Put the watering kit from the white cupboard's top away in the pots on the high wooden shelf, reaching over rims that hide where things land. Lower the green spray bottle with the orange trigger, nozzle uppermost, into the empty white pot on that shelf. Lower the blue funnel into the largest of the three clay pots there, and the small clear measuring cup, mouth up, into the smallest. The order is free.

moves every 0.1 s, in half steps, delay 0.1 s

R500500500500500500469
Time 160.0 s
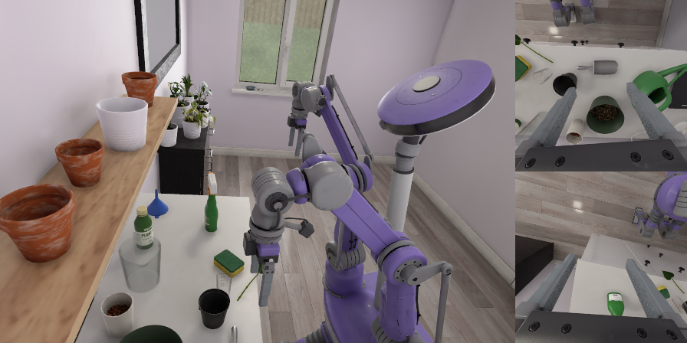C529 R553640560500600500520500402080e591624479 L515640378500600500520500402080e596627395

R498504498500498498500
R496508494500494494500
R493514486500488490500
R489522480499482486500
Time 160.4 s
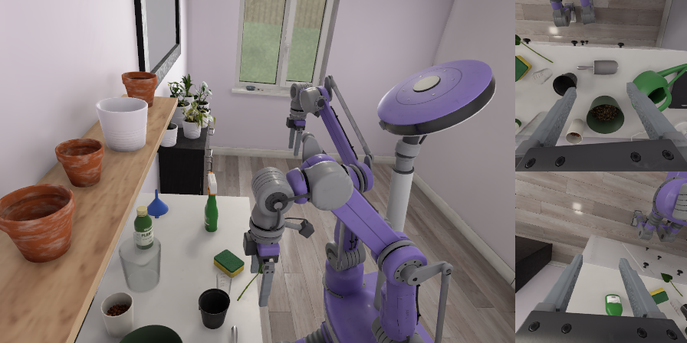C529 R552642558504600500525499403049e591624478 L515640378500600500520500402080e596627395

R485528475499478482500
R483532471501474478500
R481534469503470478500
R479532471503470478500
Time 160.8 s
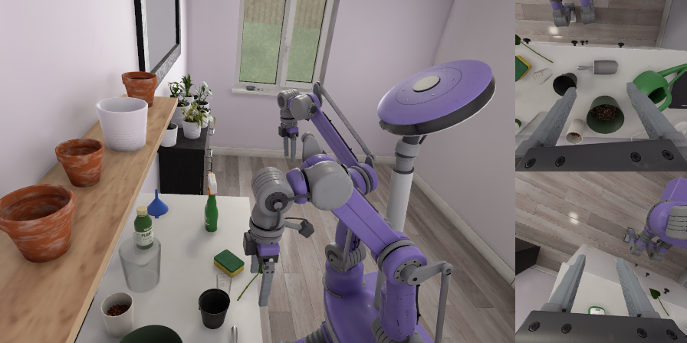C529 R549649552520598503543494410049e595624476 L515640378500600500520500402080e596627395

R479530473505470478500
R479530473505470480500
R477528473507470480500
R475528473507468480500
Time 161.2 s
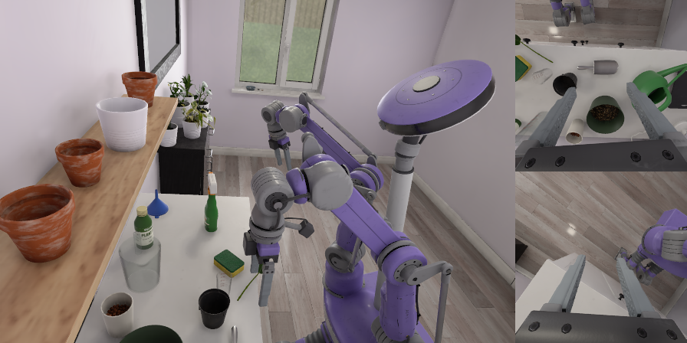C529 R544656546534593514561489422049e599624475 L515640378500600500520500402080e596627395

R475528473509468482500
R473526475511470484500
R471524475511470484500
R469524475511468484500
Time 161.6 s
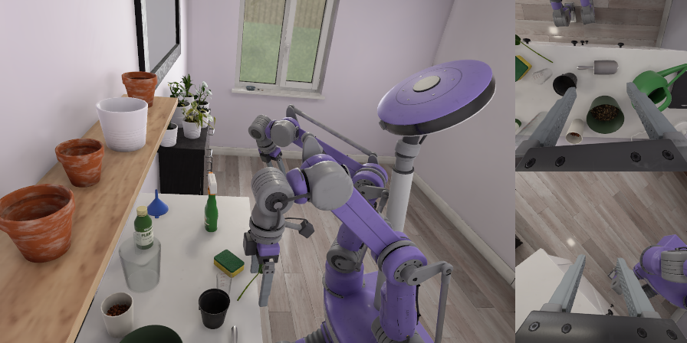C529 R538662540541586530577486437049e603623476 L515640378500600500520500402080e596627395

R469524473513468486500
R467524473514468489500
R465522473516470489500
R461522473516470491500
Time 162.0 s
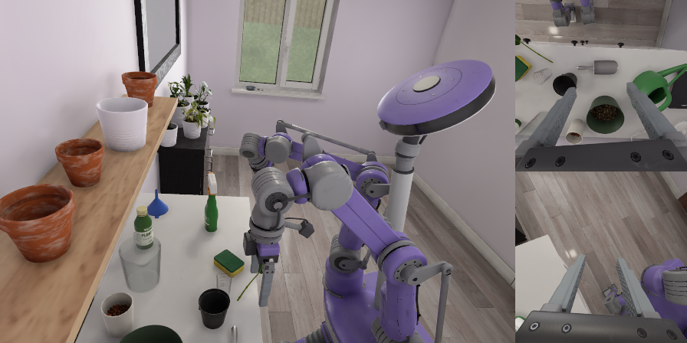C529 R531666535540579547587483454049e606623478 L515640378500600500520500402080e596627395

R457520472518470493500
R457520470520470493500
R453520468520470495500
R449518466522472497500
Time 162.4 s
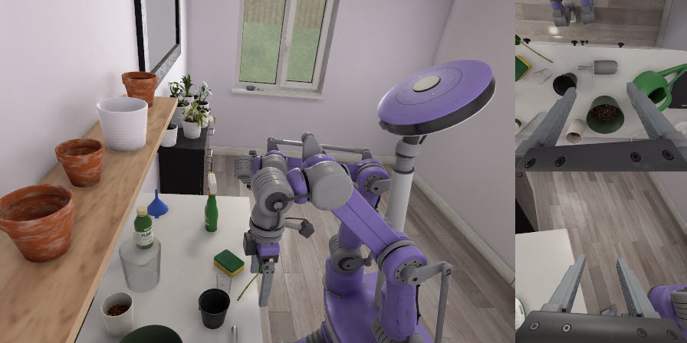C529 R522671529531568567595483473049e606623483 L515640378500600500520500402080e596627395

R445516464524472497500
R443516462526474499500
R439516460528476501500
R435512460528478503500
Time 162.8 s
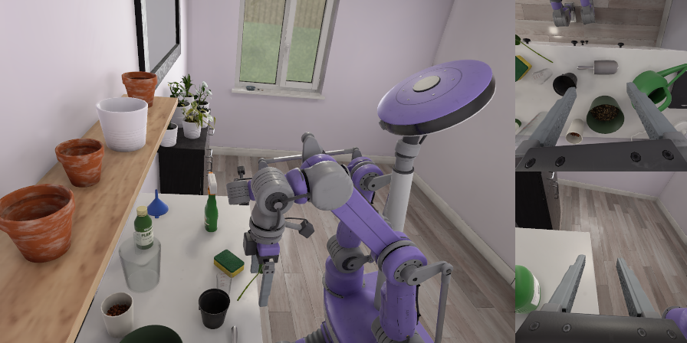C529 R510674520517552583598485489049e601623485 L515640378500600500520500402080e596627395

R432510457530480505500
R430508453532482507500
R426506451532484509500
R424502451532486511500
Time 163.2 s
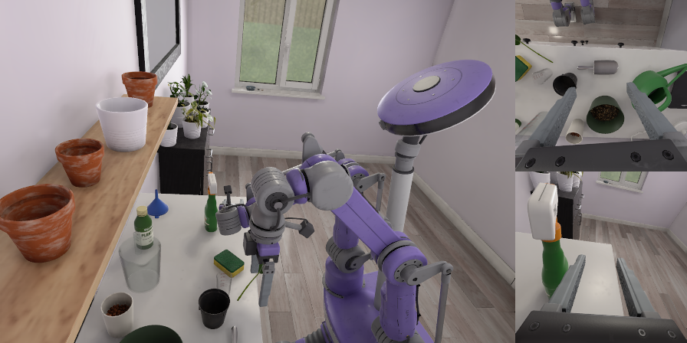C529 R492676509500528596600492502049e585625482 L515640378500600500520500402080e596627395

R428500455530488513500
R437500460526492511500
R453498470520496509500
R469498479514498507500
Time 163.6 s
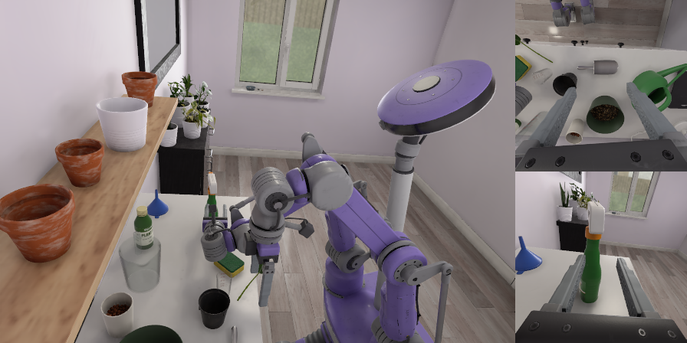C529 R479676501493510599600498507049e573629477 L515640378500600500520500402080e596627395

R484500489508498504500
hold
R500500500
hold
R500500500500500500492
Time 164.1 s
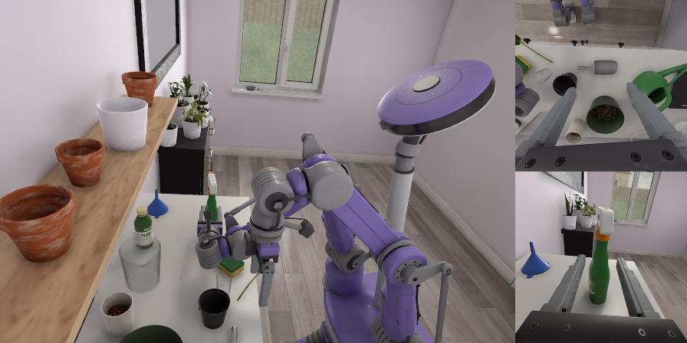C529 R476676499492505600600500508049e568632475 L515640378500600500520500402080e596627395

R500500508
R499500520
R497500536
R496500550
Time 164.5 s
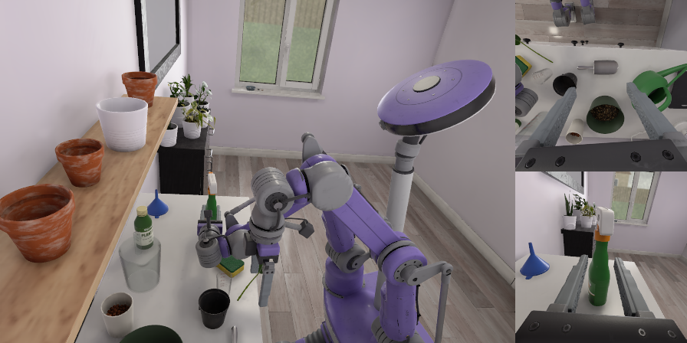C529 R476676501492505600600500508041e569632475 L515640378500600500520500402080e596627395

R496500560498500498500
R496500562
R496500554
R496500544
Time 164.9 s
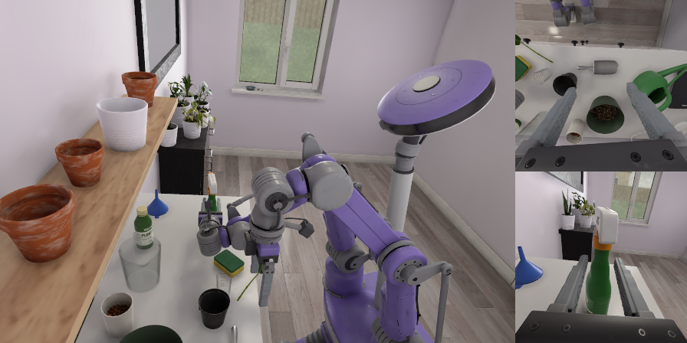C529 R475676513492506599600500508041e571630478 L515640378500600500520500402080e596627395

R497500534
R499500526
R499500516
hold
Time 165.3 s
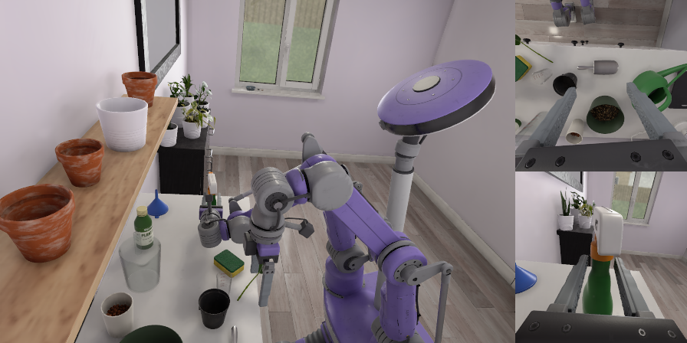C529 R475676521492506599600500508041e572630480 L515640378500600500520500402080e596627395

hold
R500500500500500500460
hold
hold
hold
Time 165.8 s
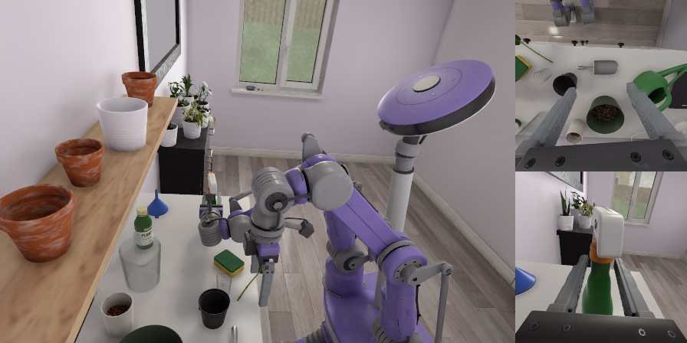C529 R475676522492506599600500508032e572630480 L515640378500600500520500402080e596627395

hold
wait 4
R500498500
R500492500e498492500 L500502500e512488502
R500486500e498486500 Le520478505
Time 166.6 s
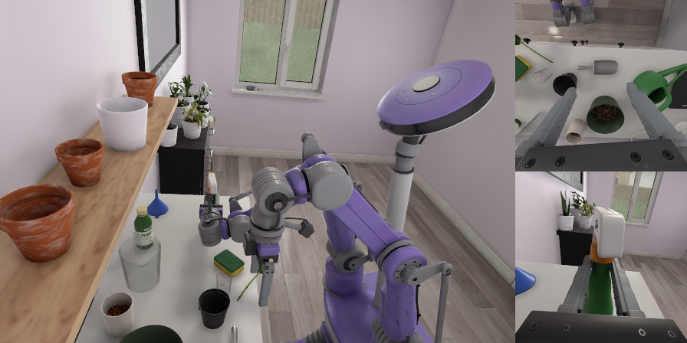C529 R475676522492506599600499508028e572630480 L515641378500600500520500402080e596627395

R500480498e498482500 Le524472505
R500476498e498478500 Le524470505
R500470500e500474500 Le526466505
R500466500e500470500 Le528464505
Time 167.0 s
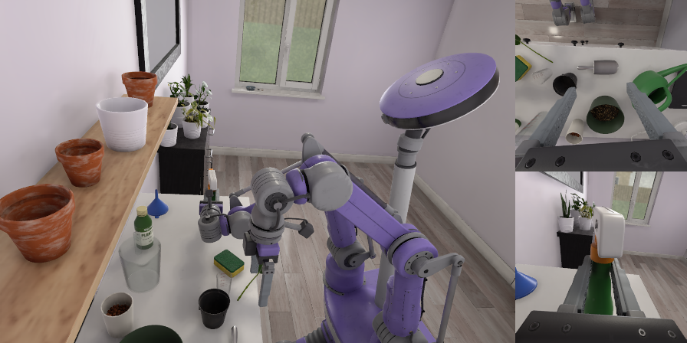C529 R474671522492506599600500508028e572624480 L515641378500600500520500402080e602620396

R500464500502500500500e500466500 Le528460505
R500462500e498462500 Le528458505
R500460500e500460500 Le526456505
R500456500e500458500 L500502500e524456505
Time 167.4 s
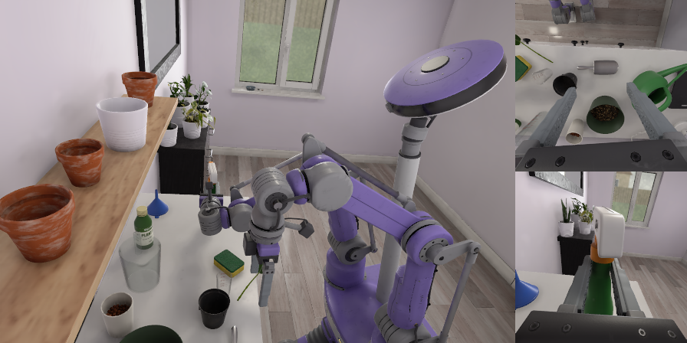C529 R474662522492506599600499508028e571616480 L515641378500600500520500402080e608611397

R500454498e500456500 Le522456505
R500454498e500456500 Le520456505
R500454500e500454500 Le518456505
R500454500e498454500 Le516454503
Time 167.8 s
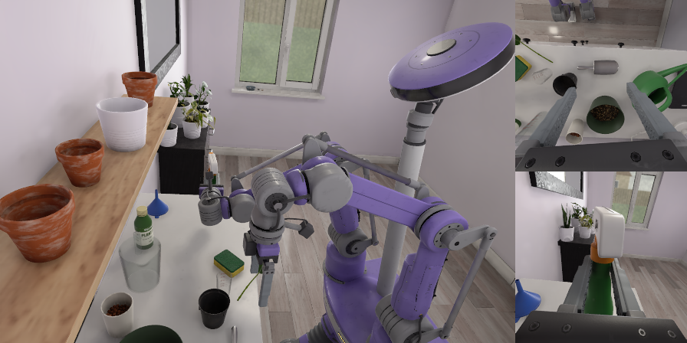C529 R474654522492506599600500508028e571609480 L515641378500600500520500402080e611603398

R500456500e496452500 Le516454503
R500458498e494452498 Le514454503
R500462498500500502500e492452498 Le512454502
R500466500e490452498 Le510456502
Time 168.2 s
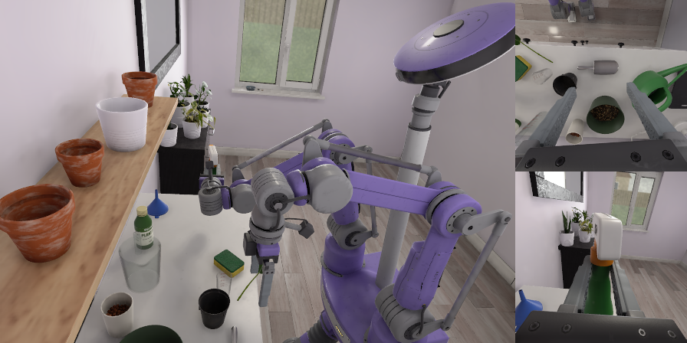C529 R474643522491505599600500509027e570596479 L515641378500600500520500402080e615591399

R500468500e490456498 Le506462502
R500472500e492464498 L502498500e504470500
R500478500e494472498 Le502478500
R502482500e496478500 Le500482500
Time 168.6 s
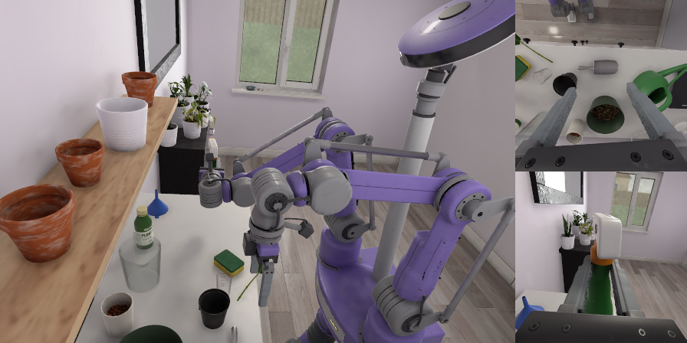C529 R474638522491506599600500509028e568588479 L515641378500600500520500402080e617583399

R504486500e498484500 L500498500
R502490500e500490500
R502496500
hold
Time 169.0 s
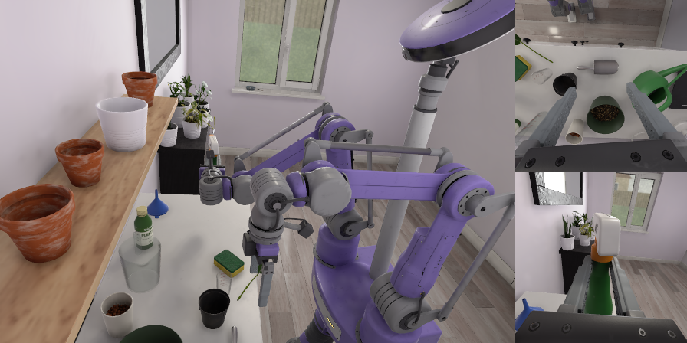C529 R474636522491506599600500509028e568585479 L515641378500600500520500402080e617581399

hold
R500494498502500498500 L500496498
hold
R498494498
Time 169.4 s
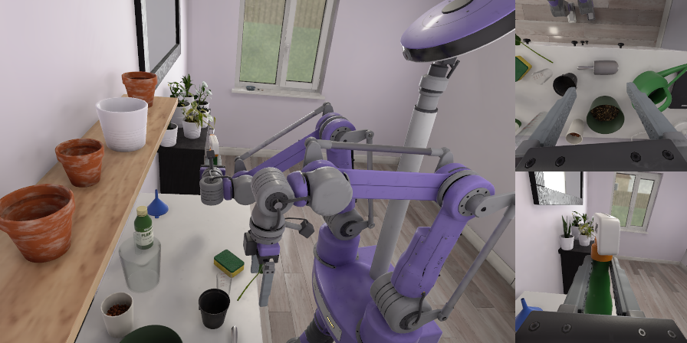C529 R475636522492505599600499508027e568585479 L515641378500600500520500402080e617582399

R498486494502494502500
R497472486502488504500
R495454472502482504500
R491438462504476504500
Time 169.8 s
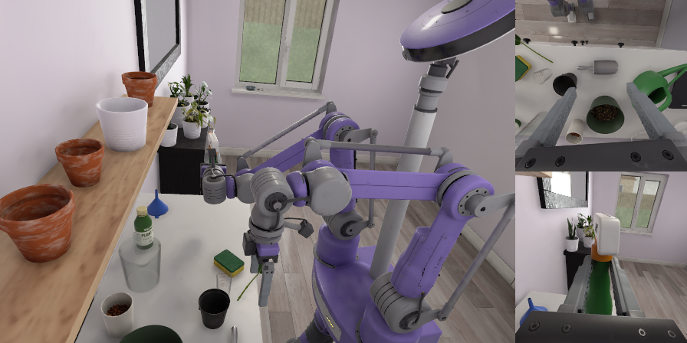C529 R474632520485505599599501515027e570584479 L515641378500600500520500402080e617582399

R488422454506470506500
R486412447508464506500
R488410446506462506500
R488408444506464506500
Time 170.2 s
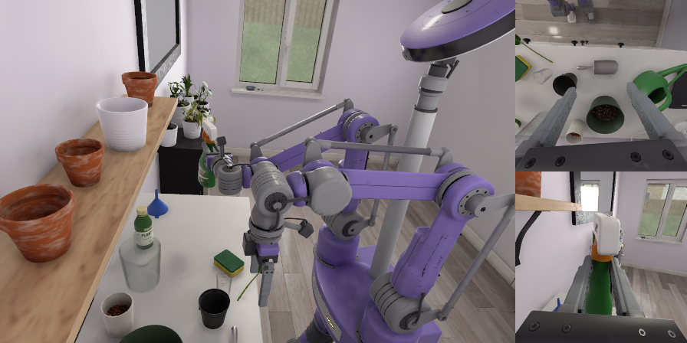C529 R471615509462501592592504538027e585582483 L515641378500600500520500402080e617582399

R486404441508464506500
R486404439508464508500
R486404437506464506500
R488404438506464506500
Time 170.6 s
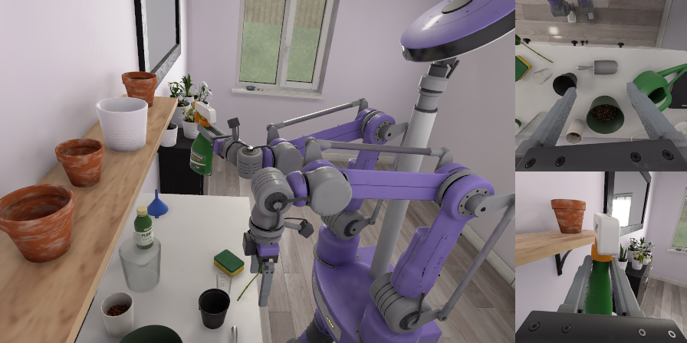C529 R468595496438496578578507562027e599582489 L515641378500600500520500402080e617582399

R490404440506466506500
R488404438506466506500
R488404438506466506500
R490406438506468504500
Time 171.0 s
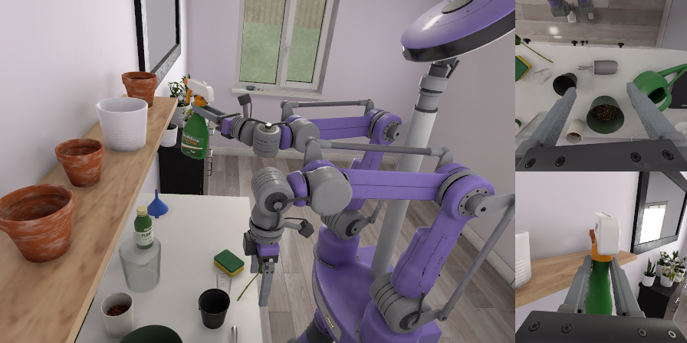C529 R465572480418491556556507583027e608583495 L515641378500600500520500402080e617582399

R492406438506470504500
R490404438506470504500
R490406438506470504500
R492406438508470502500
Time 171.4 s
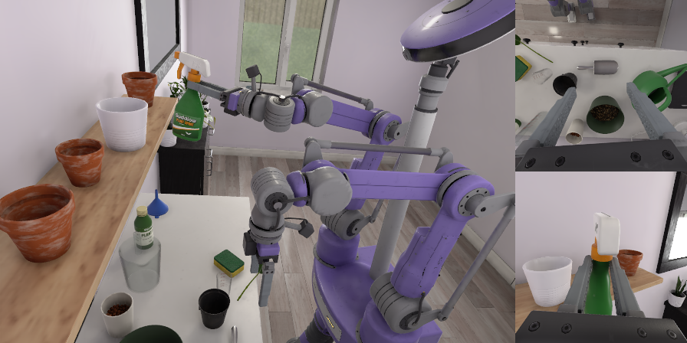C529 R463551466407488535535505594027e607583495 L515640378500600500520500402080e617582399

R492406438508472502500
R490406438506472502500
R482412441506474502500
R470420447506478502500
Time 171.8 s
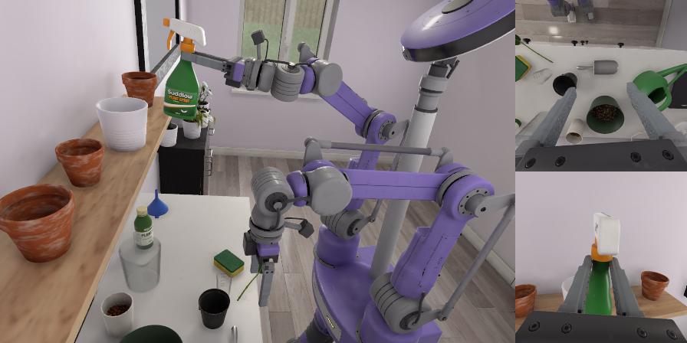C529 R461534454402487516516501599027e602582493 L515640378500600500520500402080e617582399

R445444466504486504500
R422472485502492504500
R412490499
R412498505
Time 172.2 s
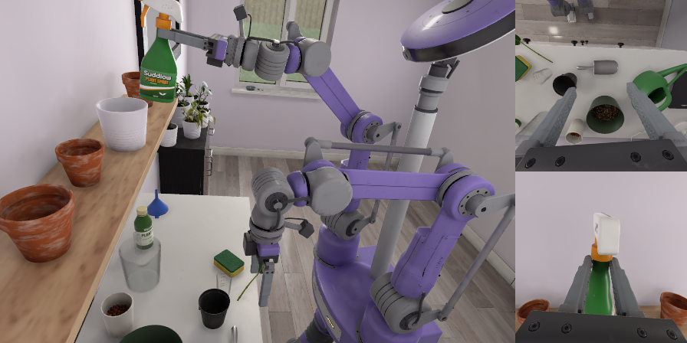C529 R445524448401486506506499600027e584582482 L515641378500600500520500402080e617582399

R418502505
R428502505500500500500
R446502504
R466500503
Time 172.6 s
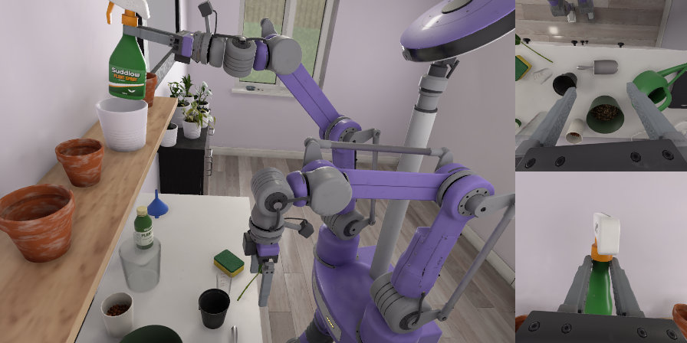C529 R429524448401487505506499600027e568586475 L515641378500600500520500402080e617582399

R486498501
hold
hold
hold
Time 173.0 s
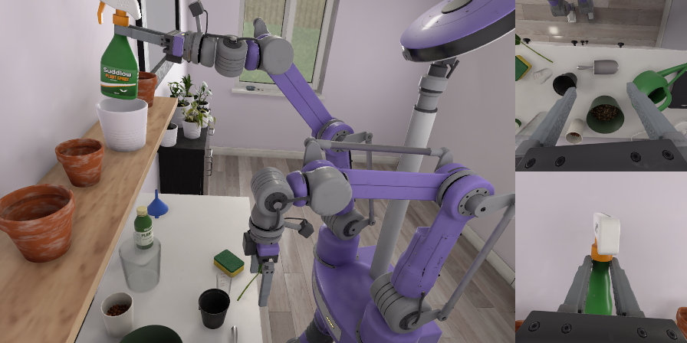C529 R427524449401487506506499600027e565587475 L515640378500600500520500402080e617582399

hold
hold
hold
R502496500
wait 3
R496510500500500498500
R490526502498500492500
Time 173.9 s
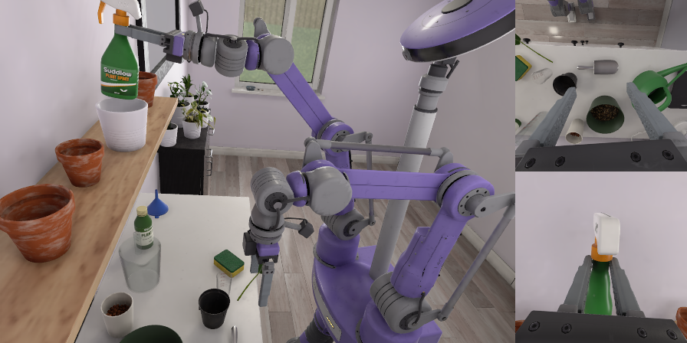C529 R427525449401488506506499600027e565586475 L515640378500600500520500402080e617582399

R482546503498500488500
R478560503499498486500
R484566501498498490500
R494566502500500494500
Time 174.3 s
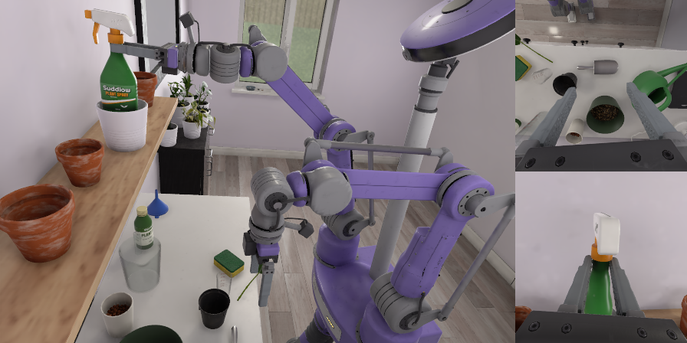C529 R423538449400497505505500600027e569585476 L515641378500600500520500402080e617582399

R500564500
R502556498
R500542498
R500530500
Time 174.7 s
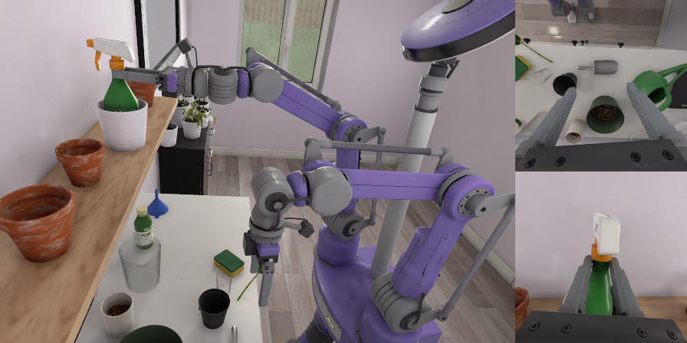C529 R423550449400498505505499600028e575583479 L515640378500600500520500402080e617582399

R500524500
R502520500500500500519
R502510500
hold
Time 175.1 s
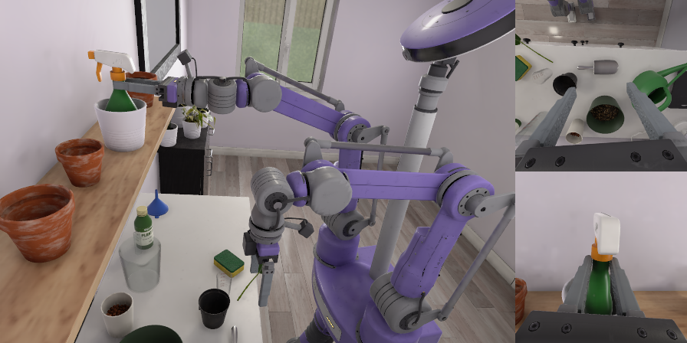C529 R423555449400499505505499600028e578583480 L515640378500600500520500402080e617582399

hold
hold
hold
hold
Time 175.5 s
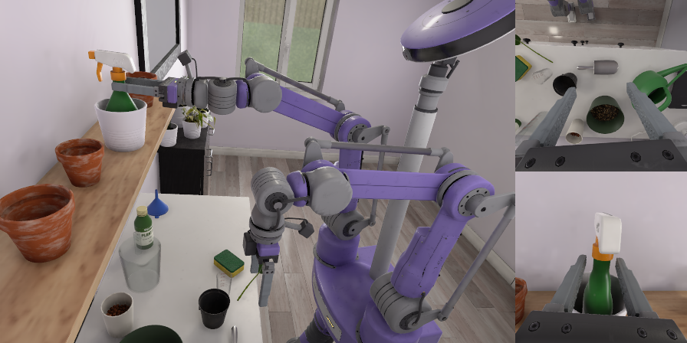C529 R423555449400499505505499600047e578583480 L515640378500600500520500402080e617582399

hold
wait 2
R498500500
hold
R498500500
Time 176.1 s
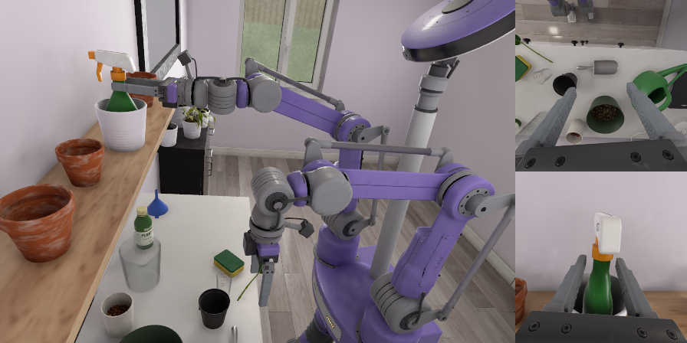C529 R423555449400499505505499600047e578583480 L515640378500600500520500402080e617582399

hold
hold
R512500498 L494504512502498502460
R526500497 L483510527504494506460
R546500498 L472516545506490510460
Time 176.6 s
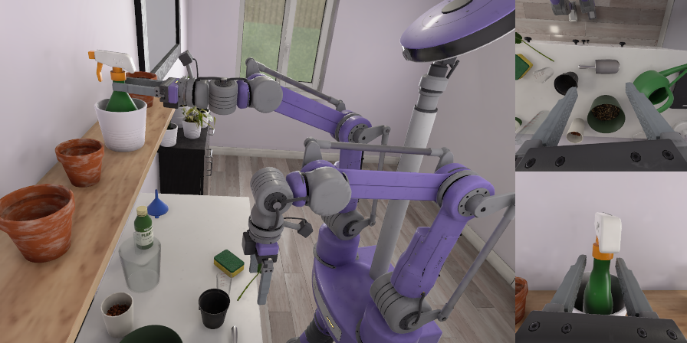C529 R425555449400499505505499600047e580582481 L513642381498600501522502403062e617582399

R560500498 L464520561509486514472
R576498497 L453524576513482516500
R588498495500500500534 L447528586517480517500
R592500497 L445530590519478517500
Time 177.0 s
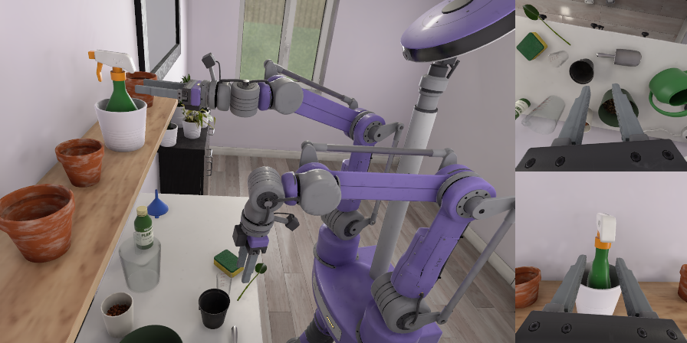C529 R442555448400498505505499600047e594581487 L503647397486599509534514407034e616582397

R588500501 L445528590521476515500
R576500503 L445528590524474513500
R562500502 L445528588526474511500
R542500502 L447528586526474509500
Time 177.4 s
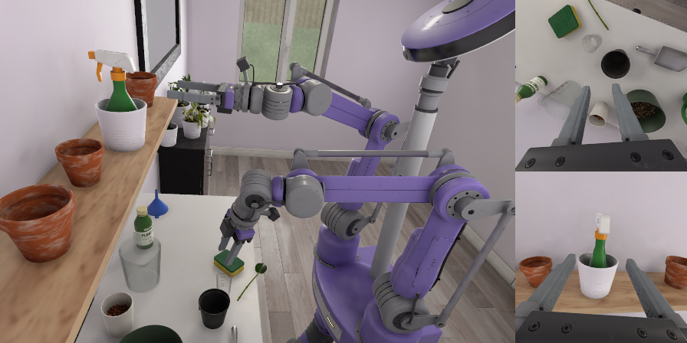C529 R459555448400498505505499600080e606583495 L491653417474594522549532419034e611581396

R526500501 L449528586526474509500
L449526584528476507500
R502500500 L449526582528476505500
L451526580528476503500
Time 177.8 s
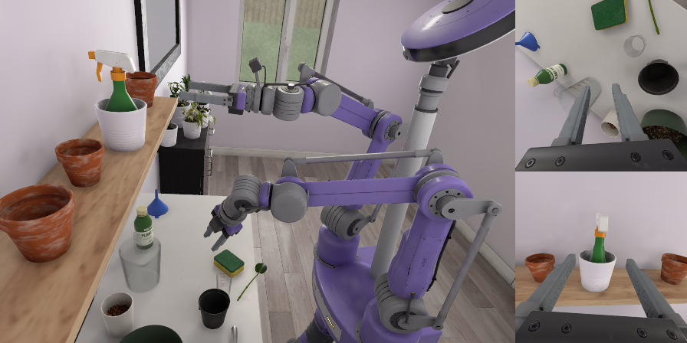C529 R463555448400499505505499600080e608584497 L482659433465588532559547435034e605582396

L453524578530476501500
L455522576530476499500
L455522576528476499500
L455524574528478497500
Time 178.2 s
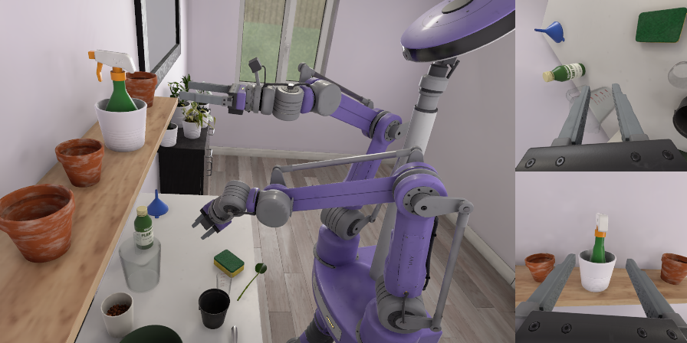C529 R462555448400499505505499600080e608584497 L470665453457579544570560462034e591583400

L455524572530478497500
L457522572530478495500
L459520573530480493500
L459520571530480493500
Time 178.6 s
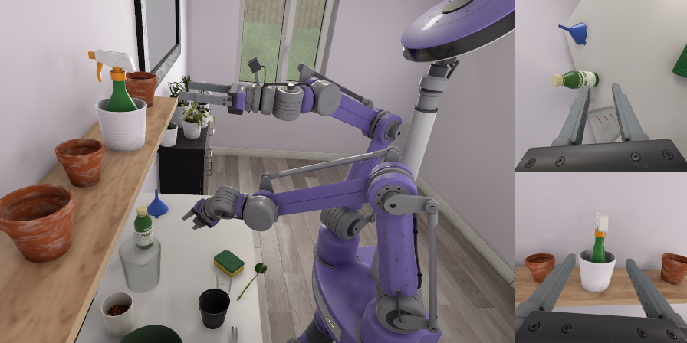C529 R462555448400499505505499600080e608584497 L460670469452569554577563488034e580587405

L459522569528480493500
L459522569528480493500
L459520569530480491500
L459520569530482489500
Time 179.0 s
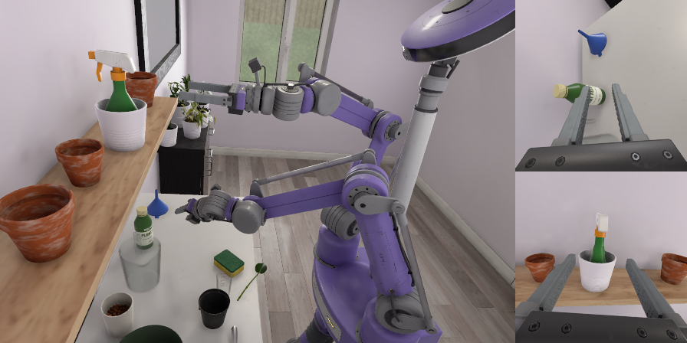C529 R462555448400499505505499600080e608584497 L452674483447561560580559511034e571592410

L460520567530482489500
L462520567530482489500
L462520565530484489500
L462520565530484487500
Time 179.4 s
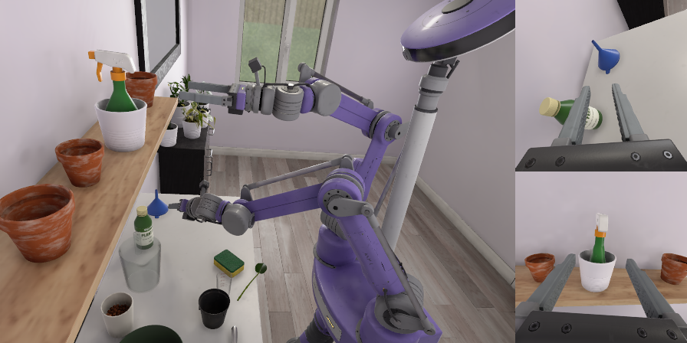C529 R462555448400499505505499600080e608584497 L443679498444551565582546535034e561600417

L462520565528484487500
L464520565528484487500
L464520563530484487500
L462518563531486485500
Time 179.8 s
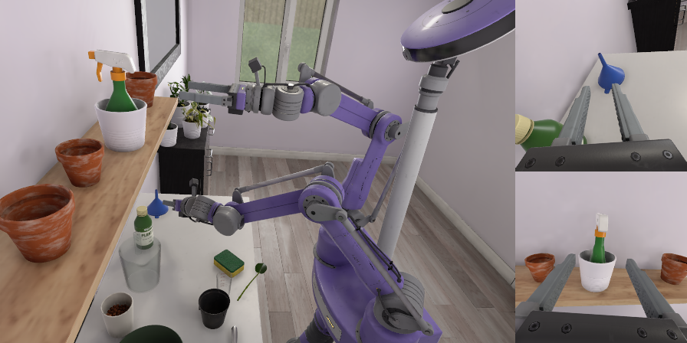C529 R462555448400499505505499600080e608584497 L434684514440540569580525555034e551613427

L464518561529486485500
L468516553526488487500
L474514543522490491500
L483510529514492493500
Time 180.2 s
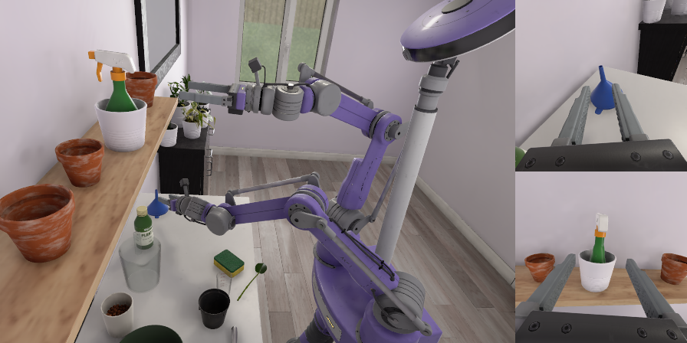C529 R462555448400499505505499600080e608584497 L427687526437533570576505565034e545624433

L489506520510496494500
hold
L498500502
hold
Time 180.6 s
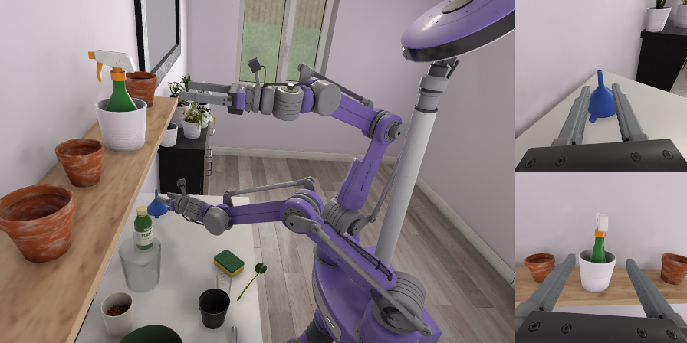C529 R462555448400499505505499600080e608584497 L425688528437531571574500567034e544627435

hold
L492504508500500500492
L483510519
L473514529500498500500
L467516535
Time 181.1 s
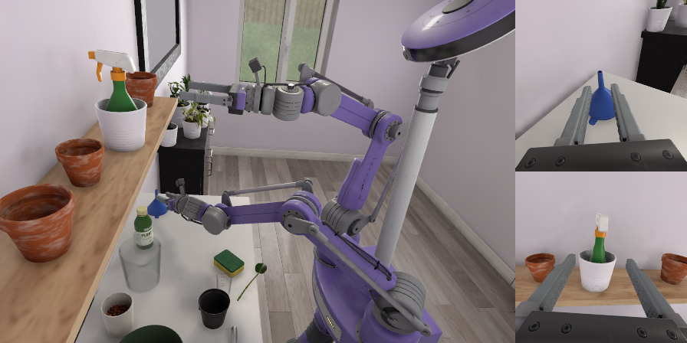C529 R462555448400499505505499600080e608584497 L423690531436531571574500567026e542633437

L469516535
L473514529500500502500
L479510523
L485508517
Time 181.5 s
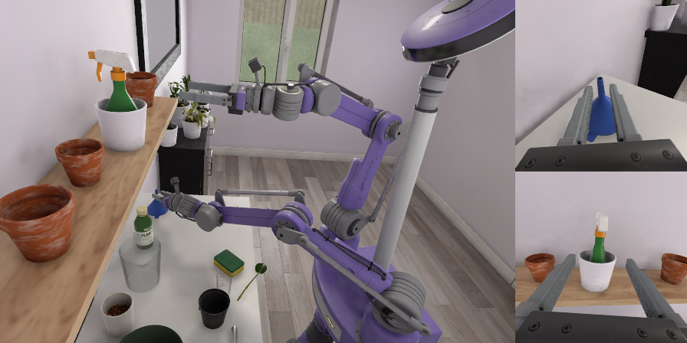C529 R462555448400499505505499600080e608584497 L416693538436531570574500567026e539646441

L492504508
hold
hold
L500500500500500500492
hold
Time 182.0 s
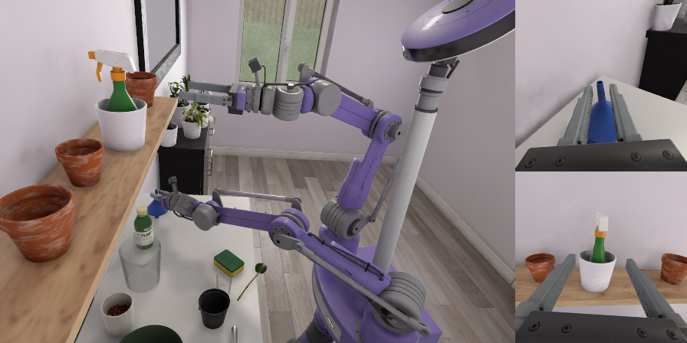C529 R462555448400499505505499600080e608584497 L414693540436531570574500567026e539649442

hold
L500500500500500500492
hold
L500500500500500500494
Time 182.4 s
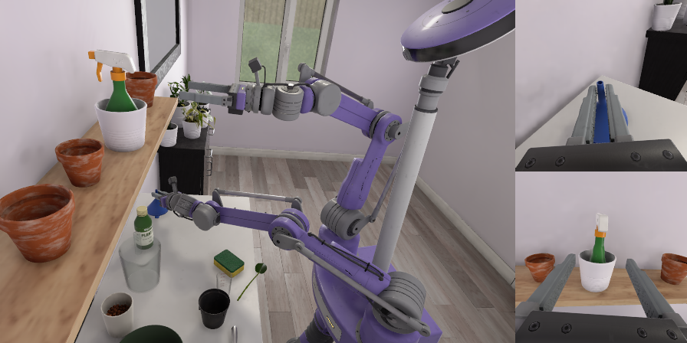C529 R462555448400499505505499600080e608584497 L414694540436531570574500567014e539649442

hold
hold
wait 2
L500486500
L502468498
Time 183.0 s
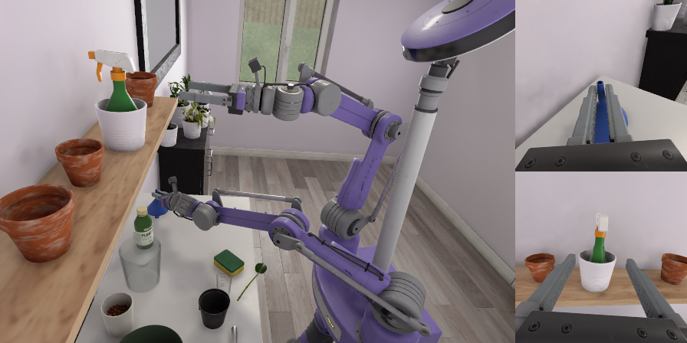C529 R462555448400499505505499600080e608584497 L414694540436531570574500567013e539649442

L506446494496500506500
L512432490491502514500
L523432483487504522500
L531440477483504529500
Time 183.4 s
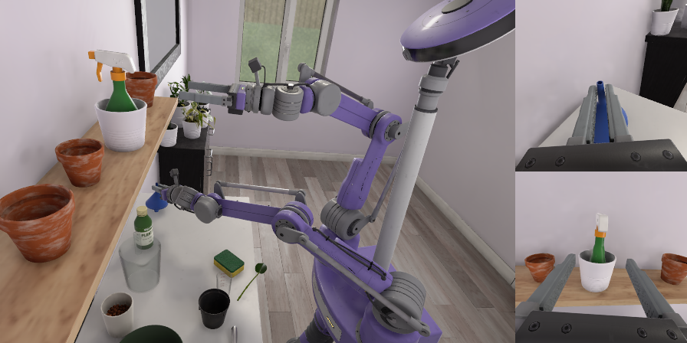C529 R462555448400498505505499600080e608584497 L416683539435530570574506567013e541640440

L533452475481502531500
L533464475479502531500
L531470477479502531500
L531474475479502531500
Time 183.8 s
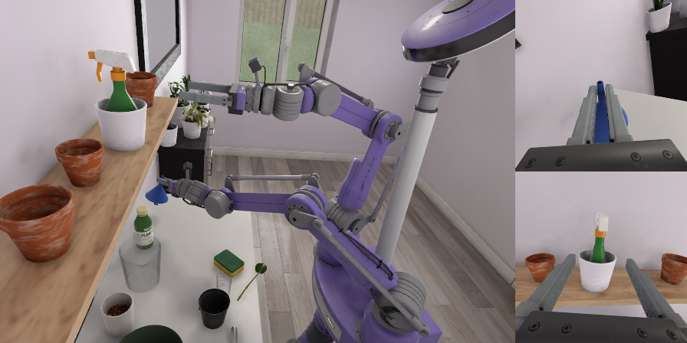C529 R462555448400498505505499600080e608584497 L424671533429523567570536562013e549621436

L533474475479502529500
L533474475479502529500
L531474475477500529500
L531474475477500529500
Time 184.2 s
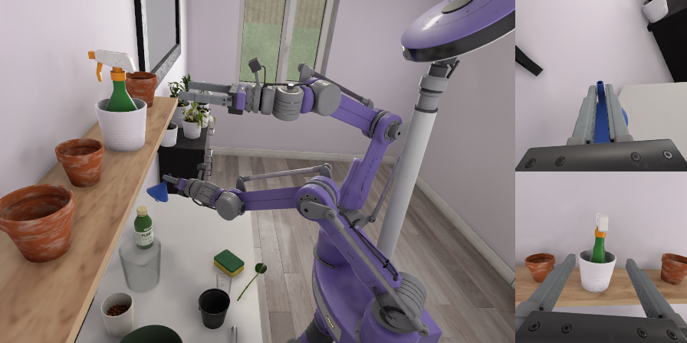C529 R462555448400498505505499600080e608584497 L430666528426518565561558554013e553614433

L533474475477500529500
R502502500500500500492 L533474475477498529500
R506512506504502498500 L533474475477498529500
R512524512508504494500 L533474475477498529500
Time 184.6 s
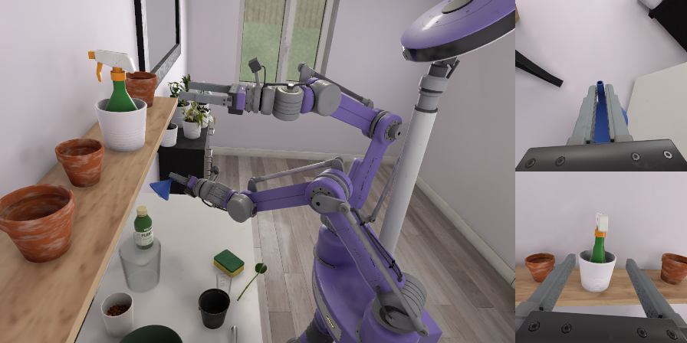C529 R463556448400499505505499600078e609584497 L438659521422512561543581540013e560605429

R521542521514506491492 L533472475477498529500
R529558527518508489500 L533472475475498529500
R535570533525508485492 L533474473475498527500
R537578537527508481500 L533474473475496527500
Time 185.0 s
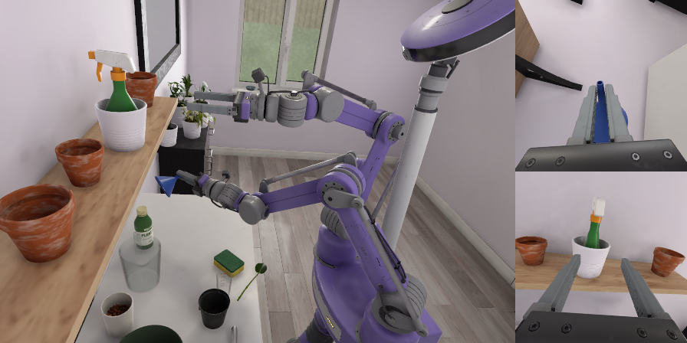C529 R468566454401505510510486599058e615586502 L446653516419505559523594524013e566599425

R539580539529508479492 L533474475475494527500
R539580539529508477500 L533474475475494527500
R537580539527508475492 L533472475475492525500
R537578537527506475500 L533472475475492525500
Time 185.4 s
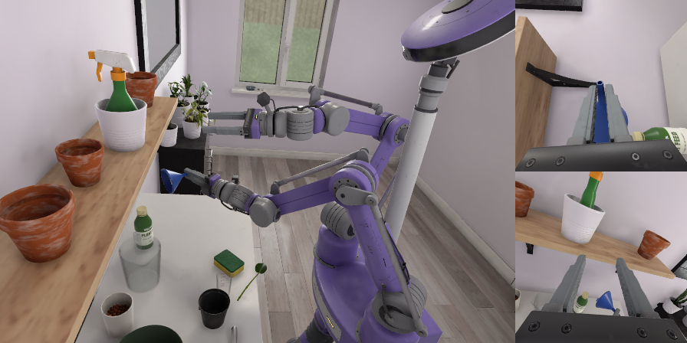C529 R475582461403515517511466593048e621589506 L452648511417499556505600508013e570596423

R537576535525504475500 L533474475473492527500
R537574535523502475500 L533474475473494527500
R531564531521502477500 L535472473475492527500
R525552525519502481500 L535472473475492525500
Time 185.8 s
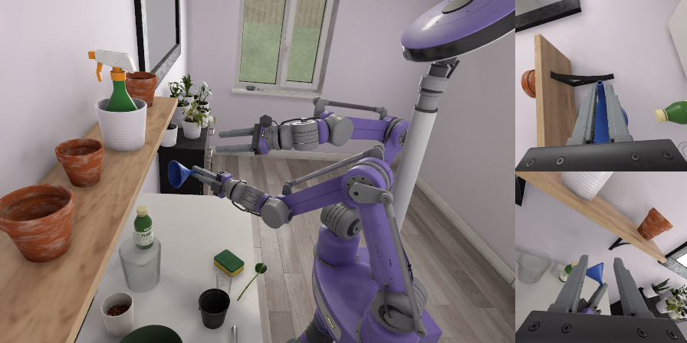C529 R483599469407529525506447585040e628593510 L459642505415494552485598488013e576591419

R517536517513502484500 L533474475473492525500
R512522510506500490500 L533474475473490525500
R506512504502500494500 L535472473473490525500
L535472473475490523500
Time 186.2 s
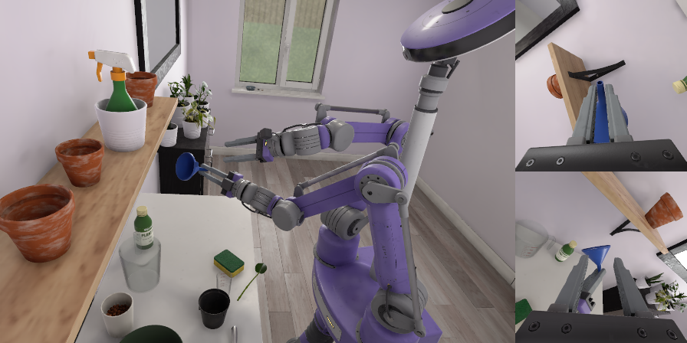C529 R488607473411536528500438579040e630595511 L467636499413487548468589467013e582588415

L529476477477490521500
L523482483481492517500
L516486489488494512500
L512490490492496508500
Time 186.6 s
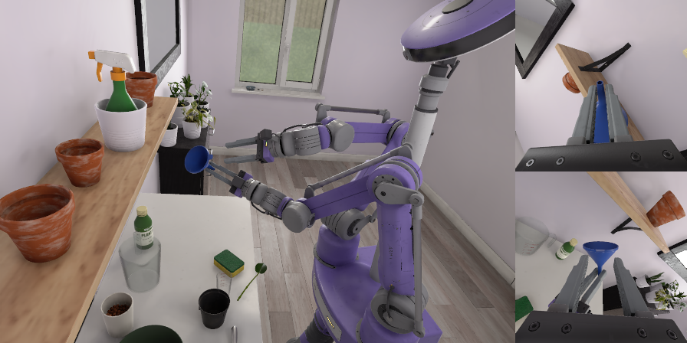C529 R488608473412537529499438579040e630595511 L474631494413481545458575449013e588585411

hold
hold
hold
hold
hold
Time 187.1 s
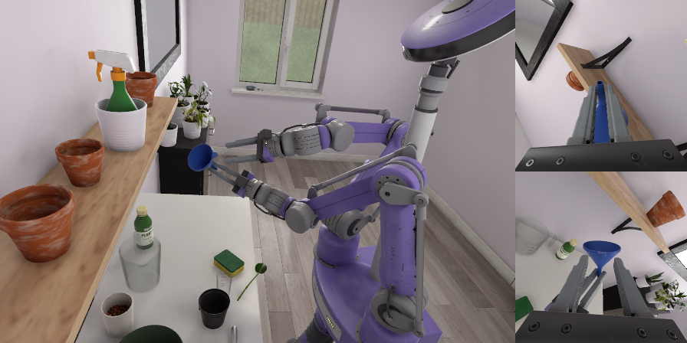C529 R488608473412537529499438579040e630595511 L475630493413480544456572446013e589585410

R490504506500500500492
R478508511
R470512513500500502500
R466514513500500502494
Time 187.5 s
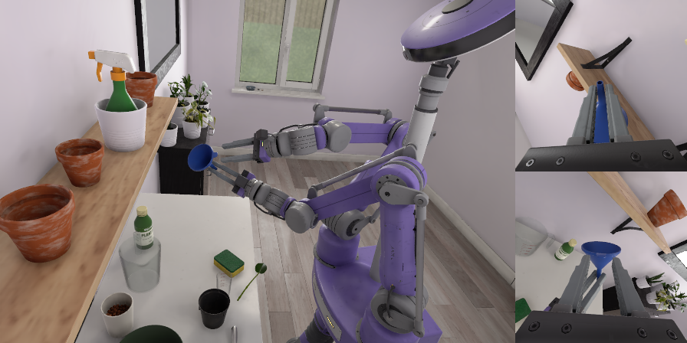C529 R484609475412537529500438579032e630593506 L475630493412480544456572446013e589585410

R470512513
R478508509498498502500
R488504504
R498502502500500500500
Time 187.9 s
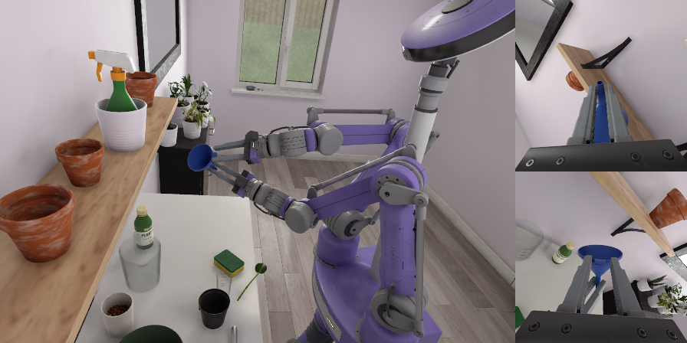C529 R479611477411536528500439579029e629592502 L475630493412480544456572446013e589585410

hold
R500500500500500500492
hold
hold
R500500500500500500492
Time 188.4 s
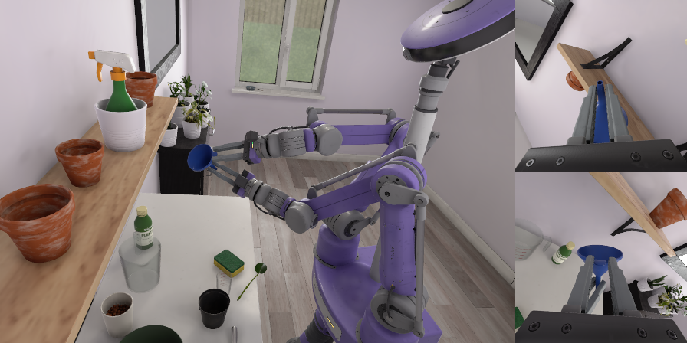C529 R479611477411536528500439579021e629592502 L475630493413480544456572446013e589585410

hold
R500500500500500500493
hold
R500500500500500500493
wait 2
L500500500500500500532
hold
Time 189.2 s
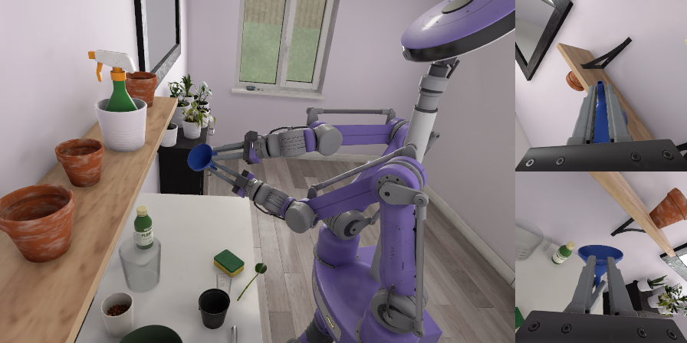C529 R479611477411536528500439579017e629592502 L475630493412480544456572446013e589585410

hold
hold
hold
hold
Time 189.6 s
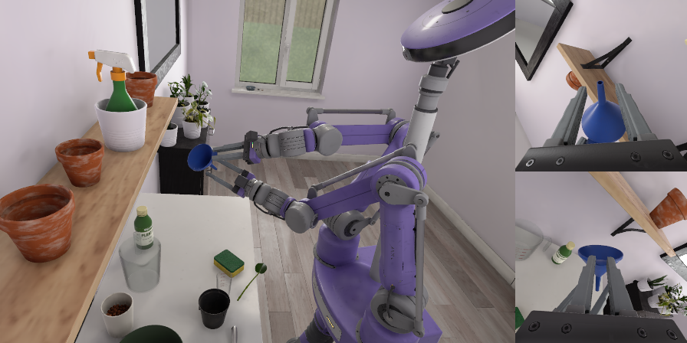C529 R479611477411536528500439579017e629592502 L475630493412480544456572446045e589585410

L508502496
L520504491
R500492502 L535508483
R496480504498502502500 L549510474
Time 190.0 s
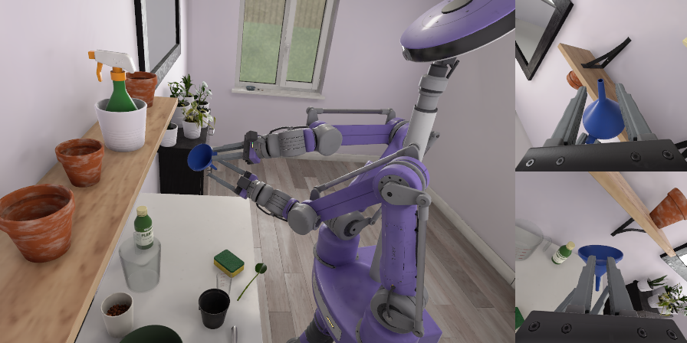C529 R478611478411536528500439579017e629592502 L478630492412480544457572446045e590585409

R490462510496506506500 L549510474
R483444515494508510500 L537508481
R479426519492510512500 L520506491
R475412523489510514500 L508504496
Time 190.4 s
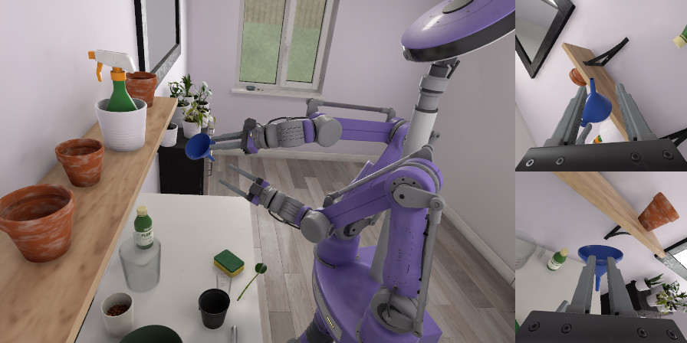C529 R476601480411533531506442582017e628590500 L488632487413480544456572446045e595583405

R471406527487512516500
R469404531487514520500
R465406535485514521500
R461410539485514523500
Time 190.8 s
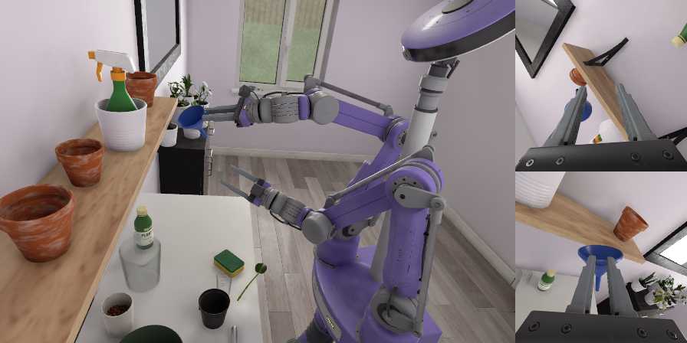C529 R468578487410525537523455586017e620586493 L488633486413480544456572446045e595583405

R456412542483514525500
R452416546481514527500
R450422548481512527500
R450426550481512527500
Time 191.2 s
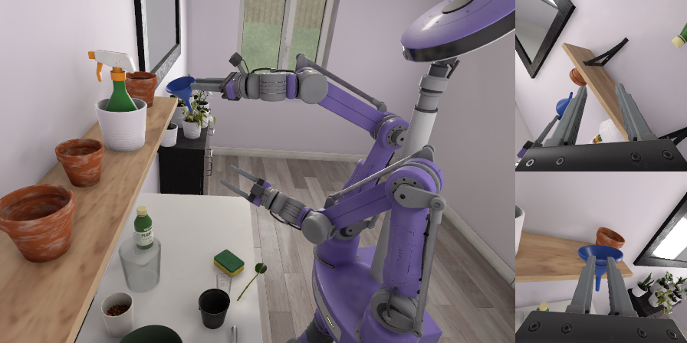C529 R458559497411513543538473588017e609583487 L488633486412480544456572446045e595583405

R448428552481510527500
R442432552481508527500
R438442552485506525500
R436458550489504518500
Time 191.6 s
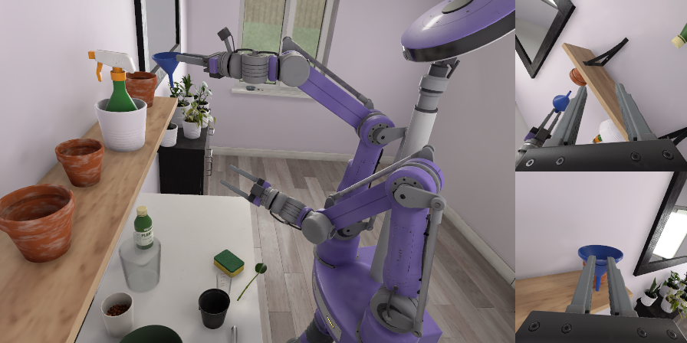C529 R445545509412502548547494588017e593581483 L488633486412480544456572446045e595583405

R432476546494502512500
R428490543496502506500
R431498539
R437502536
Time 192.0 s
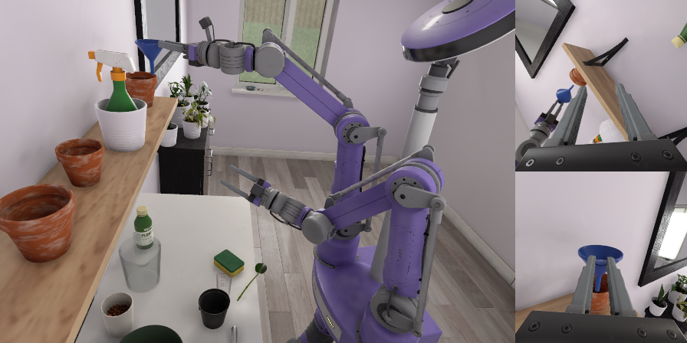C529 R432541518413500549549500587017e580582483 L488633487412480544457572446045e595583405

R449504528
R465502519
R482500509
R494500504
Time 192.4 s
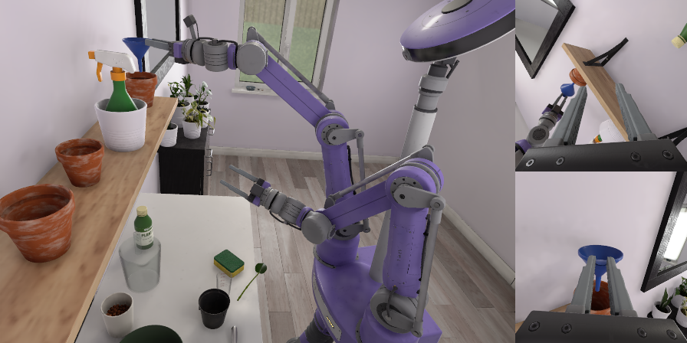C529 R422542523413500549549500587017e566585485 L488633487412480544457572446045e595583405

hold
hold
hold
R498512500500498500500
R498526500500498502500
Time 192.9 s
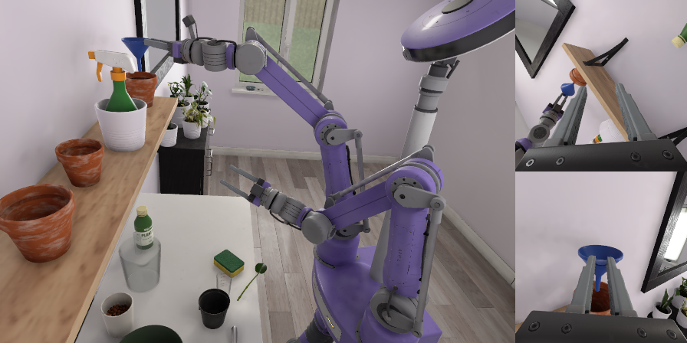C529 R421543523412500548548500588017e566586485 L488633487413480544456572446045e595583405

R500542500
R500556502498500500500
R498564502496500498500
R496564502496500494500
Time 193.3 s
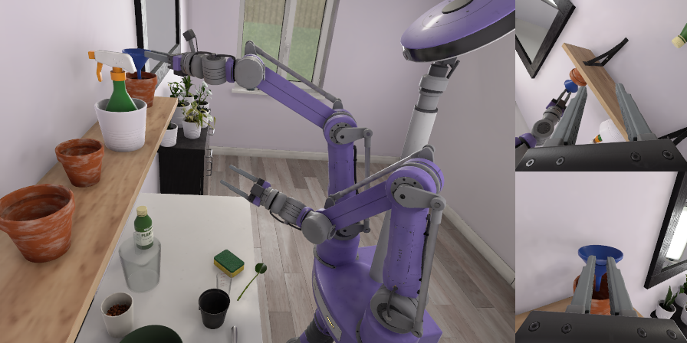C529 R421555524412499548548501588017e573584484 L488633487413480544456572446045e595583405

R496552502494500490500
R496538502494500488500
R498528502494500490500
R500524500496500494500
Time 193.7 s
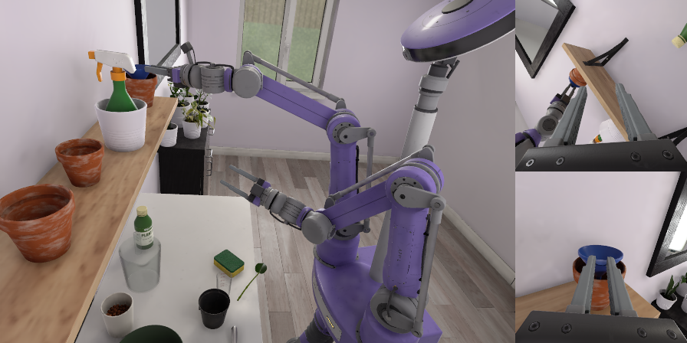C529 R420563524412507548548501588017e574583484 L488633487413480544456572446045e595583405

R500522500
R500518498500500498519
R500510500
R500504500
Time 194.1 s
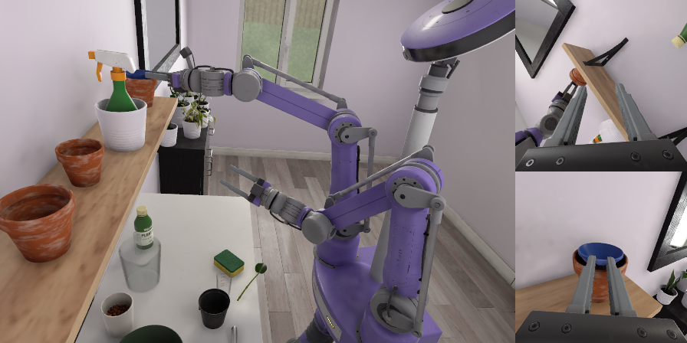C529 R420568524413509548548500588030e575583484 L488633486413480544456572446045e595583405

hold
hold
hold
hold
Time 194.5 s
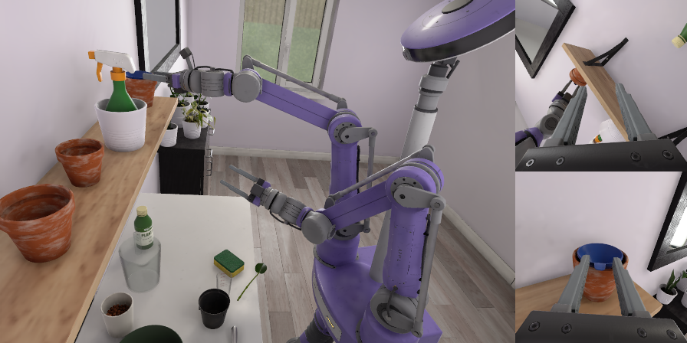C529 R420568524413510548548500588036e575583484 L488633487413480544456572446045e595583405

R512498494 L496502498504498500525
R529496485 L490506494510496498500
R549494476 L482510489518494497500
R567492468500500500540 L477514485524492495500
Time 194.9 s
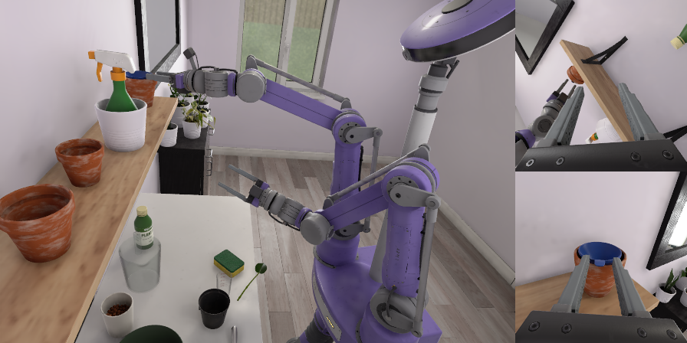C529 R425567522413510548548500588036e578583484 L486634486411478541458576450062e594583406

R583492469500500500540 L473518483530492495500
R595494477500500500540 L473522481534490495500
R589496487 L475522481534490493500
R576498497 L477522483534490493500
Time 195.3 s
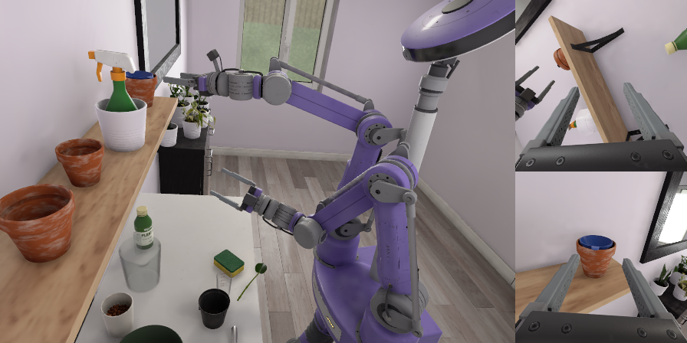C529 R446566516413509548548501588080e601582483 L480638481408473528465588469070e584587415

R554500502 L479524481536490495500
R532500503 L481524481536490495500
R514500503 L483524481536490495500
L487526482536490495500
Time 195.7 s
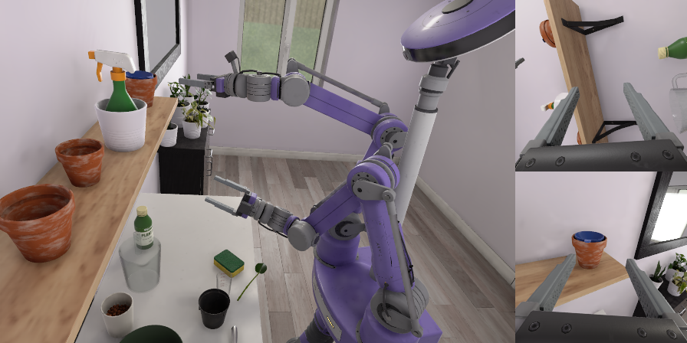C529 R454566516413509548548501588080e608583482 L476643478406471515469595489070e579591421

L491526482536492497500
L493524482536492497500
L497526480536490497500
L499526480536490497500
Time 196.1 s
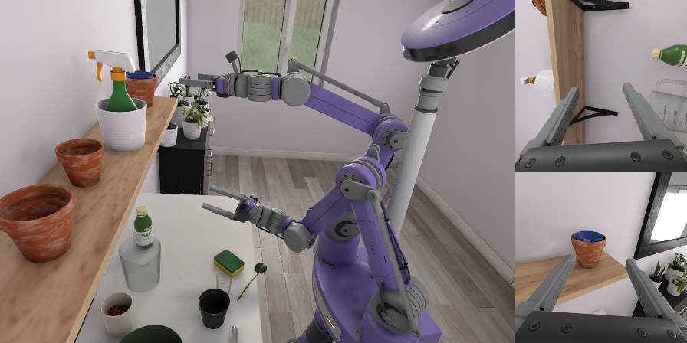C529 R454566516413510548548500588080e609583482 L474649473404471498471594517070e574596428

L501526482536490499500
L505528482536490499500
L507528482536490499500
L509528480536490499500
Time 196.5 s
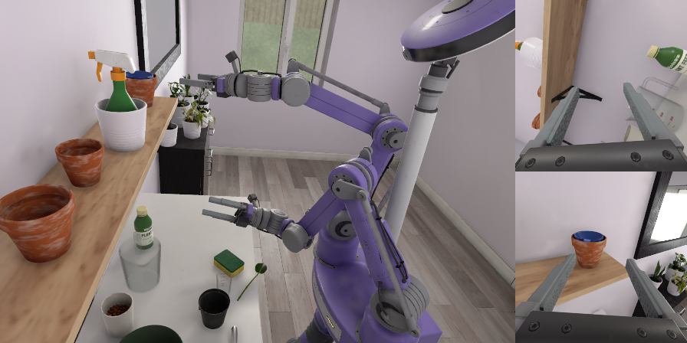C529 R454566516413510548548500588080e609583482 L475655469405474484469586540070e571599433

L513528480536490501500
L515528483536488501500
L517530483536488501500
L521530481536488501500
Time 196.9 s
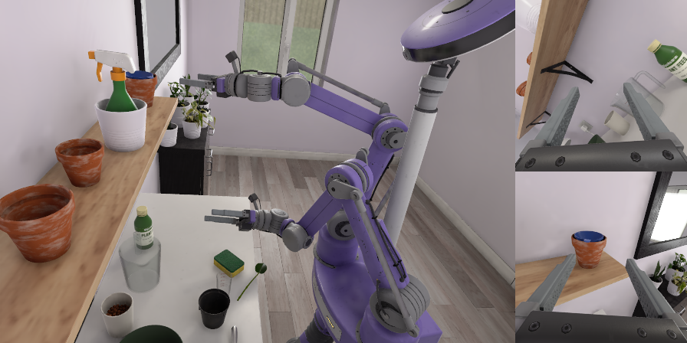C529 R454566516413510548548500588080e609583482 L478661465407479471465574558070e571601436

L525530481536488501500
L527532483534486501500
L527532481534484503500
L529532481534484503500
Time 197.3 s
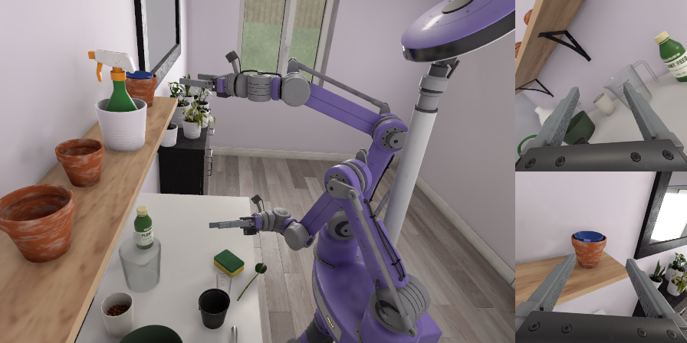C529 R454566516413509548548500588080e609583482 L483668461410487457458556572070e571603439

L531532481534484503500
L533534481532482503500
L533534481532480503500
L533534481532478505500
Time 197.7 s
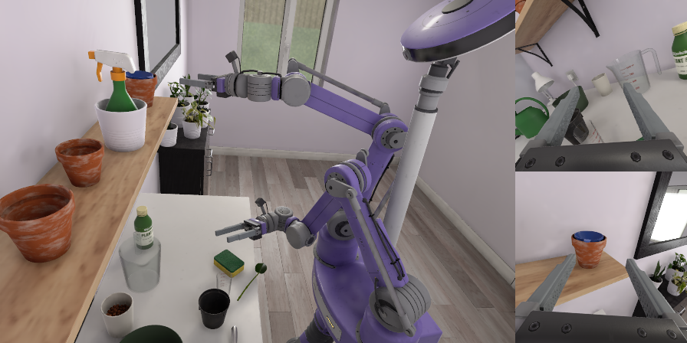C529 R454566516413509548548500588080e609583482 L490675457417497444447535577070e572604442

L533534481530478505500
L535534481528476505500
L535534481526474507500
L535534481526474507500
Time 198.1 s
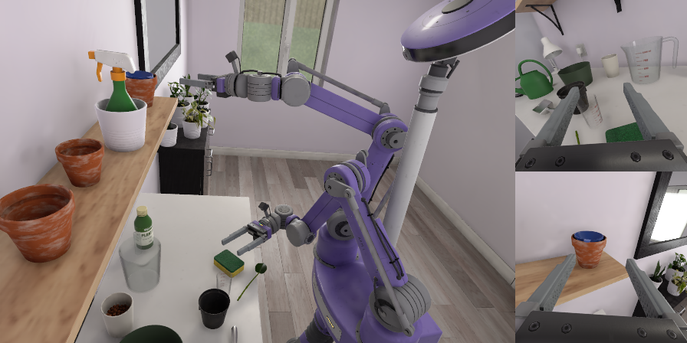C529 R454566516413509548548500588080e609583482 L499684452430508429431513571070e572607445

L531530483522476505500
L524524487516478505500
L518518491512484504500
L512512494508490502500
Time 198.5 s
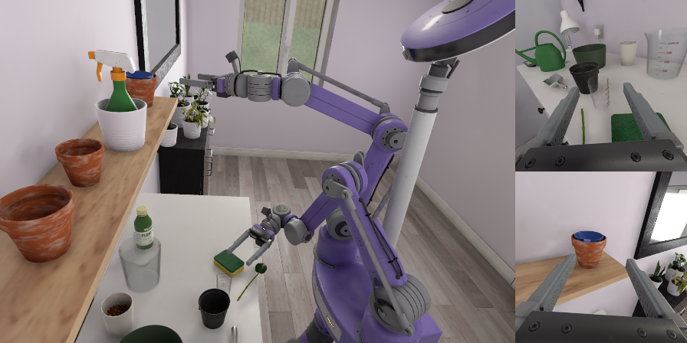C529 R454566516413510548548500588080e609583482 L504689449440515421421502561070e572608446

hold
L500500498500498500500
L500500498
hold
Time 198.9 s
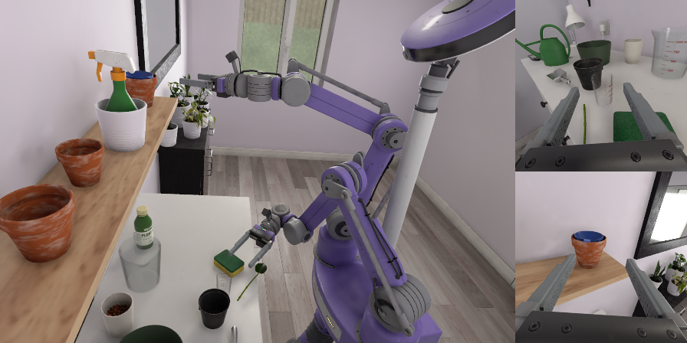C529 R454566516413510548548500588080e609583482 L505690449443517420419500558070e571608447

L500500500500500500497
L494502492500500500497
L487504482500500500497
L477506469
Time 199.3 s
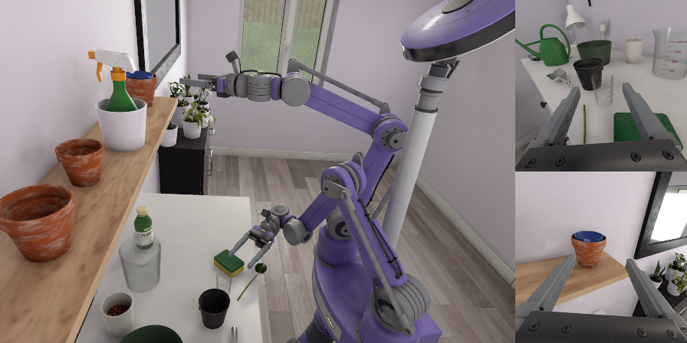C529 R454566516413510548548500588080e609583482 L504691447443517420418500558064e570608446

L471508461502500498497
L469510459
L469510459
L473510465
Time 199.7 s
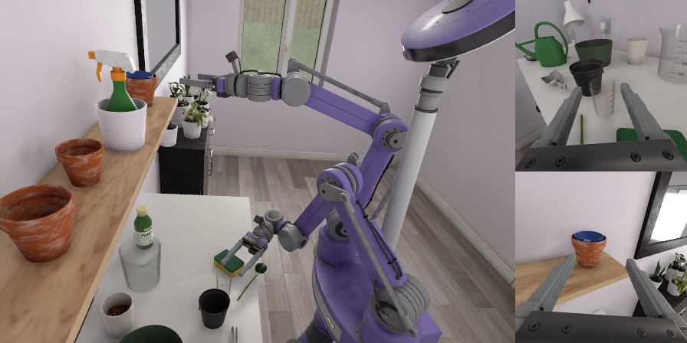C529 R454566516413510548548500588080e609583482 L497692438443518420418500558061e566608442

L479508471
L485504477
L489502484
L494502492
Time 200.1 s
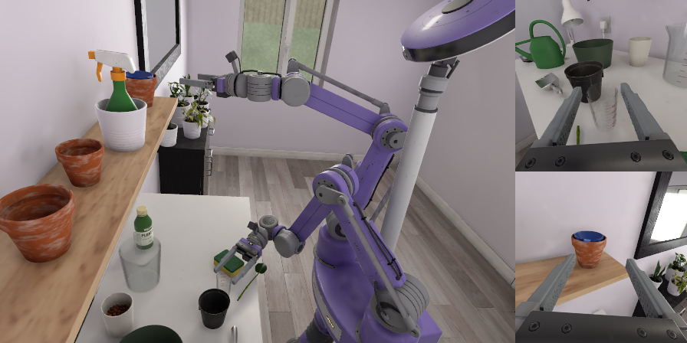C529 R454566516413510548548500588080e609583482 L493694432443518420418500558061e564608440

L498502498
hold
L500500500500500500497
L500500500500500500497
L500500500500500500497
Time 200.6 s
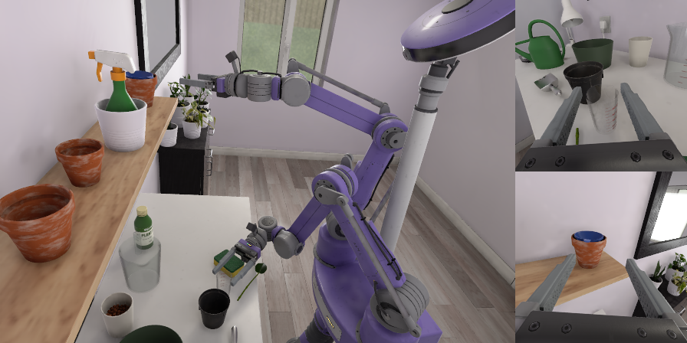C529 R454566516413510548548500588080e609583482 L493694432443518420418500558059e564609440

hold
L500500500500500500497
hold
L500500500500500500497
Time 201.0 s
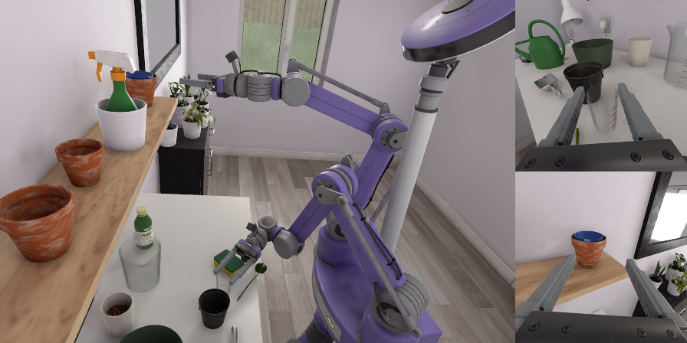C529 R454566516413510548548500588080e609583482 L493694432443518420418500558053e564609440

hold
L500500500500500500497
hold
L500500500500500500497
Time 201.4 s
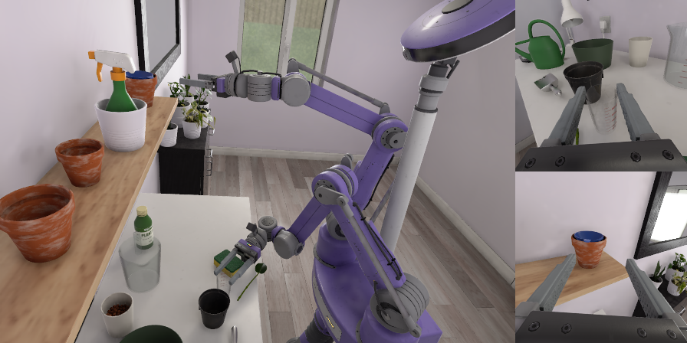C529 R454566516413510548548500588080e609583482 L493694432443518420418500558048e564609440

hold
L500500500500500500497
L500500500500500500497
L500500500500500500497
L500500500500500500497
L500500500500500500497
L500492500500500500497
L500478500500500500497
L500458502500502500497
L500438506500504500497
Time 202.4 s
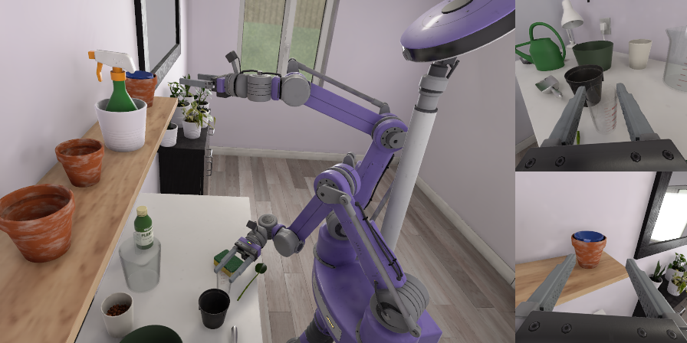C529 R454566516413510548548500588080e609583482 L493689432443518420419500558048e566605437

L497420514498508502497
L493408522498512502497
L491400528498516502497
L491398532498520504500
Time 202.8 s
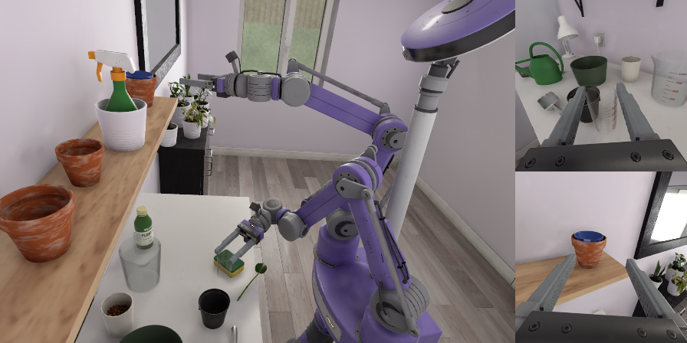C529 R454566516413509548548500588080e609583482 L492669437436517425424500565048e577594428

L489398532498520504500
L485398525498520504500
L481398517498520504500
L476398507498520506500
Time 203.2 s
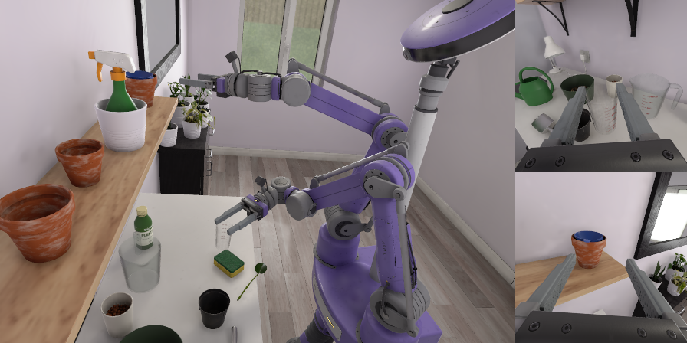C529 R454566516413509548548500588080e609583482 L489647442425515435435499576048e589586415

L470398497498518506500
L464400487500518506500
L459406476500518506497
L457410466498516504500
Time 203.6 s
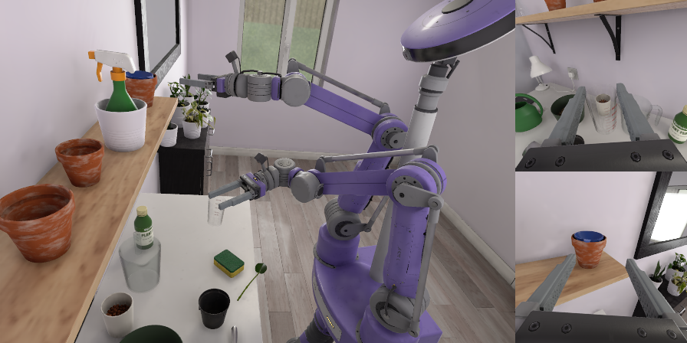C529 R454566516413509548548500588080e609583482 L482627441418513445444497583048e596583405

L455410464498514504500
L455412464498512506500
L457412462498512506497
L457412462498512504497
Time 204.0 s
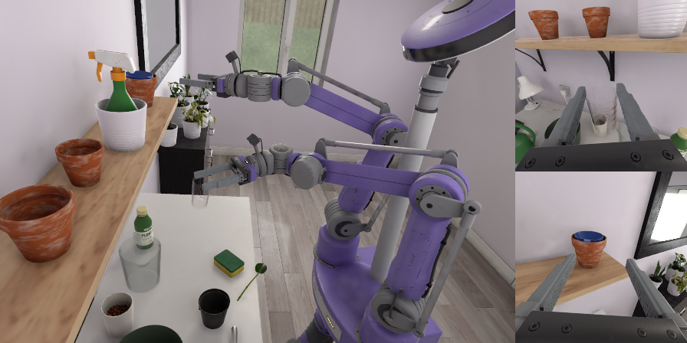C529 R454566516413509548548500588080e609583482 L472608433412510453453497588048e604582396

L457412462498512504500
L455412462498512504500
L455412464498512504500
L457412464498512504500
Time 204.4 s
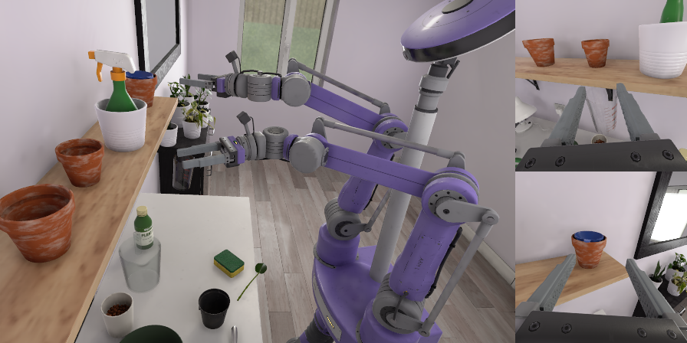C529 R454566516413509548548500588080e609583482 L461585423408507463462497593048e609581394

L457412462496512504500
L457412462496510502500
L457414464496510502497
L455414464498510502497
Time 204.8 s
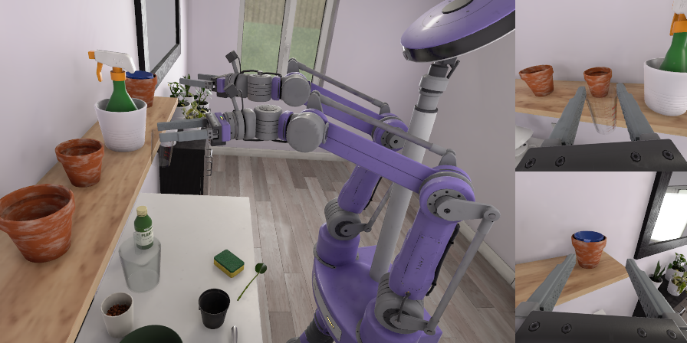C529 R454566516413509548548500588080e609583482 L453568416405506469469499595048e607581395

L447424464498510502500
L437440466498508502500
L427462469498504502500
L419482475498502502497
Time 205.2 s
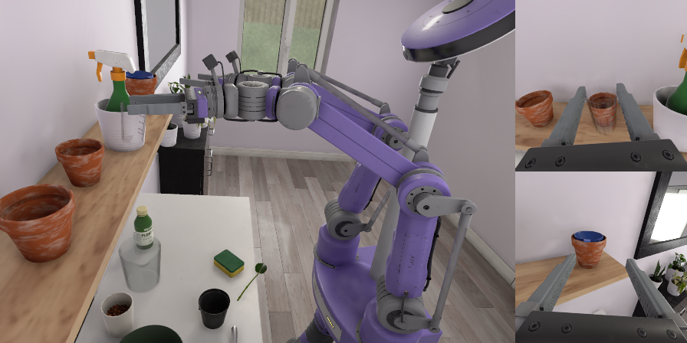C529 R454566516413509548548500588080e609583482 L441553408403505476476500597048e596583399

L419496479498502502497
L425502481500500502497
L440502486
L458502490500500500497
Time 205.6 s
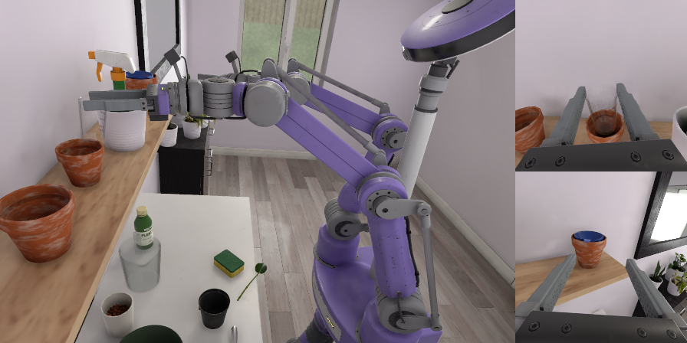C529 R454566516413510548548500588080e609583482 L423552404403505476476500597048e577588402

L478500495
L492500498
R502500500
hold
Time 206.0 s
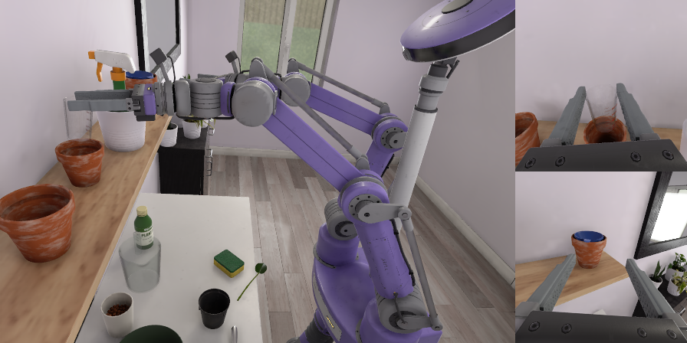C529 R454566516413510548548500588080e609583482 L419552403403505476476500597048e569592403

hold
L498510500500500496500
L496522498502500492500
L492538496504500488500
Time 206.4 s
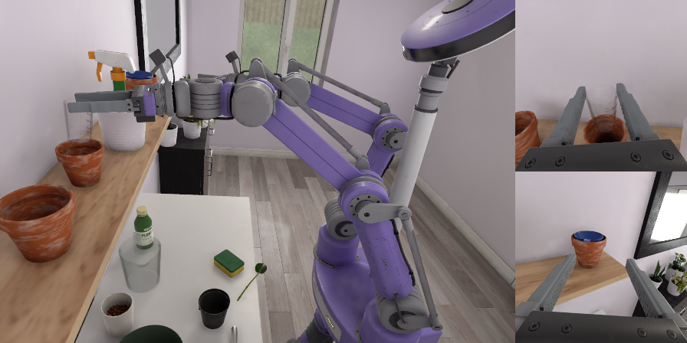C529 R454566516413510548548500588080e609583482 L419555403403508476476500597048e568592403

L490550496505502486500
L490560498503502486500
L494562498502500490500
L498550498502500494500
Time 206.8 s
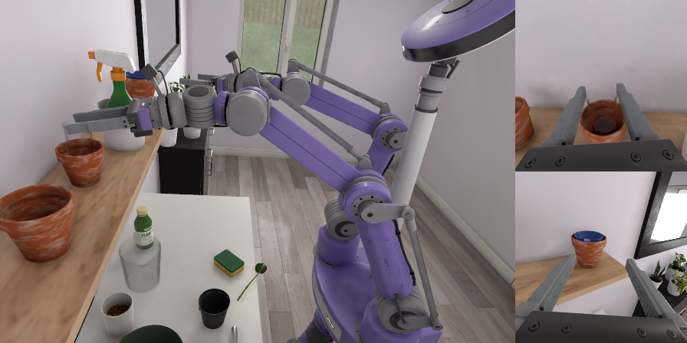C529 R454566516413510548548500588080e609583482 L417565402404516477477500597048e570592402

L500536500500500496497
L500528500
L500520500500500500510
L500510500
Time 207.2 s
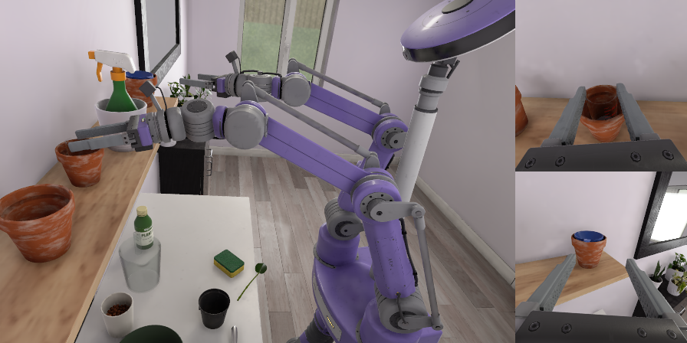C529 R454566516413510548548500588080e609583482 L417574402404518477477500597048e574589401

hold
hold
hold
hold
L510492502
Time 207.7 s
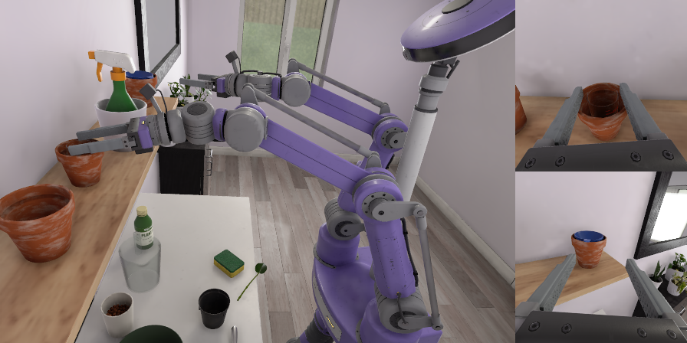C529 R454566516413510548548500588080e609583482 L417574402404518477477500597058e574589401

L526482507
L550480512
L571484517500500500522
L589488521
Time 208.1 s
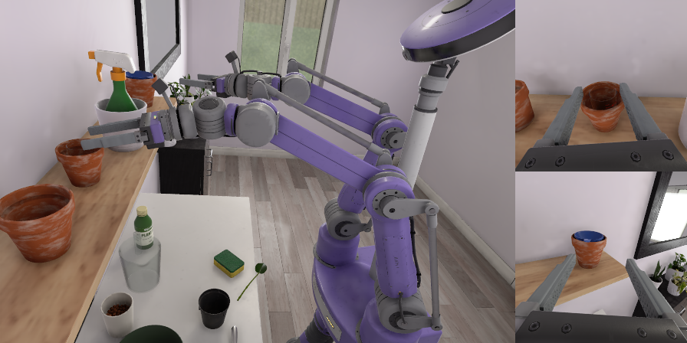C529 R454566516413510548548500588080e609583482 L427570404404518477477500597058e584586401

L599492520
L603494516
L602496512
L592498507
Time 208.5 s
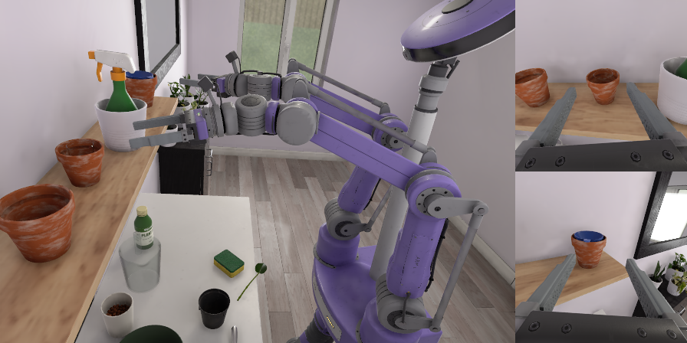C529 R454566516413509548548500588080e609583482 L449569408404518477477500597080e606582396

L576500507
L554500504
L534500501
L514502501
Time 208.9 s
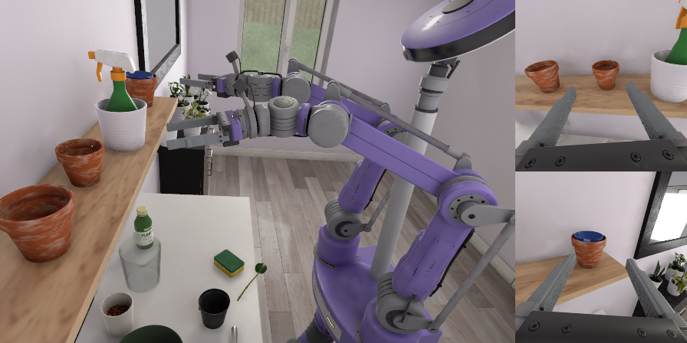C529 R454566516413509548548500588080e609583482 L462569409404518477477500597080e616582393

hold
hold
hold
hold
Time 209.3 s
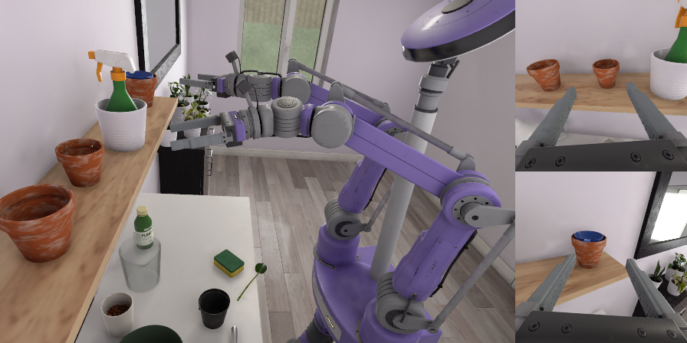C529 R454566516413510548548500588080e609583482 L463569409404518477477500597080e617582392

hold
hold
hold
hold
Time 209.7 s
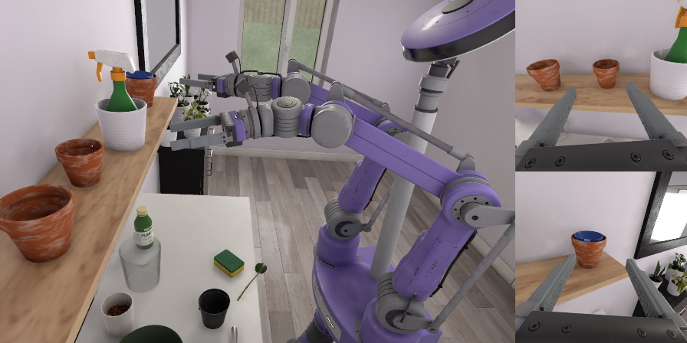C529 R454566516413510548548500588080e609583482 L463569409404518477477500597080e617582392

done
